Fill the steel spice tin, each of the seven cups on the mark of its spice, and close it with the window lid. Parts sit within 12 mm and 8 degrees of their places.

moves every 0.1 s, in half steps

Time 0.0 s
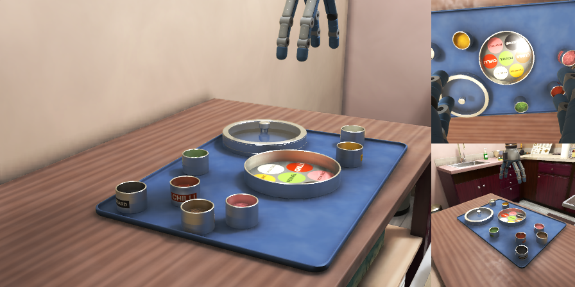C519 R540539489500600499447499415126t518426647i518574647m482574647r482426647e567436408

hold
R489508502t500504500i500496500m500496500r500504500
R471522506t500507500i500493500m500493500r500507500
R448540513500498500500t500510500i500490500m500490500r500510500
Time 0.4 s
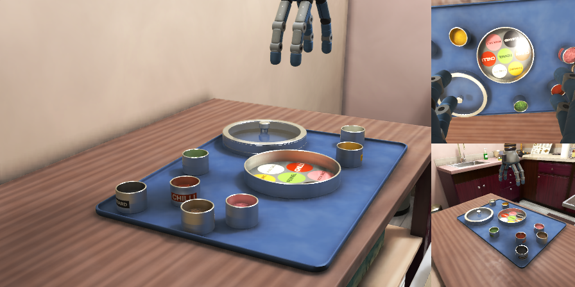C519 R536542490500600499447499415120t518432647i518568647m482568647r482432647e566436410

R432554519500496500500t500510500i500490500m500490500r500510500
R420562521500496500500t500509500i500490500m500490500r500510500
R418564521501496502500t500507500i500490500m500490500r500510500
R418566521501496502500t500505500i500489500m500489500r500511500
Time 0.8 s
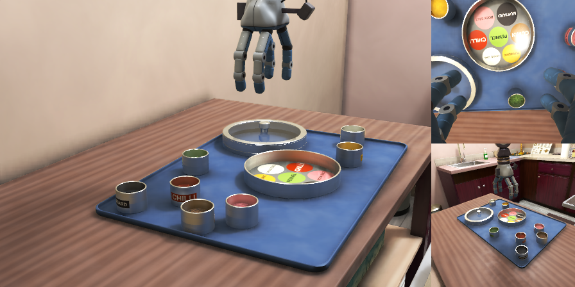C519 R519556494500600499449500414097t518443647i518555647m482555647r482445647e556443420

R418566521501496502500t500505500i500489500m500489500r500511500
R418566521t500506500i500490500m500490500r500510500
R419566520501496502500t500507500i500496500m500496500r500504500
R420566521t500508500i500497500m500497500r500503500
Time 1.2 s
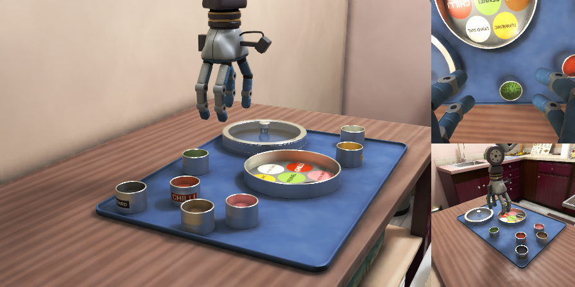C519 R503569498500600500451500413080t518449647i518546647m482546647r482454647e544453431

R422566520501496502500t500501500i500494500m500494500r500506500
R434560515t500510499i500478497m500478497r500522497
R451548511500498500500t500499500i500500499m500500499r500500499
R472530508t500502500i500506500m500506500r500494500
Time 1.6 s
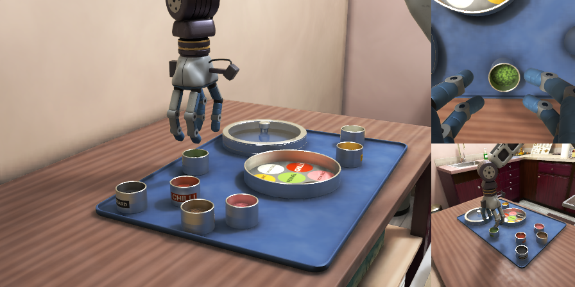C519 R488582502501600499453500411064t518456647i518536646m482536646r482464646e533464438

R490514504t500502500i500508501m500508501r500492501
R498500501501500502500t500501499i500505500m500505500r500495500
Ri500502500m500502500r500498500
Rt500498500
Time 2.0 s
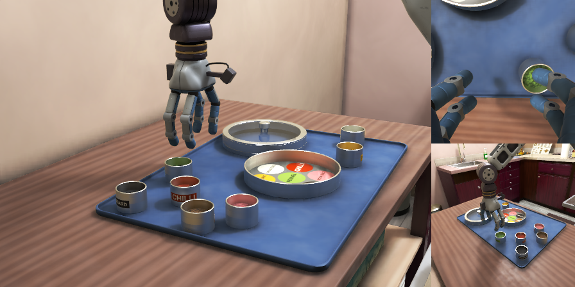C519 R488583502500600500454500411071t518456646i518543646m482543646r482457646e532466439

hold
hold
R495498491
R486496478500498500500
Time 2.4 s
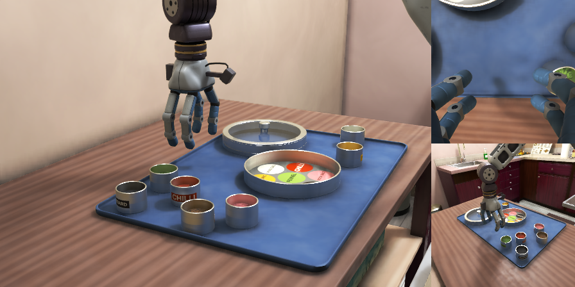C519 R487583501500600500454500411072t518455647i518544647m482544647r482456647e532465438

R476494463
R471494454500498500500
R473502457
R481510469
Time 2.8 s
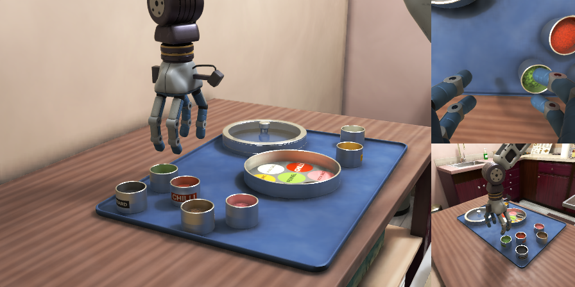C519 R481583492500600500455500411072t518455647i518544647m482544647r482456647e530463434

R490508482
hold
hold
hold
R487496482500502500500
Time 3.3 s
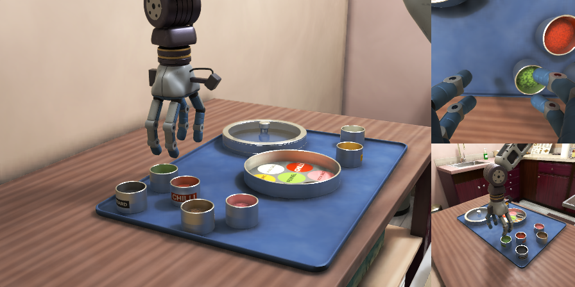C519 R481583491500600500455500411072t518455647i518544647m482544647r482456647e529463433

R473494463500506500500
R469498455500508500500
R474506461500508500500
R485506476
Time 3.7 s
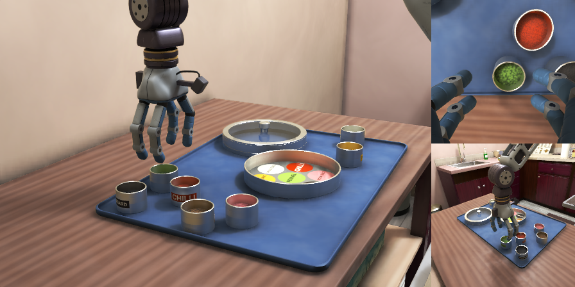C519 R475583482500600500450500413072t518455647i518544647m482544647r482456647e526461428

hold
hold
hold
R500520500t500504500i500496500m500496500r500504500
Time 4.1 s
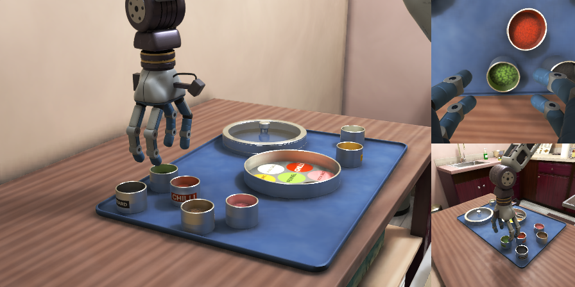C519 R474584481500600500450500413072t518455647i518544647m482544647r482456647e526461428

R500538500t500507500i500493500m500493500r500507500
R500546500t500510500i500490500m500490500r500510500
R500540500t500511500i500489500m500489500r500511500
R500530500t500511500i500488500m500488500r500512500
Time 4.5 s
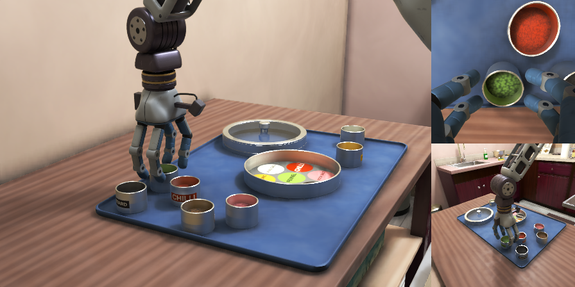C519 R474593481500600500450500413050t518467647i518533647m482533647r482467647e523465431

R500516500t500511500i500489500m500489500r500511500
Rt500504499i500494499m500494499r500506499
Rt500507498i500489497m500489497r500511497
Rt500511497i500483495m500484495r500516495
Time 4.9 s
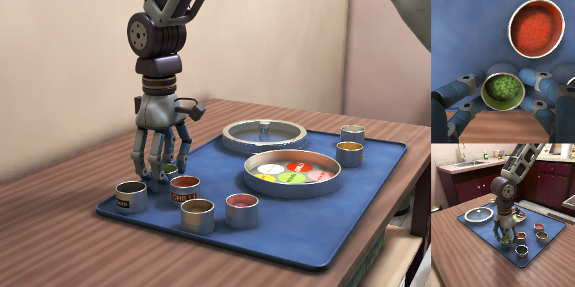C519 R474594481500600500450500413038t518473646i518527646m482526646r482473646e522466431

Rt500511497r500516495
hold
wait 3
R500494500
R501484502
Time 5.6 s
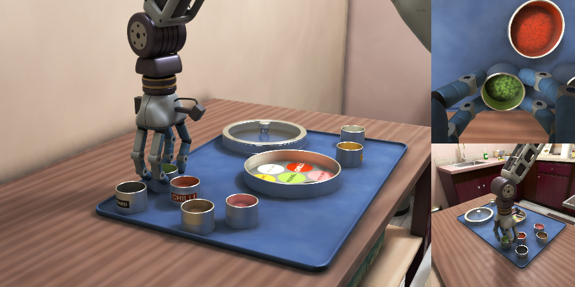C519 R474594481500600500450500413036t519474646i518526646m482526646r482474646e523466431

R507472502
R515462503
R542454506500498500500
R572454509500496500500
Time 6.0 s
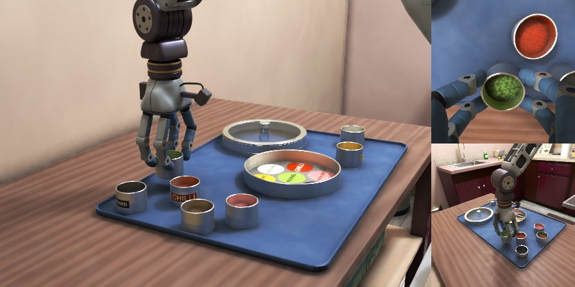C519 R479586482500600500450500413036t519474646i518526646m482526646r482474646e527461429

R590462512500496500500
R596476513500496500500
R601484513500496500500
R601488513499494498500
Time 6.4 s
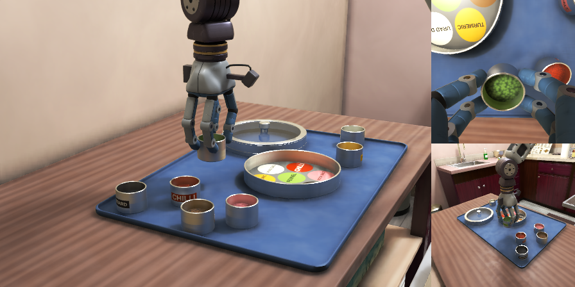C519 R499580485499600500453500412036t519474646i518526646m482526646r482474646e540453428

R601492513
R601496513500496500500
R601498513502496499500
R597502514500496497500
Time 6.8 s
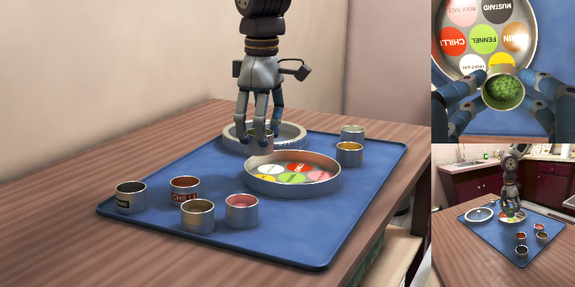C519 R521579487499600500456500410036t519474646i518526646m482526646r482474646e552448428

R579508511499496498500
R555510508
R527506503
hold
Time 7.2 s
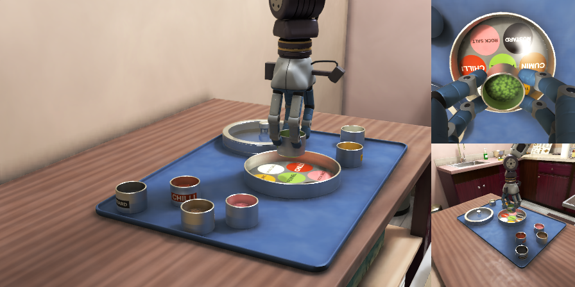C519 R534581489499600500458499409036t519474646i518526646m482526646r482474646e557448429

hold
hold
R502508499
R503520497502498499500
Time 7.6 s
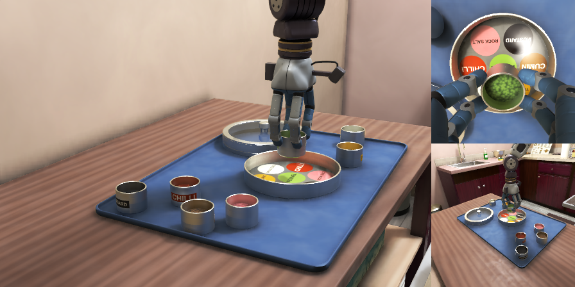C519 R534581489500600500458500409036t519474646i518526646m482526646r482474646e557448430

R502530499
R500536500500500500500
R500536500
R500532500
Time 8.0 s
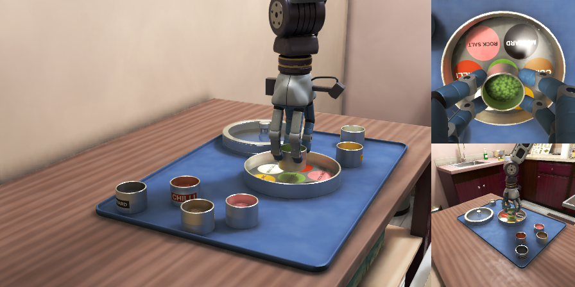C519 R534589489500600500458500409036t519474646i518526646m482526646r482474646e555451434

R500524500
R500518500
R500512500
R500508500
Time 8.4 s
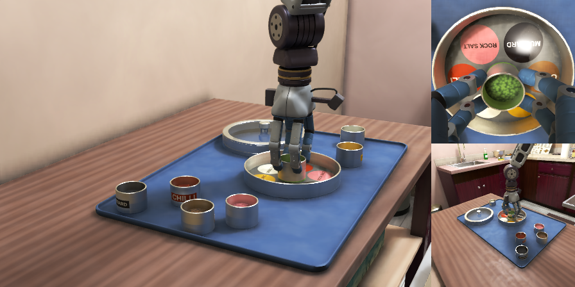C519 R534593489500600500458500409036t519474646i518526646m482526646r482474646e554454436

R500504500
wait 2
Rt500505499i500492498m500492498r500508498
R500500500t499500500i500499500m500499500r500501500
Rt500499500i500501500m500501500r500499500
R500500500
R500498500t500499500i500501500m500501500r500499500
R502496499i500501500m500501500
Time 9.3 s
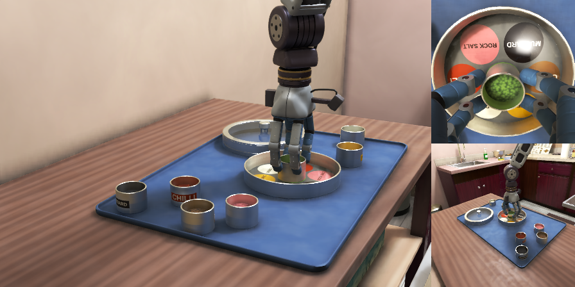C519 R534593489500600500458500409040t519472646i518528646m482528646r482472646e554454436

R502490499t500495500i500505500m500505500r500495500
R500482500t500491500i500509500m500509500r500490500
R504472505501504502500t500489500i500511500m500511500r500488500
R512466508501510502500t500489500i500512500m500512500r500488500
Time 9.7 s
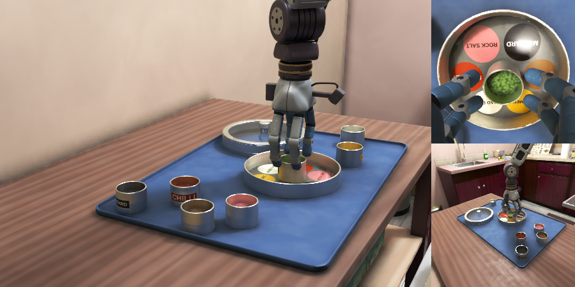C519 R535589489500600501457500410056t519464646i518536646m482535646r482464646e556452434

R524468516503520503500t500489500i500512500m500512500r500489500
R532476525507532505500t500490500i500510500m500511500r500490500
R539482530508536506500m500507500
R542488530507536505500t500497500
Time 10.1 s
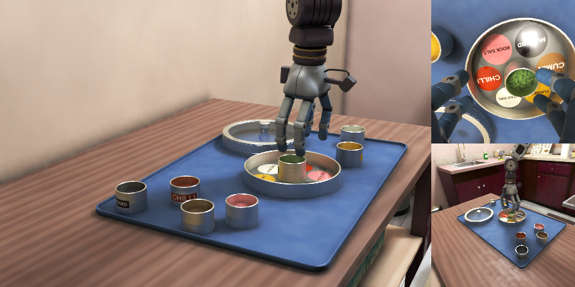C519 R540584493497600504442502418079t519452646i518547647m482547646r482453646e561449432

R542492530507536505500
R540494531507536505500i500501500
R542494530507536505500
R543498531508538506500
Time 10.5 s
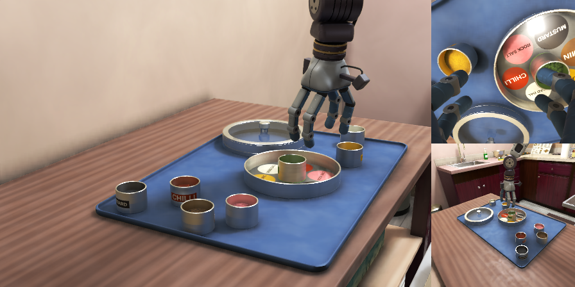C519 R550582501495599511420503440082t519451646i518549647m482549646r482451646e566448433

R542498533508538506500
R540500531507536505500
R540502531507536505500
R540504531507536505500
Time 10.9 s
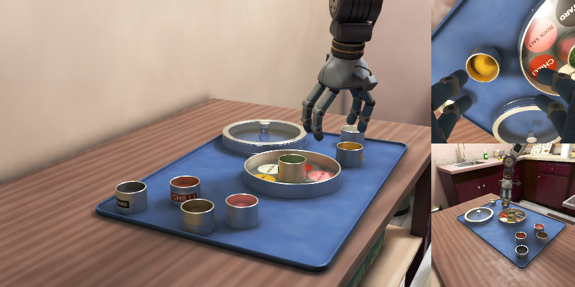C519 R559582508495598517406502465082t519451646i518549647m482549646r482451646e570449435

R536508527507534505500
R532510522507530505500
R519508513504518502500
R507502505
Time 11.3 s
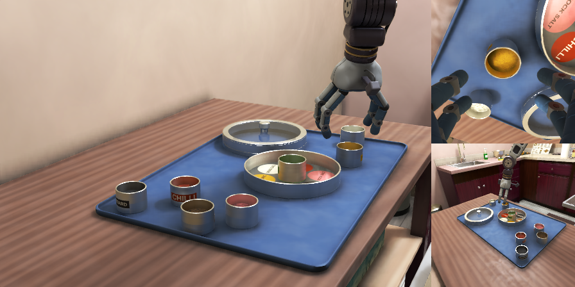C519 R566584513496597522401500484082t519451646i518549647m482549646r482451646e573451437

hold
hold
R498516501t500502500i500498500m500498500r500502500
R498532501t500506500i500495500m500494500r500506500
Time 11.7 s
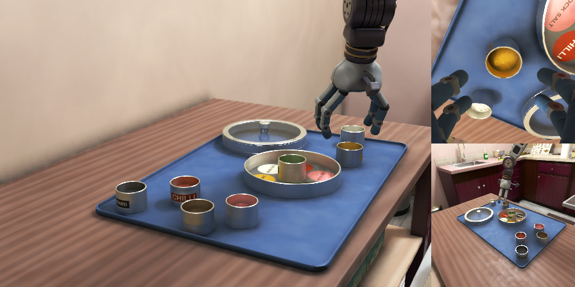C519 R566585513497597522401500485082t519451646i518549647m482549646r482451646e573451438

R497538500t500509500i500491500m500491500r500509500
R498534501t500510500i500489500m500489500r500511500
R500526500t500508500i500488500m500489500r500512500
R500514500t500508500i500488500m500488500r500512500
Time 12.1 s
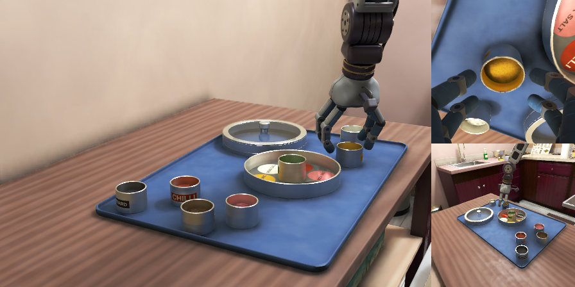C519 R566592513497597522401500485060t519462646i518538647m482538646r482462646e573455442

Rt500509500i500488500m500488500r500512500
Rt500510500i500495500m500495500r500505500
Rt500499500i500501500m500495500r500505500
Rt500502499i500494498m500497499
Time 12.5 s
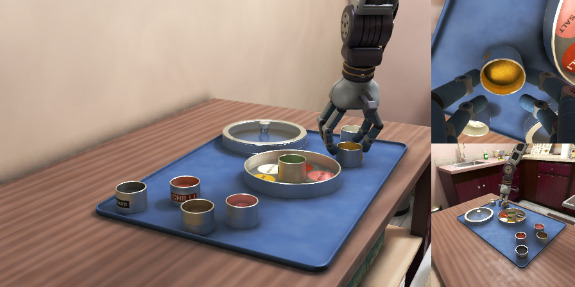C519 R566593513497597522401500485049t519468647i518532647m482529646r482471646e573455443

Rt500506498i500486497m500491498r500509498
Rt500512497i500480495m500486496r500514496
Rt500513497m500487496r500513496
Rt500515497i500481495m500490497r500510497
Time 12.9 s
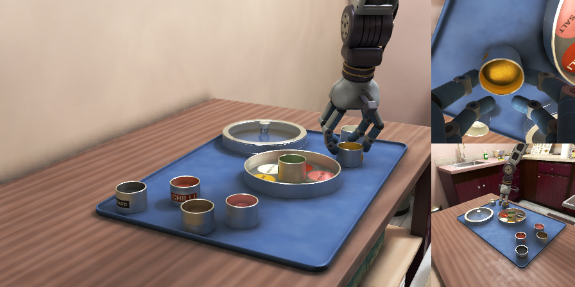C519 R566593513497597522401500485047t519467646i518530646m482516643r482484643e573455443

R500494500
R500484500m500498500r500502500
R495470497500494500500
R486462493500488500500
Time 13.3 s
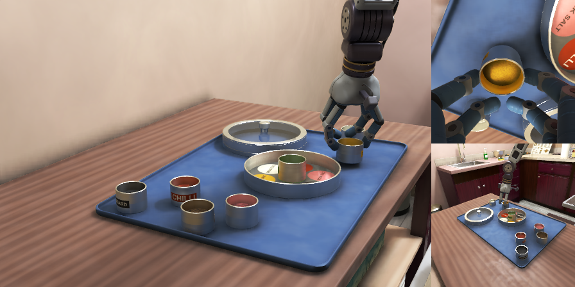C519 R565589513496597522401500484047t519468647i518530646m482511642r482489642e573454441

R473458487500478500500
R459462477500468500500
R448470474500464500500
R445478473500464500500
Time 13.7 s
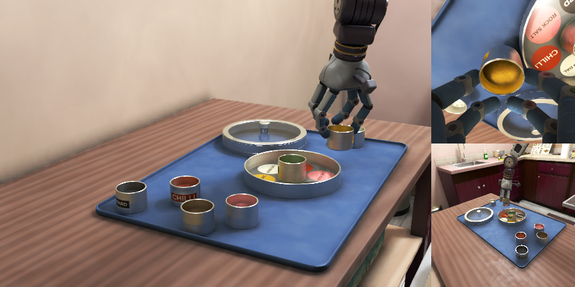C519 R557582509492597521407500463047t519468647i518530646m482511642r482488642e570449434

R442484473500464500500
R444486472500462500500
R441490472498462501500
R441492472498464501500
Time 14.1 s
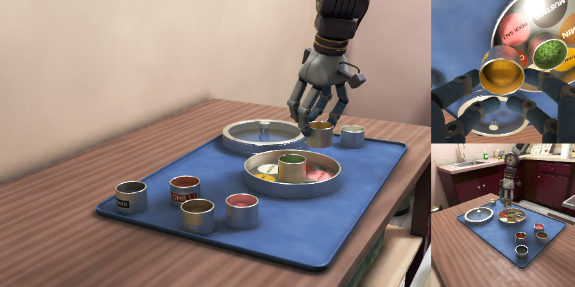C519 R544578503486597518421500439047t519468647i518530646m482511642r482488642e566446430

R441494472500464500500
R443494470500464500500
R441498472500464500500
R442500473500464500500
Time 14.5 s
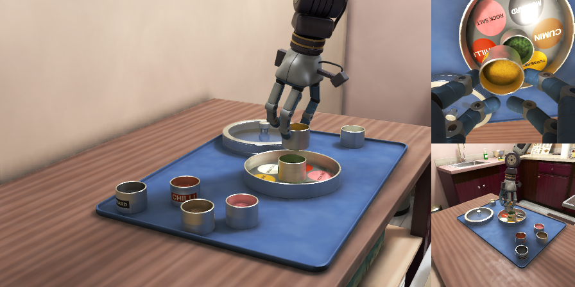C519 R531578496482597514440500420047t519468647i518530646m482511642r482488642e561446427

R442502473500464500500
R442502473500464500500
R448506474500468500500
R459510480498474501500
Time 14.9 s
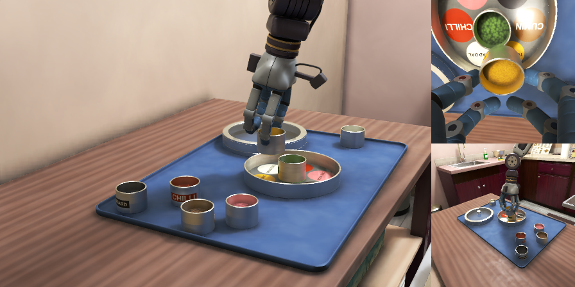C519 R520578491480597510461501408047t519468647i518530646m482511642r482488642e556446426

R475508490498484501500
R492502497
hold
hold
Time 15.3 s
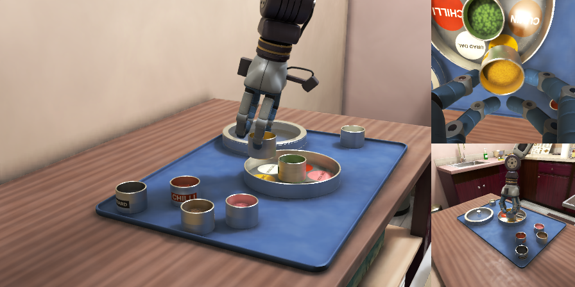C519 R516579489478597507470500405047t519468647i518530646m482511642r482488642e555447427

R500510500
R499520498
R497530500
R498534501
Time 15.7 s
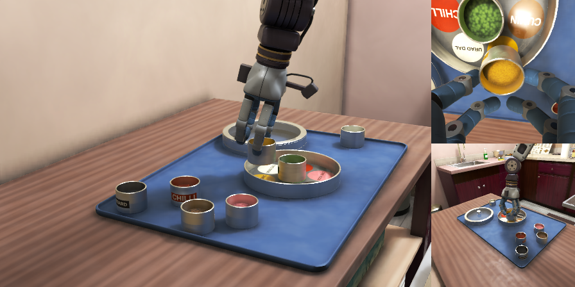C519 R515583489478597507470500405047t519468647i518530646m482511642r482488642e554449429

R500536500
R500530500
R500524500
R500518500
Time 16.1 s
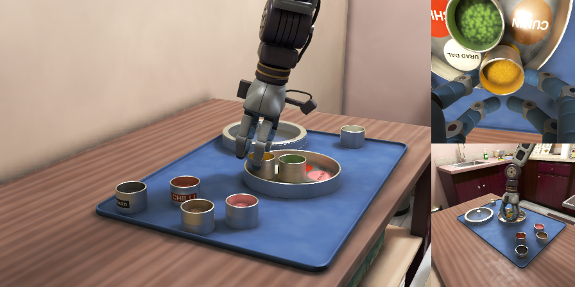C519 R515590489478597507470500405047t519468647i518530646m482511642r482488642e552452433

R500512500
R500508500
R500504500
hold
hold
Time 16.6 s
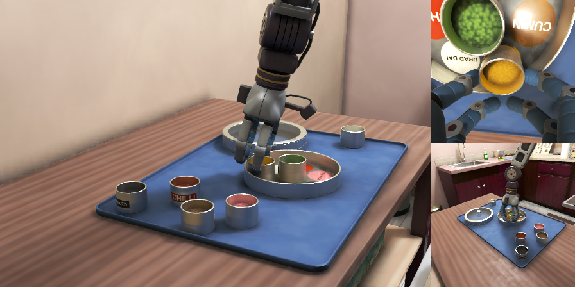C519 R515592489478597507470500405047t519468647i518530646m482511642r482488642e551453434

Rt500507499i500490499
R500500500t500501500i500499500
R500498500t500499500i500501500m500501500r500499500
hold
R500498500t500499500i500500499m500502500r500498500
R500496500t500499500i500501500m500502500r500498500
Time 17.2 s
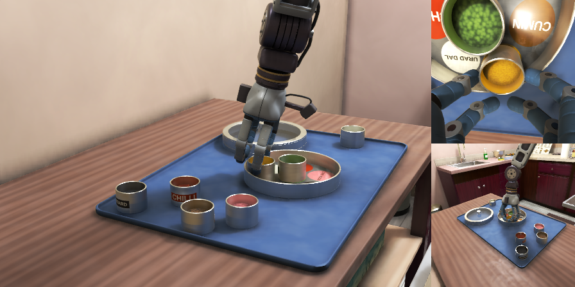C519 R515591489478597507470500405051t519465647i518532646m482513642r482487642e551453434

R500490500t500495500i500505500m500506501r500494501
R501484502t500492500i500508500m500516503r500484503
R507474505t500490500i500510500m500524504r500476504
R517468514500502500500t500490500i500511500m500525503r500475503
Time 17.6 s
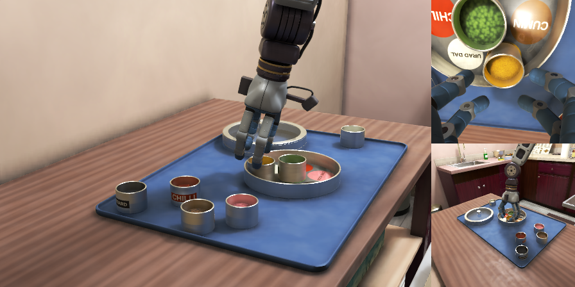C519 R516587490478597507470500405068t519456647i518541646m482531646r482469646e553451432

R540468537500508500500t500489499i500512500m500521501r500479501
R563476557500516500500t500492500m500514500r500486500
R575482568500518500500t500496500i500505500m500509500
R578488572500518500500t500500501i500501500r500496500
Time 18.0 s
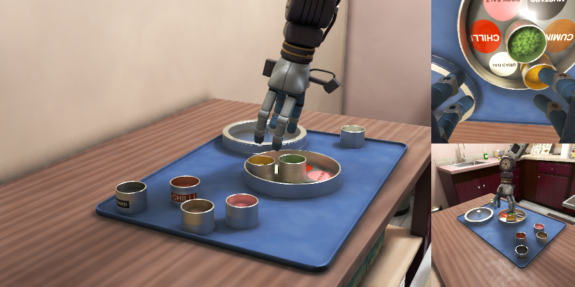C519 R530582502479597509460500409087t519447647i518551647m482548646r482452647e560450434

R578494572500518500500t500502500i500499500r500498500
R578496572502518499500t500503500
R578496572502518499500
R578498572500520500500
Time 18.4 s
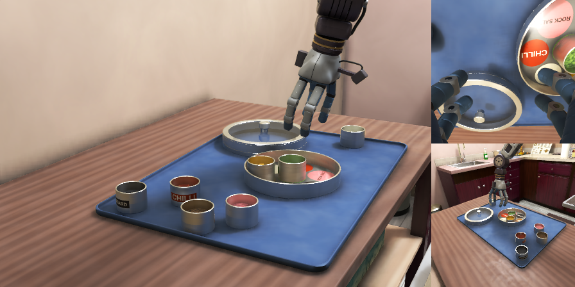C519 R545581516480597512449500414084t519450647i518550647m482549646r482451647e568454441

R578500572500520500500
R578502572500518497500
R578504572502518499500
R574508571500518500500
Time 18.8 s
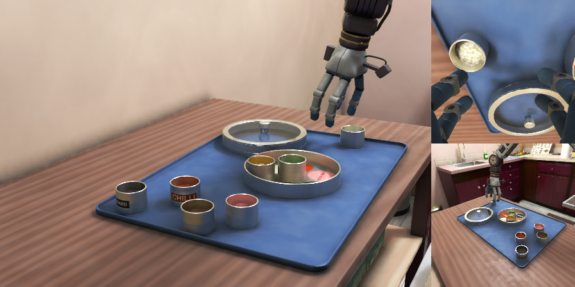C519 R564582534482597514436500423083t519450647i518550647m482549646r482451647e576461449

R560510557500514500500
R543510540502510499500
R523506520502506499500
hold
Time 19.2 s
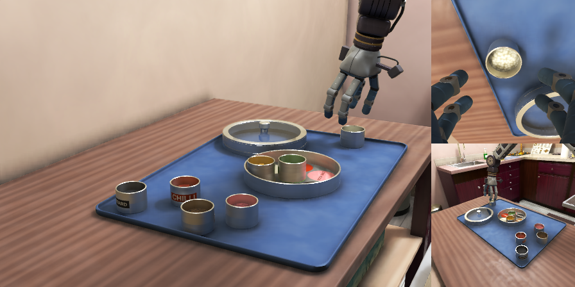C519 R572584541484597515431500428083t519450647i518550647m482549646r482451647e581467454

R500500500
hold
R500502500t500501500i500498500m500498500r500502500
R497516500t500505500i500495500m500494500r500505500
R496532501t500508500i500491500m500491500r500509500
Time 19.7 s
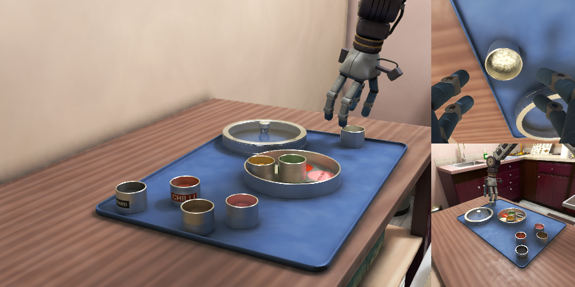C519 R572586541484597516431500428078t519453647i518547646m482546646r482454647e581468455

R497538500t500510500i500489500m500489500r500511500
R499534498t500508500i500488500m500489500r500511500
R500526500t500507500i500488500m500488500r500512500
R498514501t500508500i500488500m500488500r500512500
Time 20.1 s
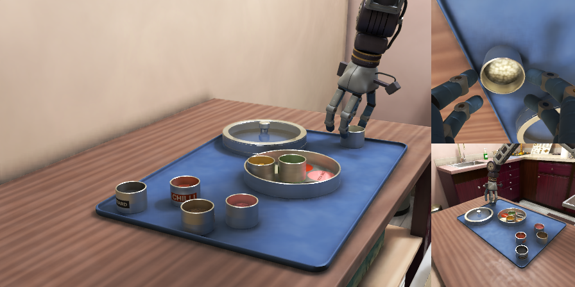C519 R572592541484597515431500428056t519463647i518535647m482535647r482465647e580471458

Rt500509500i500495500m500495500r500505500
R500502500t500505500i500501500m500495500r500505500
Rt500503499i500495499m500497499r500503499
Rt500506498i500487497m500490497r500510497
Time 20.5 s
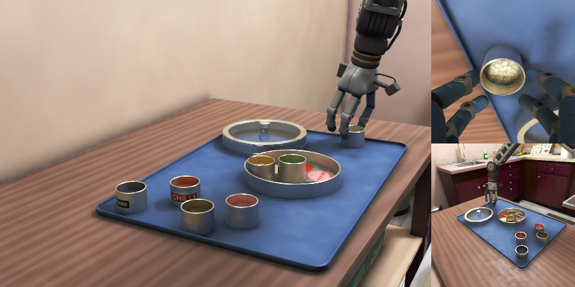C519 R572593541484597516431500428049t519467647i518532647m482527646r482474646e580471458

R500500500t500510497i500480495m500485496r500515496
Rt500512497i500480495m500486496r500514496
Rt500514497i500480495m500490497r500510497
R500498500m500495499
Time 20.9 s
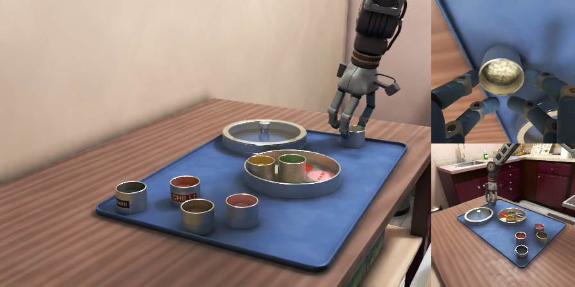C519 R572593541484597516431500428047t519467646i518530646m482512642r482488642e580471458

R500494500m500498500r500502500
R499486498
R493476495500502500500
R483468486500504500500
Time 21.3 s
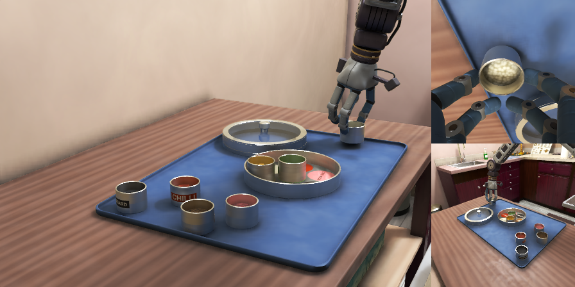C519 R571590541484597516431500428047t519467646i518530646m482511642r482490642e580470457

R461464470500508500500
R441466453500514500500
R427472444500516500500
R422478441498518501500
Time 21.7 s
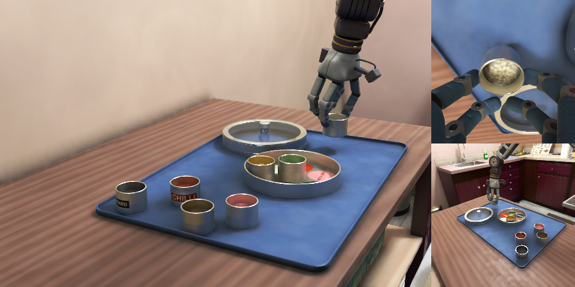C519 R560583532485597518424500435047t519467646i518530646m482511642r482490642e574461448

R421482439498518501500
R421484439500518500500
R421488439500518500500
R421490439498518501500
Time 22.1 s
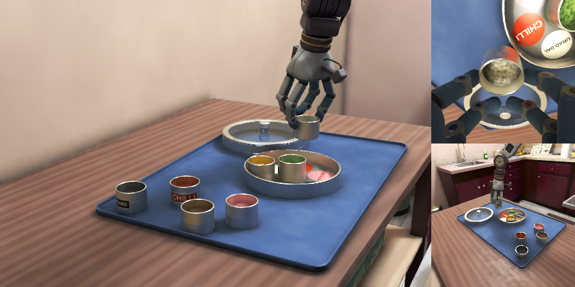C519 R540579517488597520415500447047t519467646i518530646m482511642r482490642e564453439

R422492441498518501500
R426496442500516500500
R440502452500512500500
R456506467498510501500
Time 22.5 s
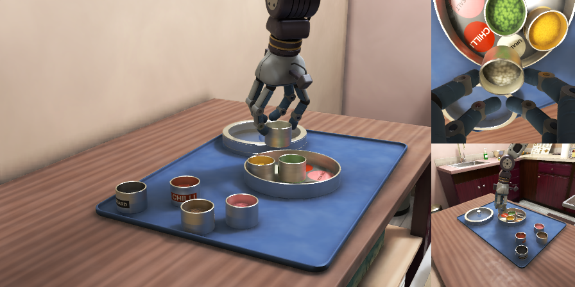C519 R526579506491597521410501457047t519467646i518530646m482511642r482490642e556450432

R477504483
R493500495
hold
hold
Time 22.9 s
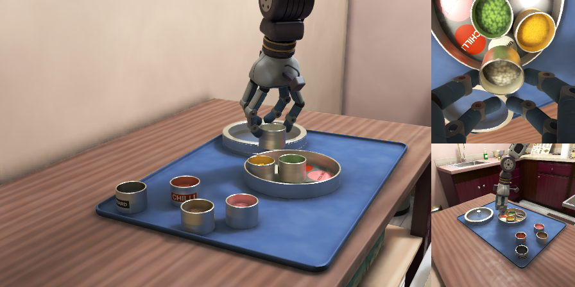C519 R524579504490597520409500458047t519467646i518530646m482511642r482490642e555449431

R498508501
R497520500
R497530500
R498534501
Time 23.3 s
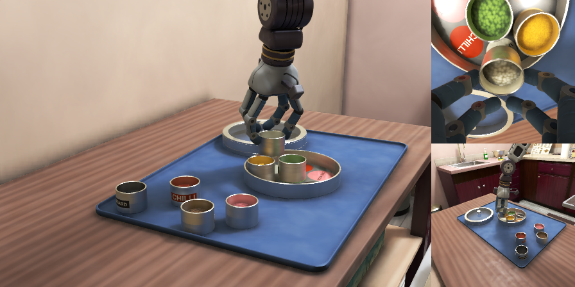C519 R524584505490597520409500458047t519467646i518530646m482511642r482490642e554451433

R500536500
R500532500
R500524500
R500516500
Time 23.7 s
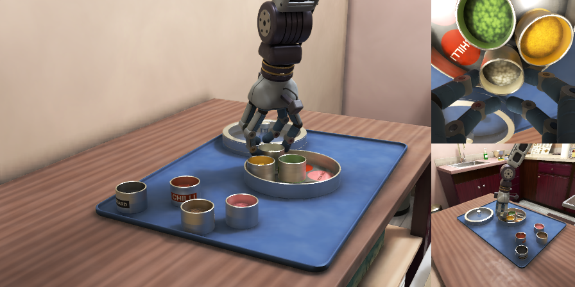C519 R523590505490597520409500458047t519467646i518530646m482511642r482490642e552455437

R500512500
R500510500
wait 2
Rt500510498i500485497
R500500500t500503499i500495499
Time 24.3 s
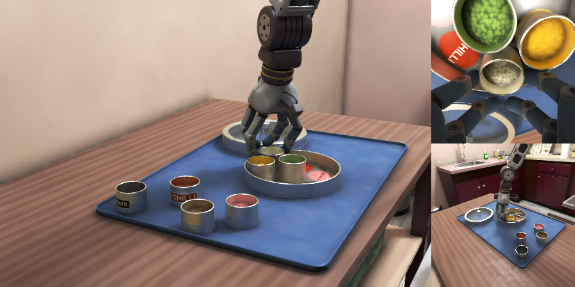C519 R523592505491597520409500458048t518467646i518531647m482511642r482490642e552456438

R500498500t500499500i500501500
Rm500501500r500499500
R500498500t500499500m500502500r500498500
R500496500i500501500
R500490500t500497500i500503500m500504500r500496500
R499484498t500494500i500507500m500511502r500489502
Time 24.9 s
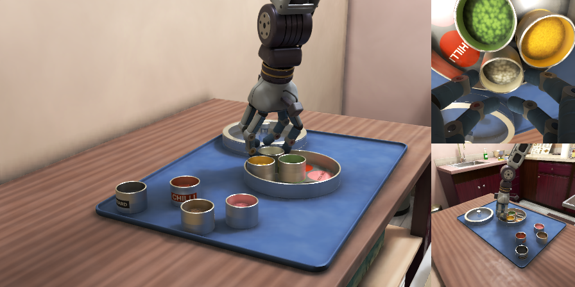C519 R523591505490597520409500458052t518465646i518533647m482513642r482487642e552455437

R495472494500502500500t500491500i500509500m500521504r500480504
R484466485500506500500t500490500i500511500m500526504r500474504
R461466465500518500500t500489500i500511500m500524502r500476502
R439474445500528500500t500490500i500511500m500519501r500481501
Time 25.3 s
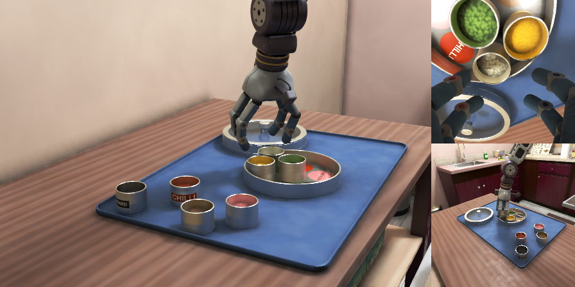C519 R519584501492597521407500464075t518453647i518544647m482538646r482463647e551451431

R424480434500534500500t500494500i500507500r500488500
R421490431500536500500t500498500i500502500
R420496429500536500500t500501500
R422500428498536501500t500502500
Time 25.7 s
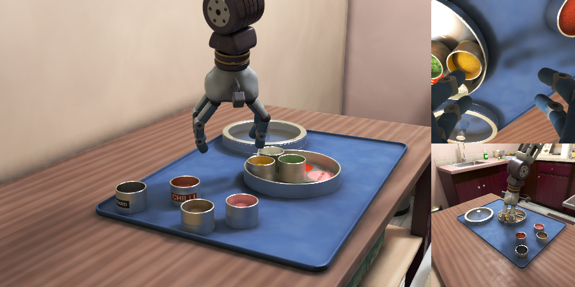C519 R503581486498597523401501489087t518447647i518550647m482549647r482451647e542448422

R423504429498536501500t500503500
R425508432498536501500
R439512445498530501500
R457512463501520502500
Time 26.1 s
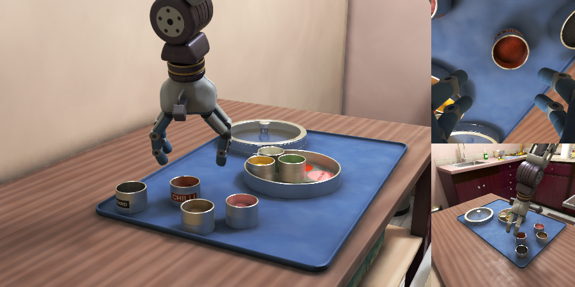C519 R489582473503597522401500512084t518450647i518550647m482549647r482451647e532450416

R479508481501510502500
R493504492498504501500
hold
hold
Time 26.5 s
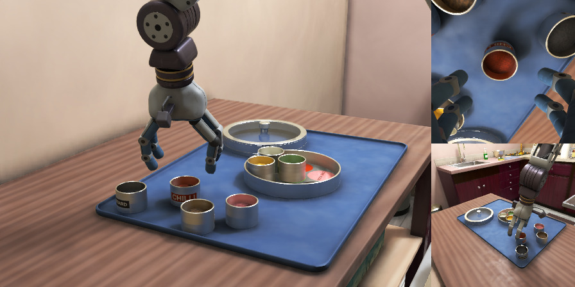C519 R485584469504597522402500519084t518450647i518550647m482549647r482451647e529451415

R505516503t500502500i500499500m500499500r500502500
R507532505t500505500i500495500m500495500r500505500
R505538503t500508500i500492500m500492500r500509500
R504534502t500510500i500489500m500489500r500511500
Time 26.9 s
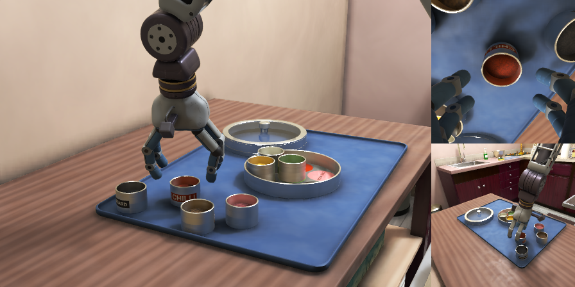C519 R486589470504597522402500519075t518455647i518546647m482545647r482455647e528453417

R501526502t500508500i500488500m500489500r500512500
R500514500t500507500i500488500m500488500r500512500
Rt500508500i500488500m500488500r500512500
Rt500510500i500494500m500495500r500505500
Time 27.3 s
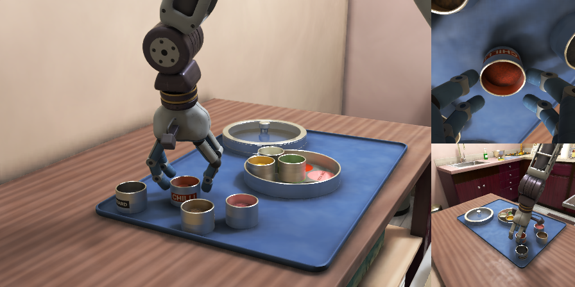C519 R486593470504597522402500519052t518465647i518533647m482532647r482469647e526455419

Rt500507500i500501500m500495500r500505500
R500500500t500502499i500495499m500496499r500503499
Rt500505499i500486497m500490498r500510498
Rt500509498i500478495m500485496r500515496
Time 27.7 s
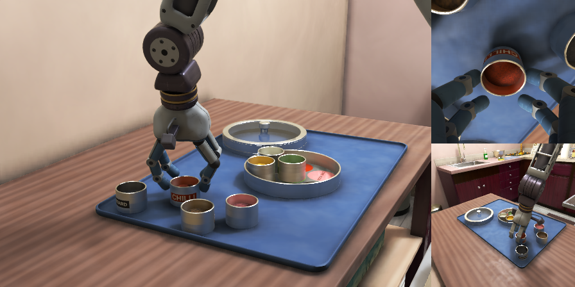C519 R486593470504597522402500519050t518468647i518533647m482527646r482474646e526455419

Rt500511497i500480495m500486496r500514496
Rt500515497i500479495m500489497r500511497
R500492500i500480495
R501484502
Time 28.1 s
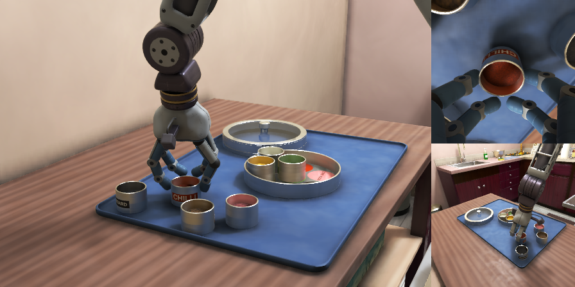C519 R486592470504597522402500519047t518468647i518531647m482511642r482490642e526455419

R512472508500502500500
R527464516500506500500
R552458532500512500500
R573462548500516500500
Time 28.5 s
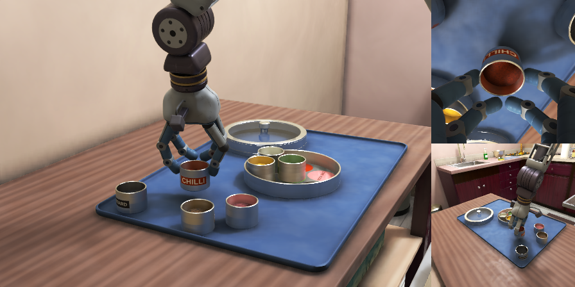C519 R492585474505597522403500524047t518468647i518531647m482510642r482491642e532451418

R588466556500518500500
R589472557499520498500
R589476557499520498500
R591480559502520499500
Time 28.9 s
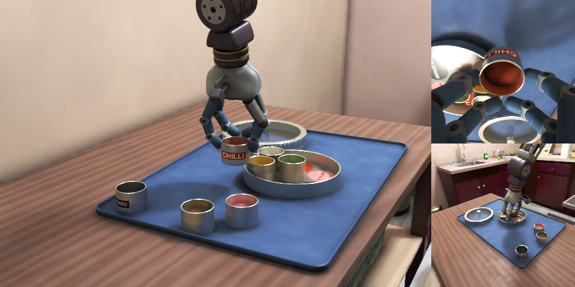C519 R511579486508598520407500537047t518468647i518531647m482510642r482491642e544447421

R592482558502520499500
R592488558500520500500
R591494559500520500500
R588502556502518499500
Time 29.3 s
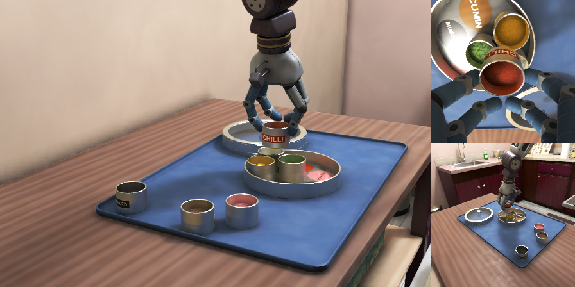C519 R531576499511598519414500551047t518468647i518531647m482510642r482491642e553447427

R571512545502514499500
R547518530500512500500
R523514514
hold
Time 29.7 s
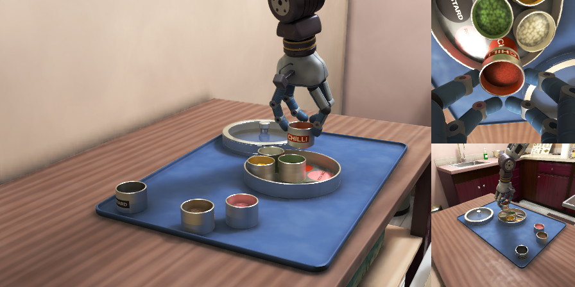C519 R543579505512598518419500558047t518468647i518531647m482510642r482491642e557450432

R500498500502500499500
hold
hold
R497510500
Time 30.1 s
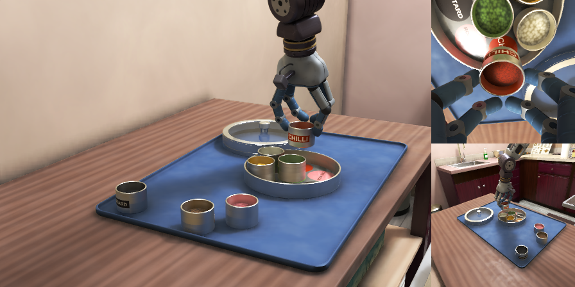C519 R543579506513597519419500558047t518468647i518531647m482510642r482491642e557450432

R496520501
R498530501
R500536500
R500536500
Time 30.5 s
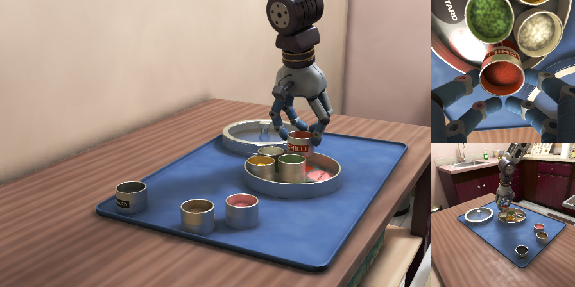C519 R542584506513597519419500558047t518468647i518531647m482510642r482491642e556453436

R498532501
R500524500
R499518498
R500512500
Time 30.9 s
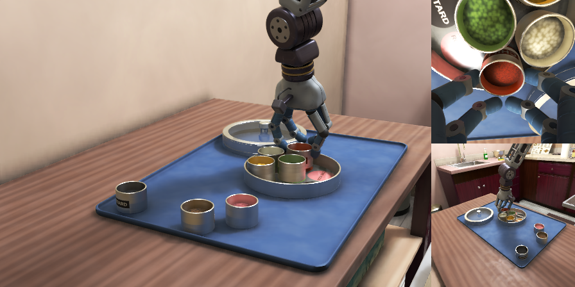C519 R542591506513597519419500558047t518468647i518531647m482510642r482491642e554455439

R500508500
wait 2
Rt500507499i500490498
R500500500t501500500i500499500
R500498500t500499500i500501500m500501500r500499500
hold
R500498500t500499500i500501500m500502500r500498500
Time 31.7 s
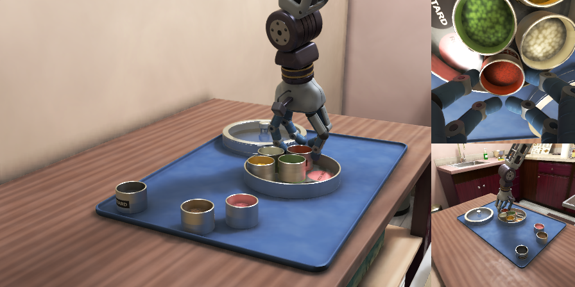C519 R542592506513597519419500558051t519466647i518533647m482510642r482490642e554456439

R500496500t500499500m500502500r500498500
R500490500t500495500i500504500m500506501r500494501
R500484497t500493500i500507500m500516503r500484503
R495474491t500491500i500510500m500524504r500476504
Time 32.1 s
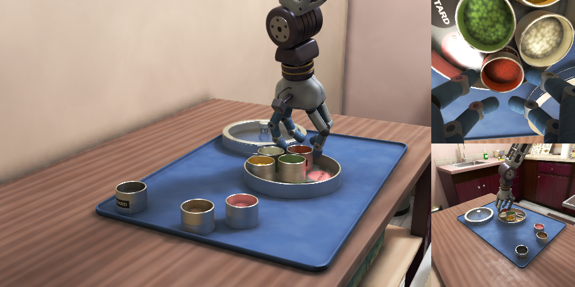C519 R542590506513597519419500558058t519461647i518536647m482516643r482484643e555455438

R490466479500504500500t500490499i500511499m500526503r500474503
R475468453500514500500t500489500i500512500m500522502r500477502
R461474425500522500500t500491500i500510500m500516501r500483501
R453482409500524500500t500495500i500505500m500510500
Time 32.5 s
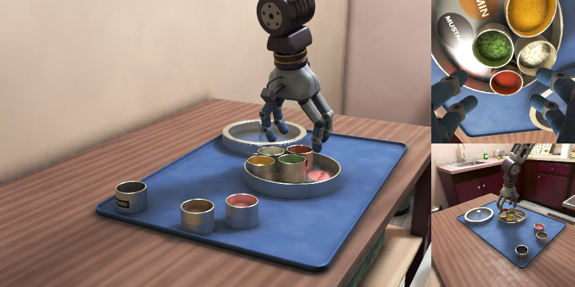C519 R537583496515597518424500565084t519449647i518549647m482544647r482456647e553449429

R450490406498526501500t500499500
R450496406498526501500t500502500i500499500
R452498404498526501500t500503500
R452498404498526501500
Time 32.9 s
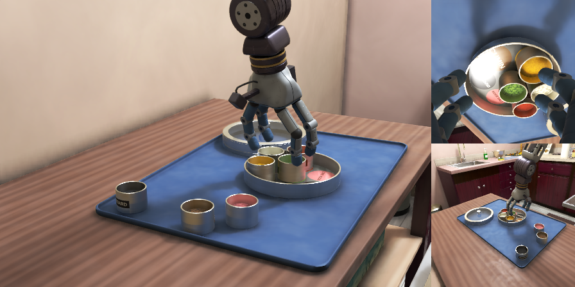C519 R528582478517597515436499577086t519448647i518550647m482549647r482451647e548444418

R452502404497526500500
R450504406497526500500
R451508410498524501500
R463510426498520501500
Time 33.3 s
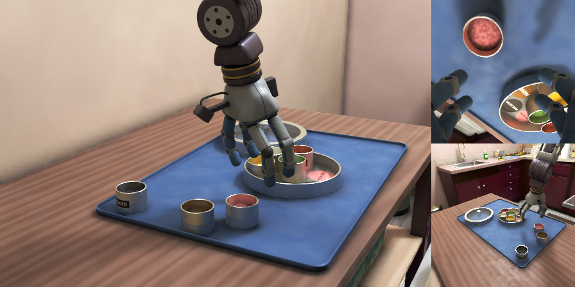C519 R517582457520597511453500588084t519450647i518550647m482549647r482451647e542443410

R474512449498516501500
R486508472
R495504491
R500500500500500500500
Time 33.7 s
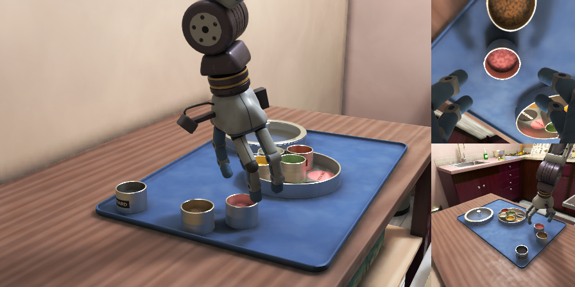C519 R512584447521597509461500592084t519450647i518550647m482549647r482451647e539443408

hold
hold
R500516500t500502500i500499500m500498500r500501500
R502532499t500505500i500496500m500495500r500505500
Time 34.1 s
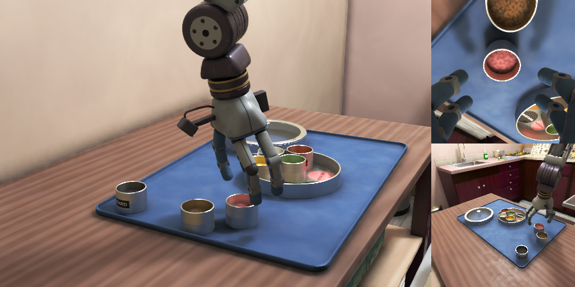C519 R513586447521597509461500592083t519451647i518550647m482549647r482451647e538444408

R503536500t500508500i500492500m500491500r500508500
R501530502t500510500i500490500m500489500r500511500
R500524500t500508500i500489500m500489500r500511500
R500514500t500506500i500488500m500489500r500512500
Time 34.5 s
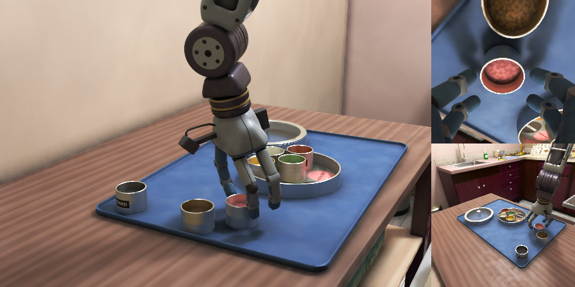C519 R513592447521597509461500592061t519462647i518539647m482537647r482463647e534447412

R500506500t500507500i500488500m500488500r500512500
Rt500509500i500489500m500494500r500505500
Rt500511500i500499500m500495500r500505500
Rt500502499i500496499m500497499r500504499
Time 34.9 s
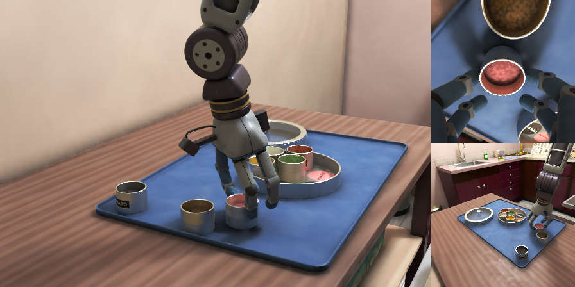C519 R513592447521597509461500592049t519468647i518533647m482528647r482472647e534447412

Rt500505498i500488497m500491498r500510497
Rt500508497i500479494m500486496r500515495
Rt500512497i500480495m500486496r500514496
R500498500t500514497i500481495m500489497r500511497
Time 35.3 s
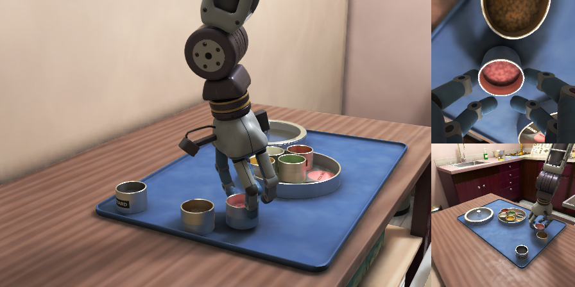C519 R513592447521597509461500592047t519467647i518530646m482515643r482486642e533447412

R500492500t500515497
R501486502r500502500
R505478506500502500500t500514497i500481495m500499500
R513470515500504500500
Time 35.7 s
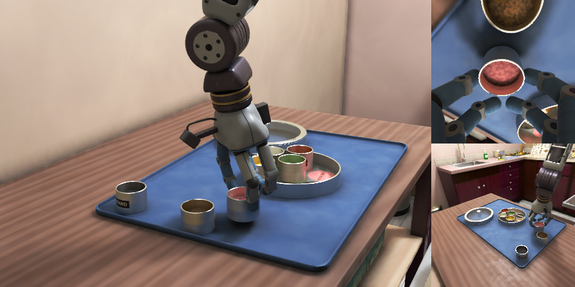C519 R514589448521597509462500592047t519467647i518530646m482511642r482489642e535446411

R533466535500512500500
R551466553500518500500
R560472567500522500500
R566478570500524500500
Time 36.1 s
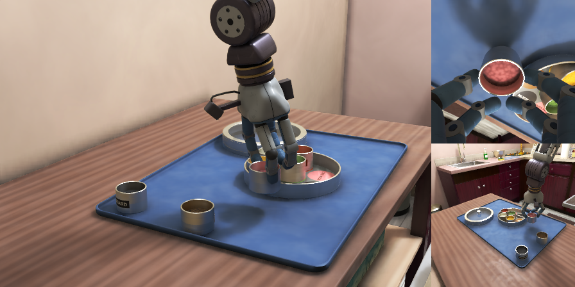C519 R525582460521598506475500597047t519467647i518530646m482511642r482489642e544443413

R566484573500524500500
R567484571500522500500
R566488573502522499500
R569490573502524499500
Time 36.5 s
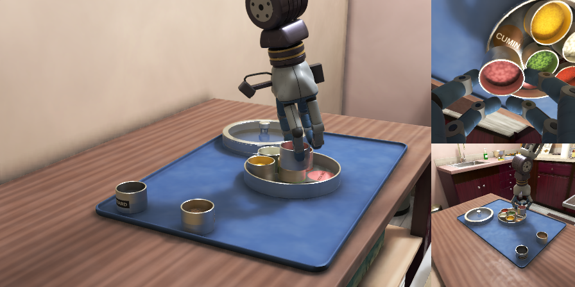C519 R539579476522598502492500600047t519467647i518530646m482511642r482489642e552444420

R567494571500524497500
R565496568499522498500
R550502555500518500500
R536504538503512500500
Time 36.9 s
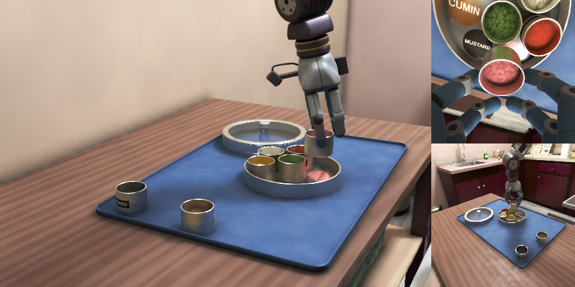C519 R552579489522598498508501600047t519467647i518530646m482511642r482489642e559447429

R517504520502506499500
hold
R500500500
hold
R500502500
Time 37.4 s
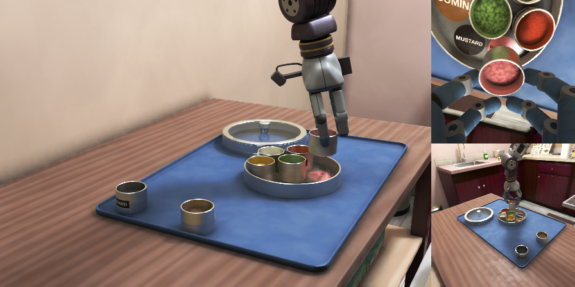C519 R553580490522597498509500600047t519467647i518530646m482511642r482489642e559448431

R500510500
R498518501
R500528503
R500534503
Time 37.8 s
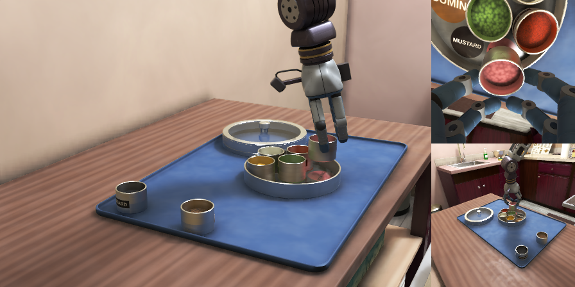C519 R553583491523597498509500600047t519467647i518530646m482511642r482489642e559450433

R500536500
R500532500
R500524500
R500518500
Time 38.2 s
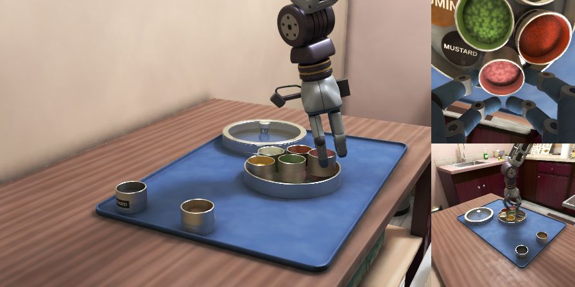C519 R553590491523597498509500600047t519467647i518530646m482511642r482489642e557454437

R500512500
R500508500
R500504500
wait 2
Rt500507499i500490498
R500500500t501500500i500499500
Rt500499500i500501500m500501500r500499500
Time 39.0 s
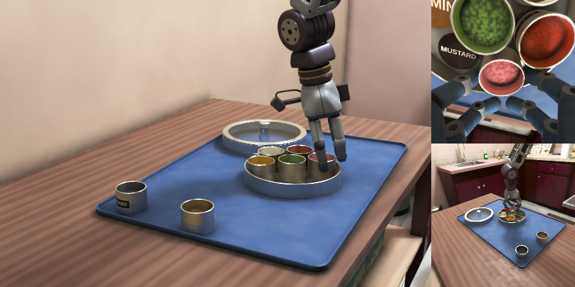C519 R553592491522597498509500600049t519466647i518531647m482511642r482489642e557454438

hold
R500498500t500499500i500501500m500502500r500498500
R500494500t500499500m500502500r500498500
R500490500t500495500i500505500m500506501r500494501
R499484498t500492500i500508500m500516503r500484503
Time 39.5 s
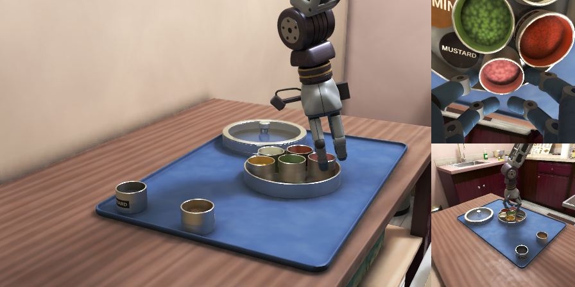C519 R553591491522597498509500600052t519465647i518533647m482513642r482487642e557454438

R488474495500502500500t500490500i500510500m500524504r500476504
R472466490500504500500t500490500i500511500m500526503r500474503
R442470479500510500500t499489500i500511500m500522502r500478502
R414476468500516500500i500509500m500515501r500485501
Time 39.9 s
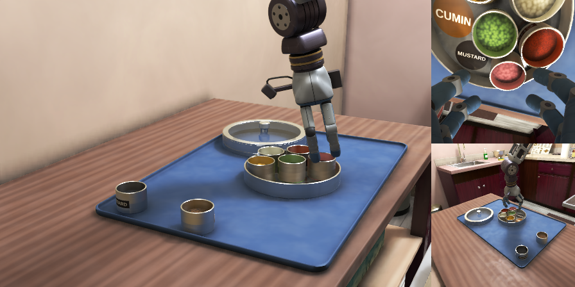C519 R547585488522597497513500599078t519451647i518546647m482541647r482459647e555451433

R401484462500518500500t500496500i500505500m500509500r500491500
R397490460500518500500t500500499i500501500
R395494461498518501500t500502500
R397496460498520501500t500503500
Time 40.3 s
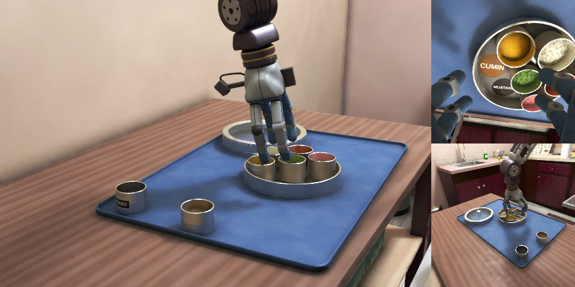C519 R527582481522597495525499597086t518448646i518550647m482549647r482451647e544451428

R397496460500520503500
R395498461500520503500
R395498461498520501500
R395500461498518501500
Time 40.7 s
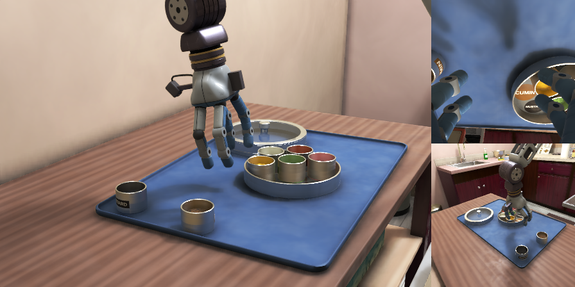C519 R501581471521597491541500591084t518450647i518550647m482549647r482451647e533454425

R397502460500518500500
R397504460500520500500
R397504460498520501500
R401506462500518503500
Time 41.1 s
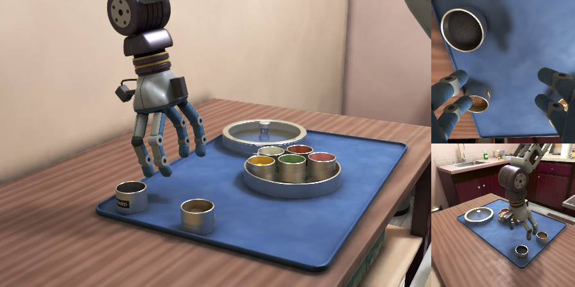C519 R478582462520597488554500584084t518450647i518550647m482549647r482451647e522460422

R418510470500514503500
R441510477498510501500
R470506489500506500500
R489502496
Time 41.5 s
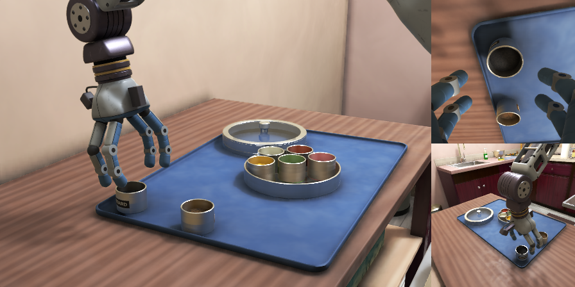C519 R465584457518597487560500580084t518450647i518550647m482549647r482451647e514465421

hold
hold
R504516505t500501500i500499500m500498500r500501500
R505532506t500505500i500495500m500495500r500505500
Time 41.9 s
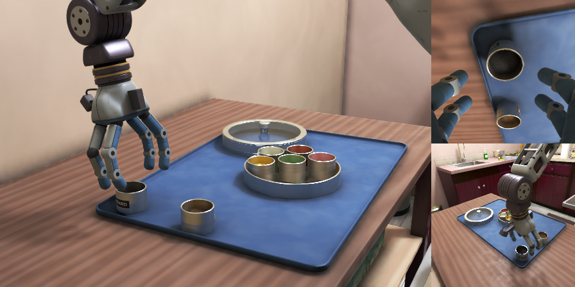C519 R465586458518597487560500580083t518451647i518549647m482549647r482451647e514466421

R504538505t500508500i500492500m500492500r500508500
R501534502t500511500i500489500m500490500r500511500
R500526500i500489500m500489500r500511500
R500514500t500506500i500488500m500488500r500512500
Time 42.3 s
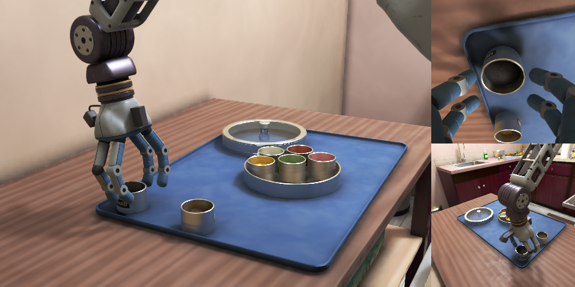C519 R466592458518597487560500580062t518461647i518539647m482539647r482461647e512469423

R500506500t500507500i500488500m500488500r500512500
Rt500509500i500489500m500490500r500510500
Rt500510500i500500499m500495500r500505500
Rt500502499i500496499m500498499r500503499
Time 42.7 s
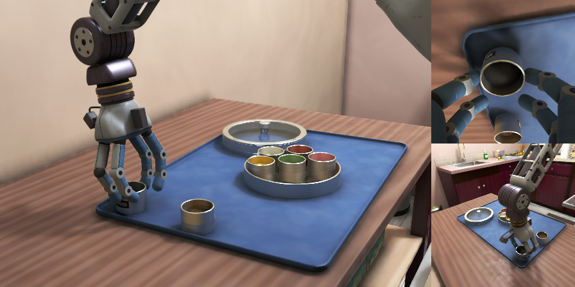C519 R466593458518597487560500580049t518468647i518533647m482527647r482473647e512469423

Rt500505498i500488497m500493498r500508498
Rt500508498i500478495m500487496r500514496
Rt500511497m500486496r500514496
R500498500t500514497i500480495m500489497r500511497
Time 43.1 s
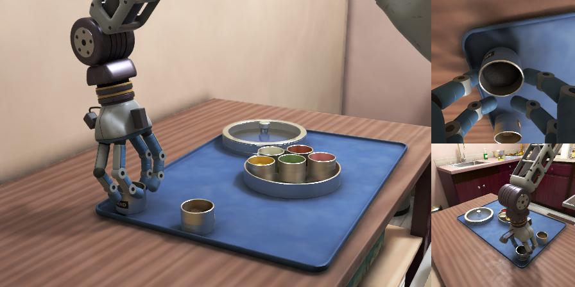C519 R466593458518597487560500580047t518466647i518530647m482515643r482486643e512469423

R500492500t500515497
R503484500r500502499
R515474503500502500500
R533468508500506500500
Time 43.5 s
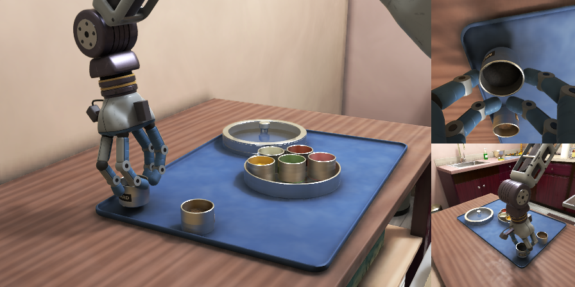C519 R467590458518597487561500579047t518467647i518530647m482511642r482490642e514467423

R563466514500512500500
R589472518500516500500
R605476520500518500500
R608480520499518498500
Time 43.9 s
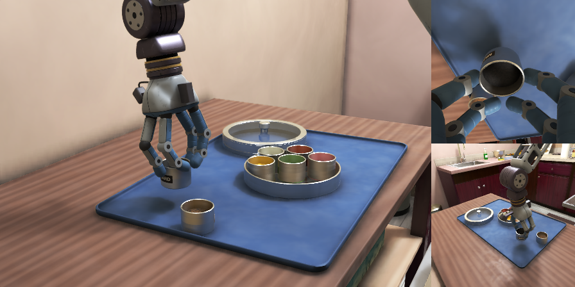C519 R487583462516598484570500571047t518467647i518530647m482511642r482490642e525458423

R606484522500520500500
R606486522500520500500
R608488520500518500500
R608490520499518498500
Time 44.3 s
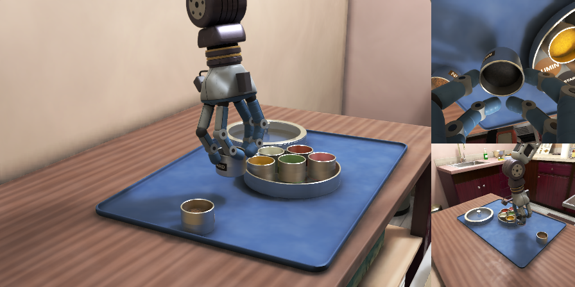C519 R508580466513598482579501561047t518467647i518530647m482511642r482490642e540451425

R609492522500518497500
R609494522502518499500
R608494520500520500500
R602496520499518498500
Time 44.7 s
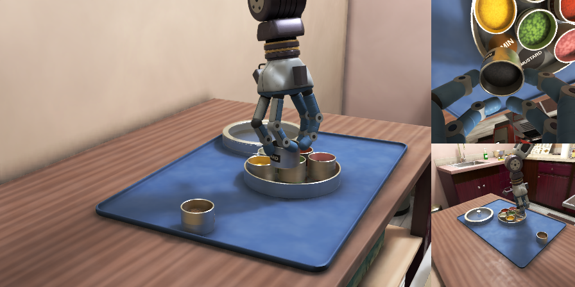C519 R534579471510597480588501547047t518467647i518530647m482511642r482490642e553447426

R584502517500514497500
R561506513502510499500
R532504507500506500500
hold
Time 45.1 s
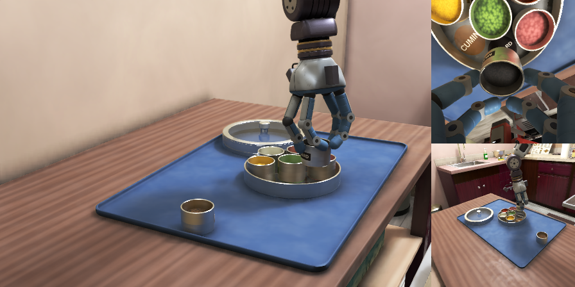C519 R545579474509597479591501541047t518467647i518530647m482511642r482490642e560446428

R500500500
hold
R500502500
R500510500
R501520502
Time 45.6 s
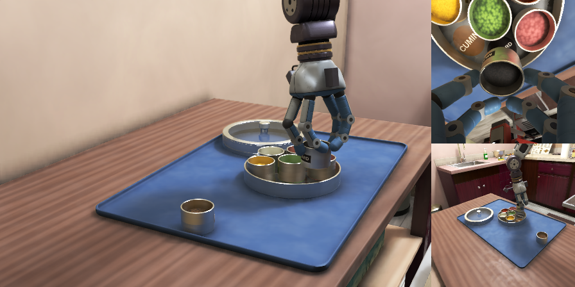C519 R545581474509597479591500542047t518467647i518530647m482511642r482490642e560447428

R501528502
R501534502
R498534501
R500532500
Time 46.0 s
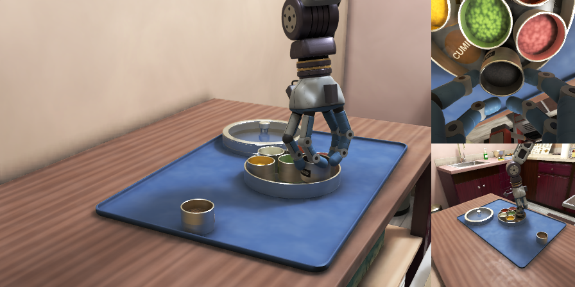C519 R545588474509597479591500542047t518467647i518530647m482511642r482490642e558450433

R500524500
R500518500
R498512501
R500508500
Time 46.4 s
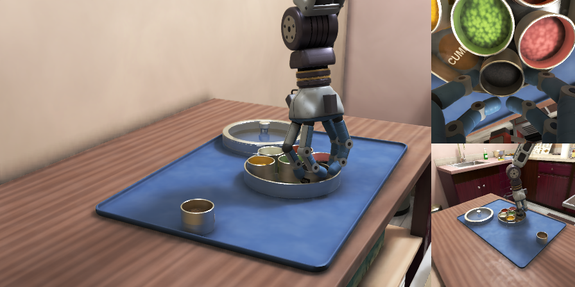C519 R545592474509597479591500542047t518467647i518530647m482511642r482490642e557452436

R500504500
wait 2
R500502500t500507499i500490498
R500500500t501500500i500499500
Rt500499500i500501500m500501500r500499500
hold
R500498500t500499500i500501500m500502500r500498500
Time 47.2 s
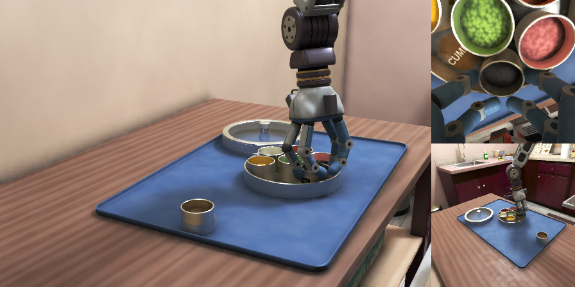C519 R545592474509597480591500542051t518465647i518532647m482511642r482489642e557452436

R500496500t500499500m500502500r500498500
R500490500t500495500i500505500m500506501r500494501
R499484498t500492500i500508500m500516503r500484503
R492472494500502500500t500490500i500510500m500524504r500476504
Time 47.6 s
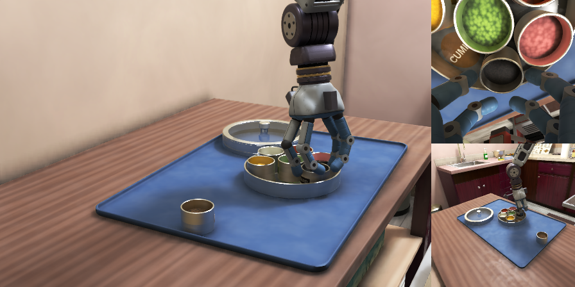C519 R545590474509597479591500542059t519461647i518536647m482518643r482483643e558451434

R480466486500504500500t500490500i500511500m500526504r500474504
R456468467500510500500t500490500i500511500m500522502r500478502
R430474450500518500500t500492500m500515501r500485501
R416482440500520500500t500496500m500508500
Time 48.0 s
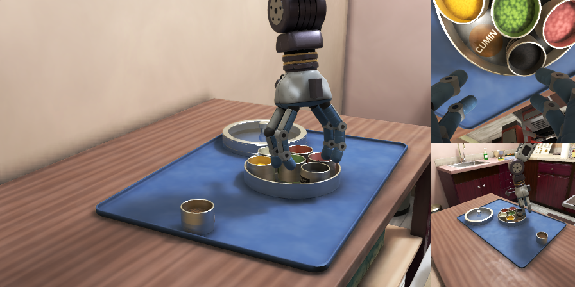C519 R538584469508598479593500536081t519450647i518547647m482543647r482457647e555447427

R412488438500520500500t500500499i500501500r500496500
R411494440498522501500t500502500
R412496438498522501500t500503500
R412498438498522501500m500501500
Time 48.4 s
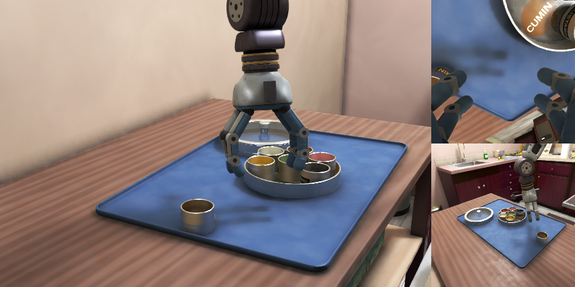C519 R517581454505597478598499519084t519449647i518549647m482548647r482451647e547445419

R412500438498522501500
R411504440500522503500
R415506441500520503500
R431508451498516501500
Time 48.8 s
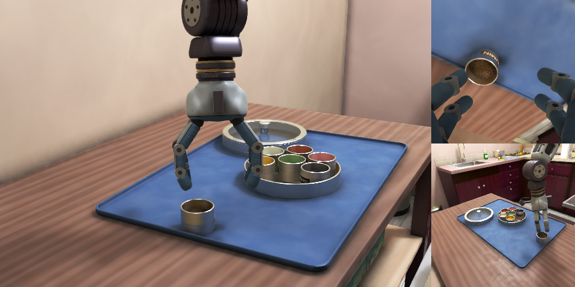C519 R500582442501598478600500505083t519450647i518549647m482549647r482451647e538446413

R451510465498512501500
R474508483
R492502494500502500500
R500500500500502500500
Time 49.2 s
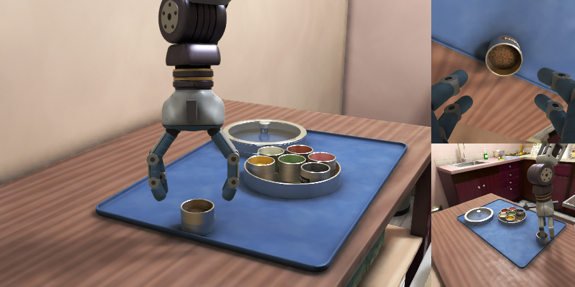C519 R491583436500597478600500498083t519450647i518549647m482549647r482451647e534447412

hold
R501504502t500502500i500499500m500499500r500501500
R501516502t500505500i500496500m500496500r500505500
R503530500t500509500i500492500m500493500r500508500
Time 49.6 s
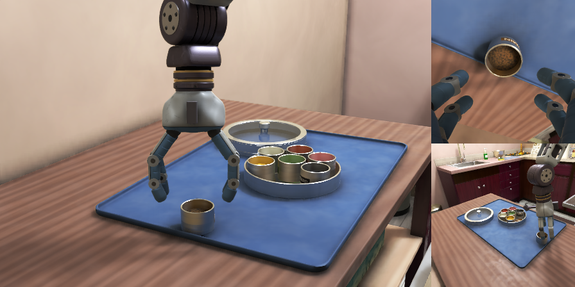C519 R491585436499597478600500497080t519452647i518548647m482548647r482452647e534447412

R503536500t500510500i500490500m500490500r500511500
R503534500t500508500i500489500m500489500r500511500
R501526502t500507500i500488500m500489500r500512500
R500514500t500508500i500488500m500488500r500512500
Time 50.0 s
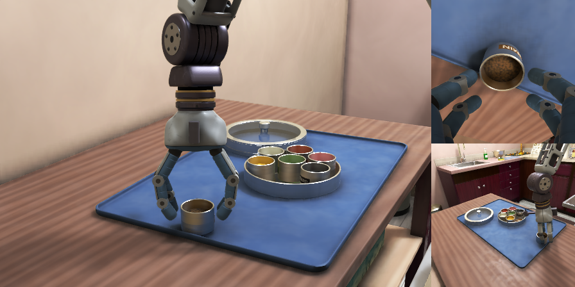C519 R491592436500597478600500497057t519463647i518536647m482536647r482465647e530451416

Rt500510500i500489500m500489500r500505500
Rt500505500i500499500m500494500r500505500
Rt500502499i500496499m500497499r500503499
Rt500506498i500489497m500493497r500510497
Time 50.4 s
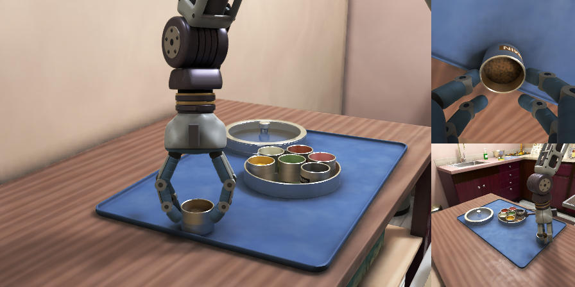C519 R491592436499597478600500497049t519467647i518532647m482527647r482472647e530451416

Rt500511497i500481495m500487496r500515496
Rt500513497i500480495m500486496r500515496
Rt500514497i500480495m500489497r500511497
hold
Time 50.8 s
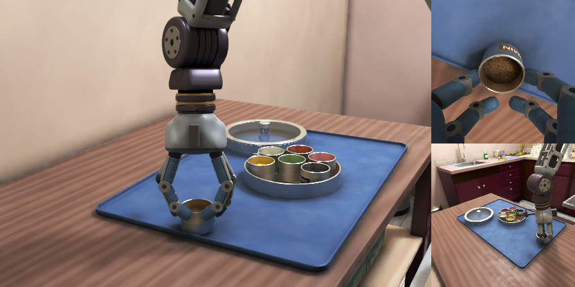C519 R491592436499597478600500497046t519468646i518530647m482513643r482488642e530451416

R500494500
R501486502m500499500
R505474506
R516468515500504500500
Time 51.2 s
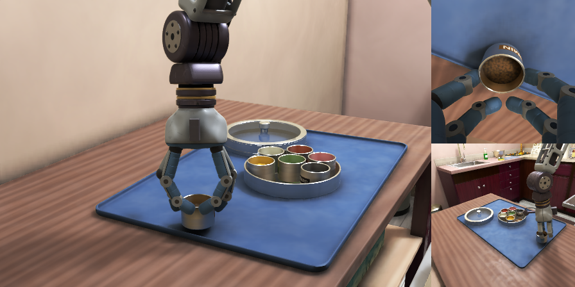C519 R492589436499597478600500497046t519468647i518530647m482511642r482490642e532450415

R536464535500512500500
R554464554500518500500
R566468564500520500500
R569476567500520500500
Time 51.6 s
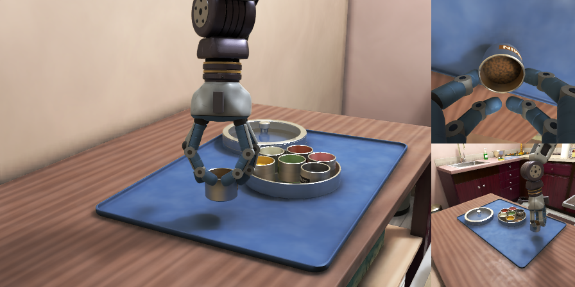C519 R502582447496597478599500485046t519468647i518530647m482511642r482490642e542446417

R572482570500522500500
R572486570502522499500
R572490570502522499500
R568494566500520500500
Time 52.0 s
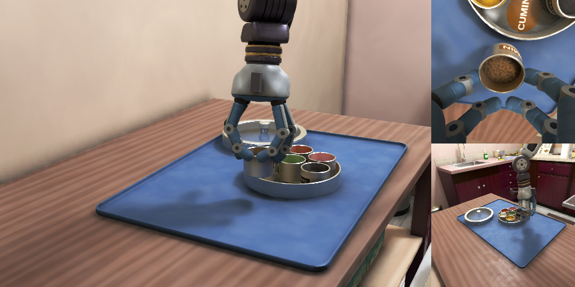C519 R518579462493597479595501469046t519468647i518530647m482511642r482490642e552445422

R556500555500516500500
R538506538500512497500
R520504520
R507500505502502499500
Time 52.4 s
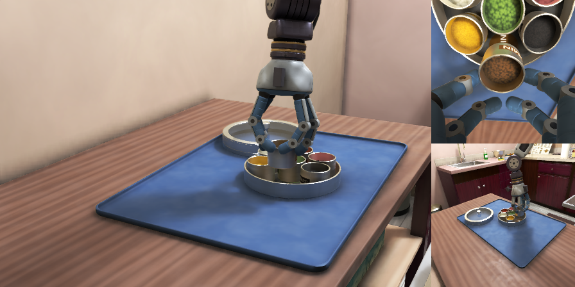C519 R526579471491597479592500461046t519468647i518530647m482511642r482490642e556446427

hold
hold
R499510498503500500500
R500520497
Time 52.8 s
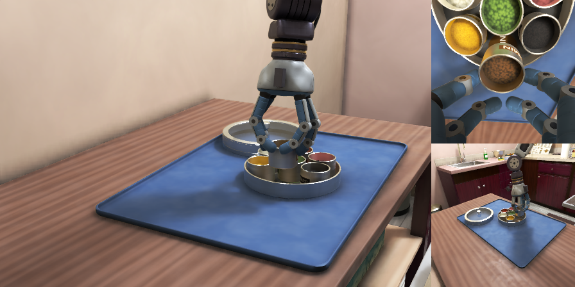C519 R527580471491598480592500460046t519468647i518530647m482511642r482490642e556446426

R500530497503500500500
R500536500
R500536500
R500532500
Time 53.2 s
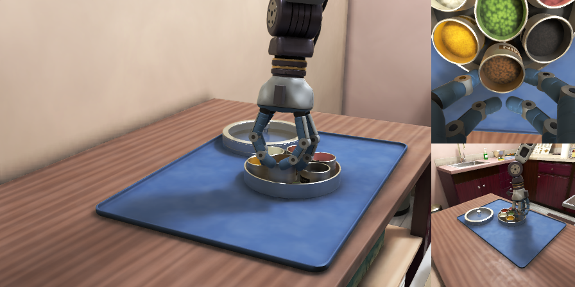C519 R527587470491598481592501460046t519468647i518530647m482511642r482490642e554449430

R500524500
R500518500
R500512500
R500508500
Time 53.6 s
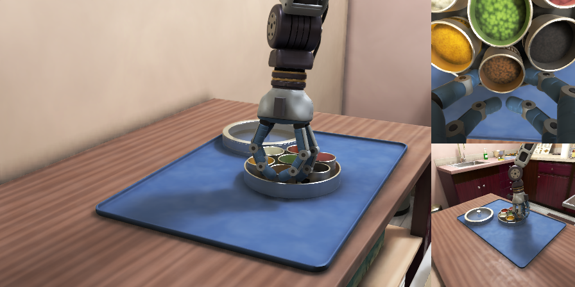C519 R527592470491598481592501460046t519468647i518530647m482511642r482490642e553451433

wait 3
Rt500507499i500490498
R500500500t500499500i500499500
Ri500501500m500501500r500499500
hold
R500498500t500499500i500501500m500502500r500498500
R500494500i500501500m500502500r500498500
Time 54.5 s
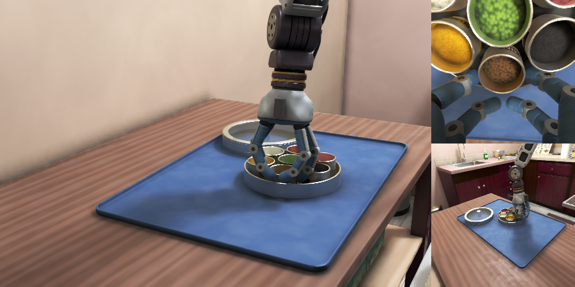C519 R527592470491598482592501460050t518466647i518532647m482511642r482489642e553451433

R500488500t500495500i500505500m500506501r500494501
R500482503t500492500i500508500m500516503r500483503
R501474513m500522504r500478504
R499466527502498499500t500497500i500503500m500520503r500480503
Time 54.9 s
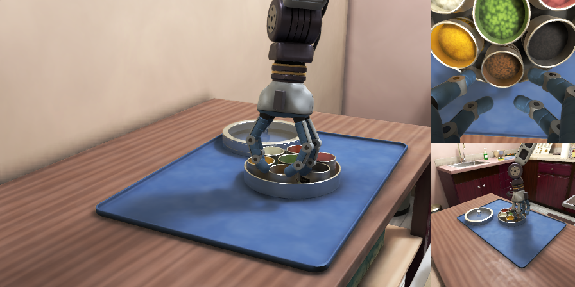C519 R527589471491598482592501460061t518460647i518537647m482521644r482479644e554450431

R499466559504496499500r500487502
R498472589507494496500t500502500r500493501
R498482605509494495500t500503500m500503501
R498486608510494496500m500502500
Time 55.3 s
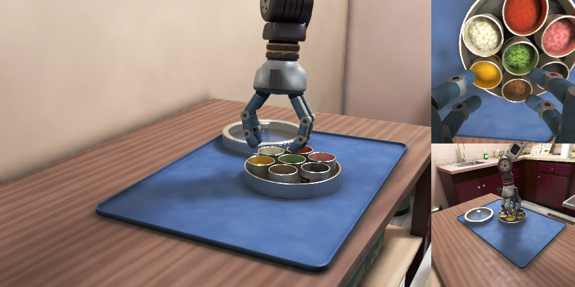C519 R526582489494599486593501464063t518460647i518539647m482537646r482463647e554452435

R498492610509494498500m500501500
R498494610510492496500
R498498610510492496500
R499498609510494496500
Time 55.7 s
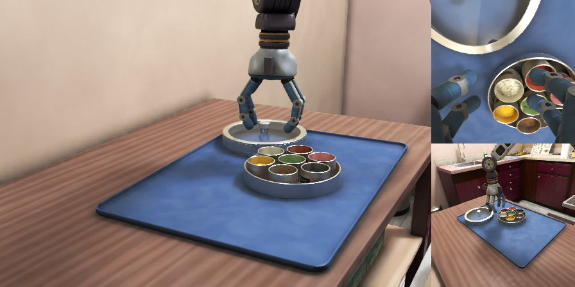C519 R526580510496600491595501468062t518461647i518539647m482538646r482462647e553462445

R499502609510494496500
R498504605510494496500
R498508586509494498500
R498510562506496498500
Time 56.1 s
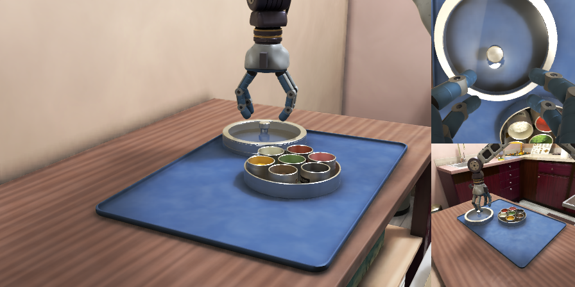C519 R526581535499600498596500473062t518461647i518539647m482538646r482462647e552475456

R499506533504498499500
R499504511
hold
hold
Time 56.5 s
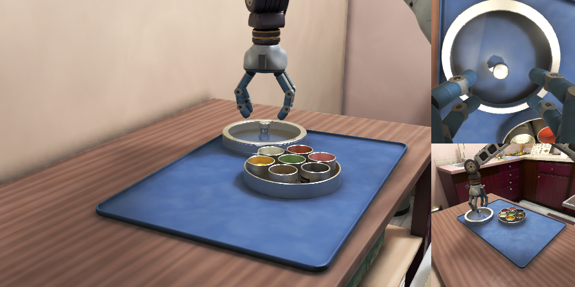C519 R526582540500600500597500474062t518461647i518539647m482538646r482462647e552478458

R496514495t500502500i500498500m500498500r500502500
R491530492t500505500i500495500m500495500r500505500
R492538491t500508500i500491500m500491500r500509500
R496532495t500510500i500489500m500489500r500511500
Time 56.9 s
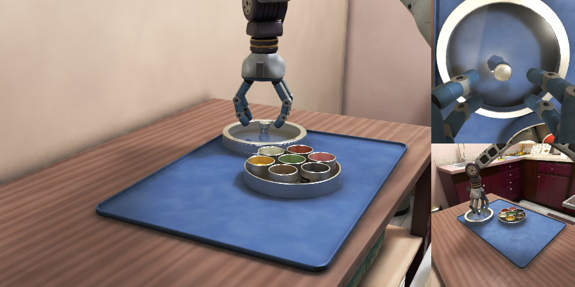C519 R525588538500600500597500474053t518466647i518535647m482534647r482466647e551479459

R499522498t500511500i500488500m500488500r500512500
R500514500t500512500i500488500m500488500r500512500
Rt500512500i500488500m500488500r500512500
Rt500511500i500488500m500489500r500511500
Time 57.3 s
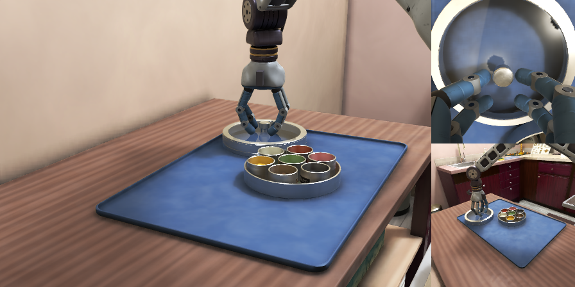C519 R524591538500600500597500474029t518478647i518523647m482522647r482479647e550481460

Rt500504498i500493498m500494498r500506498
Rt500512495i500481492m500484493r500517493
Rt500522488i500468482m500473484r500528484
Rt500527486i500463478m500469481r500531481
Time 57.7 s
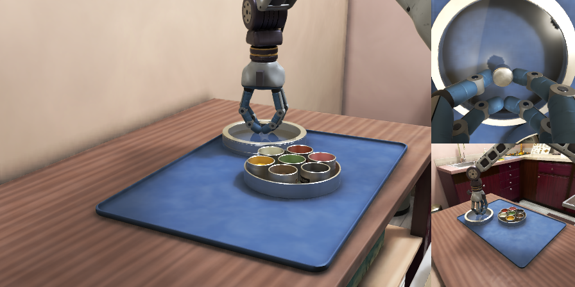C519 R524591538500600500597500474018t518483646i518517646m482506642r482495642e550481460

Rm500476485r500524484
Rt500527486i500462478m500475485r500525484
hold
Rt500527486
R500492500
R500484500
R500470500
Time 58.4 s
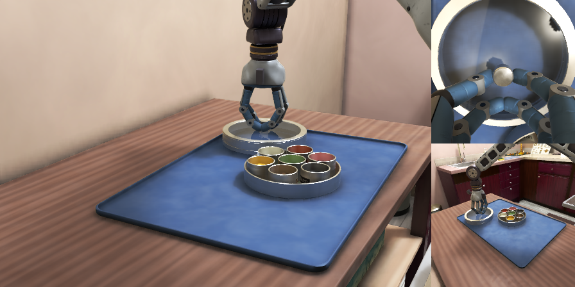C519 R524590538500600500597500474017t518484646i518517646m482505642r482495642e550480459

R499460496
R503448473
R508444448
R512452426
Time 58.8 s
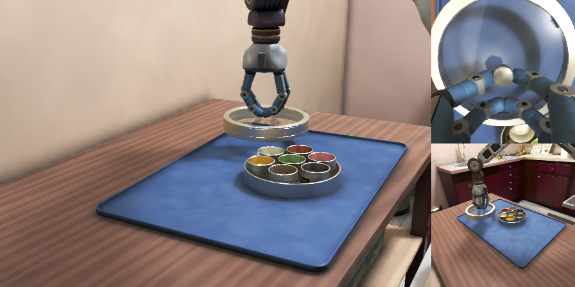C519 R525579532500600500597500474017t518484646i518517646m482505642r482495642e552471453

R515470410
R517480403
R516488402
R516494402
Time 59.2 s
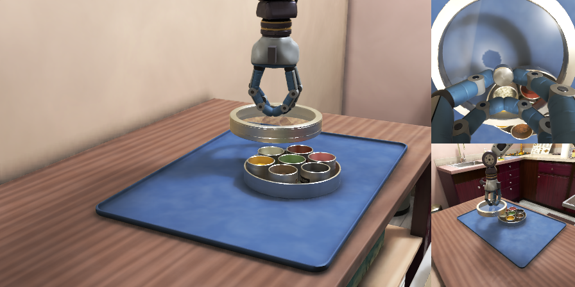C519 R529575512500600500597500474017t518484646i518517646m482505642r482495642e555456439

R517498403
R515502405
R515506408
R512510426
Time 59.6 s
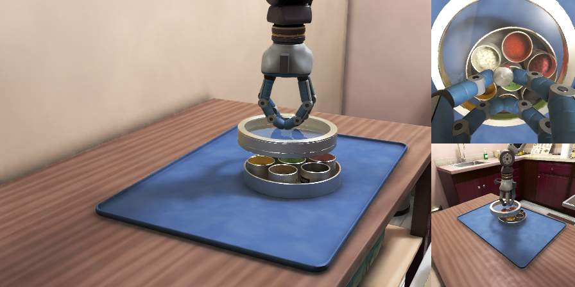C519 R532575491500600500597500474017t518484646i518517646m482505642r482495642e557446427

R509512450
R503508473
hold
hold
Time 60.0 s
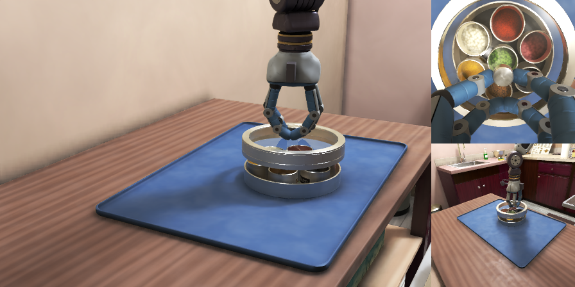C519 R533577484500600500597500474017t518484646i518517646m482505642r482495642e558444424

hold
R500510500504500499500
R499520498
R497524497504500499500
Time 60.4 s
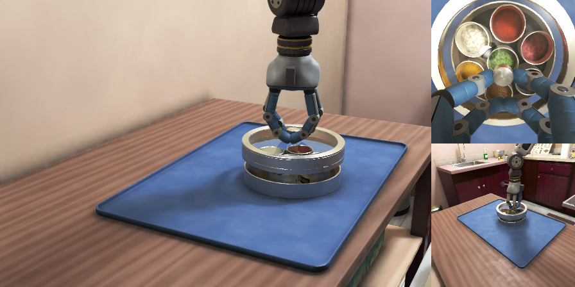C519 R533578484500600502597500474017t518484646i518517646m482505642r482495642e557445425

R500522500
R500518500
R500514500
R500512500
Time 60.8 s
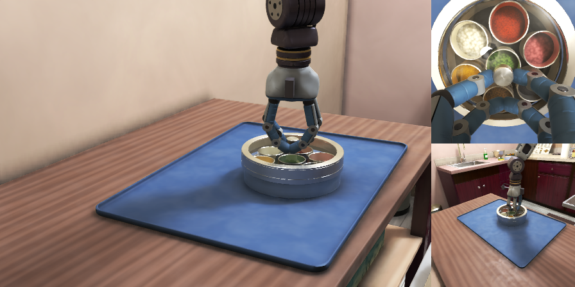C519 R533583484501600503597500474017t518484646i518517646m482505642r482495642e556447427

R500512500
R500512500
R500514500
R502516499
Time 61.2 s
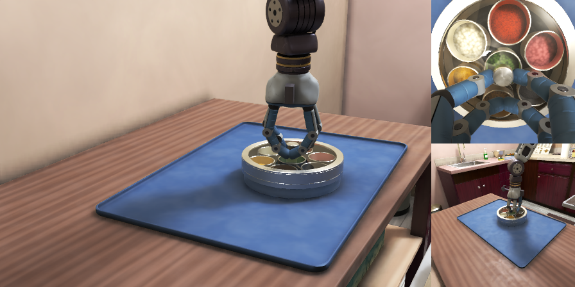C519 R533586484501600503597500474017t518484646i518517646m482505642r482495642e555448429

R500518500
R502522499
R502526499
R500526500
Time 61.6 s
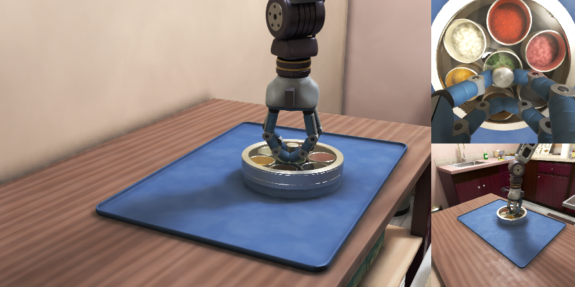C519 R533587484501600504597500474016t518484645i518517645m482505642r482495642e555448429

R502530499
R502532499
hold
hold
R502524499494500500500t500514494i500479492m500487493r500513493
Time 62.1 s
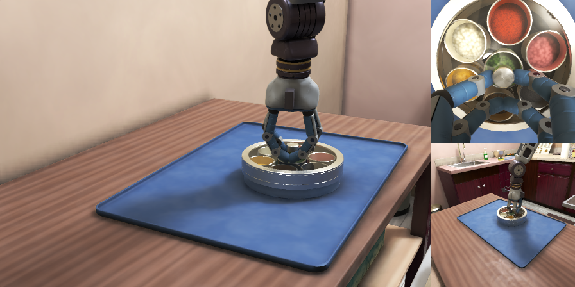C519 R533588484501600505597501474016t518485645i518517644m482505642r482495642e555448429

R502518499t500499500i500499500m500499500r500501500
R502514499i500500501m500501500r500499500
R502508499i500500501
R502506499t500499501i500501501
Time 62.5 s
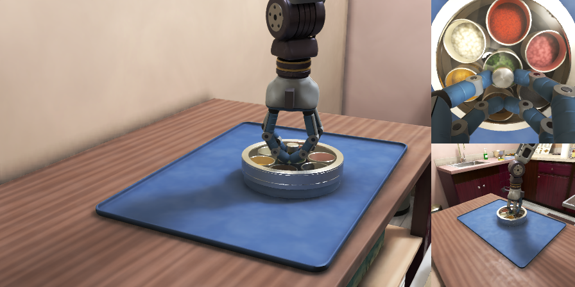C519 R533587484501600504597500474019t518483645i518518644m482507642r482493642e555448429

Rt500499500m500500499r500500499
R500504500t500495500i500505500m500505500r500495500
Rt500489501i500512502m500515503r500484503
Rt501483502i500518502m500520504r500479504
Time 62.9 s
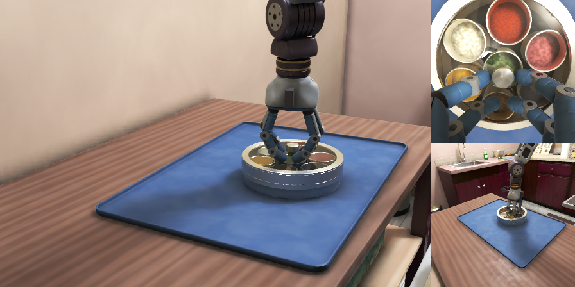C519 R533587484501600503597500474030t518476645i518522645m482515643r482485643e555449429

R502502499t501479502i500523502m500521504r500479504
R502498499t501478500i500526501m500523503r500477503
R502492499t500486499i500525499m500526501r500474501
R500478500t500496500i500511500m500525500r500475500
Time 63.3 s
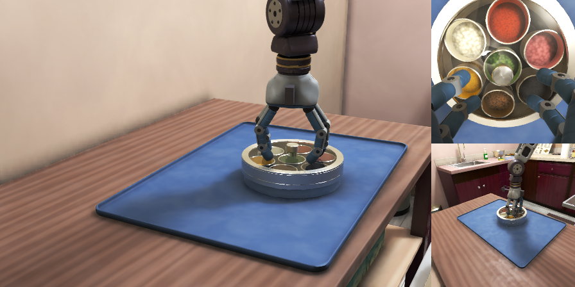C519 R533586484501600503597500474082t519453646i518551646m482542647r482458647e555448429

R501460502t500503501i500498500m500510500r500490500
R502438509i500491501m500499500r500501500
R504422517m500494500r500506500
R507414526i500495500m500495500r500505500
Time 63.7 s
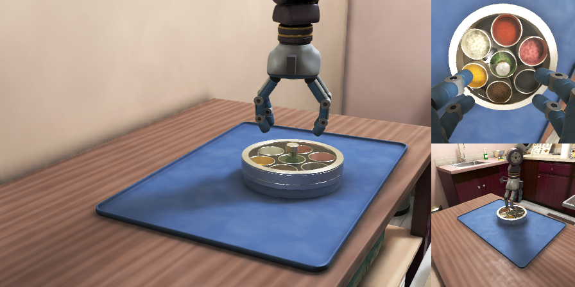C519 R534571486501600503597500474072t519456647i518545647m482545646r482455647e558443422

R509416529r500503500
R507430523
R505450515
R502474506
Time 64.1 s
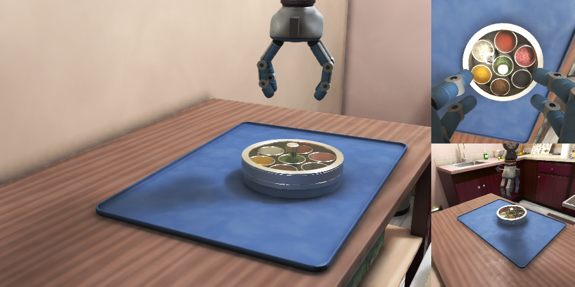C519 R535558491500600503597500474071t519456647i518543646m482544646r482457647e562440417

hold
R498500501
hold
hold
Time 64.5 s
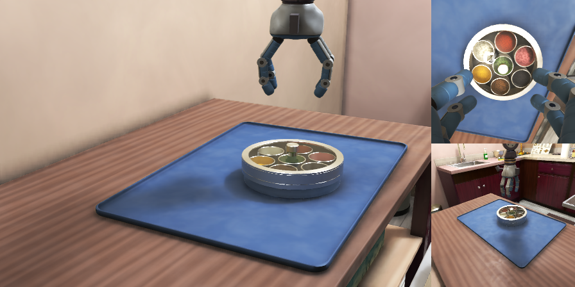C519 R535557491501600503597500474071t519456647i518543646m482544646r482457647e562440416

hold
hold
hold
hold
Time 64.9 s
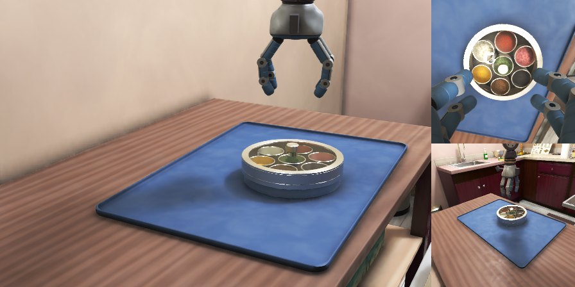C519 R535557491501600503597500474071t519456647i518543646m482544646r482457647e562440416

hold
hold
hold
hold
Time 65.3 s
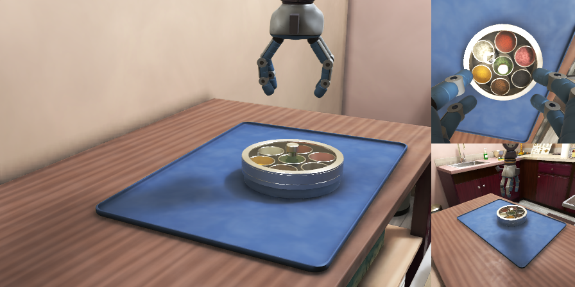C519 R535557491501600503597500474071t519456647i518543646m482544646r482457647e562440416

done
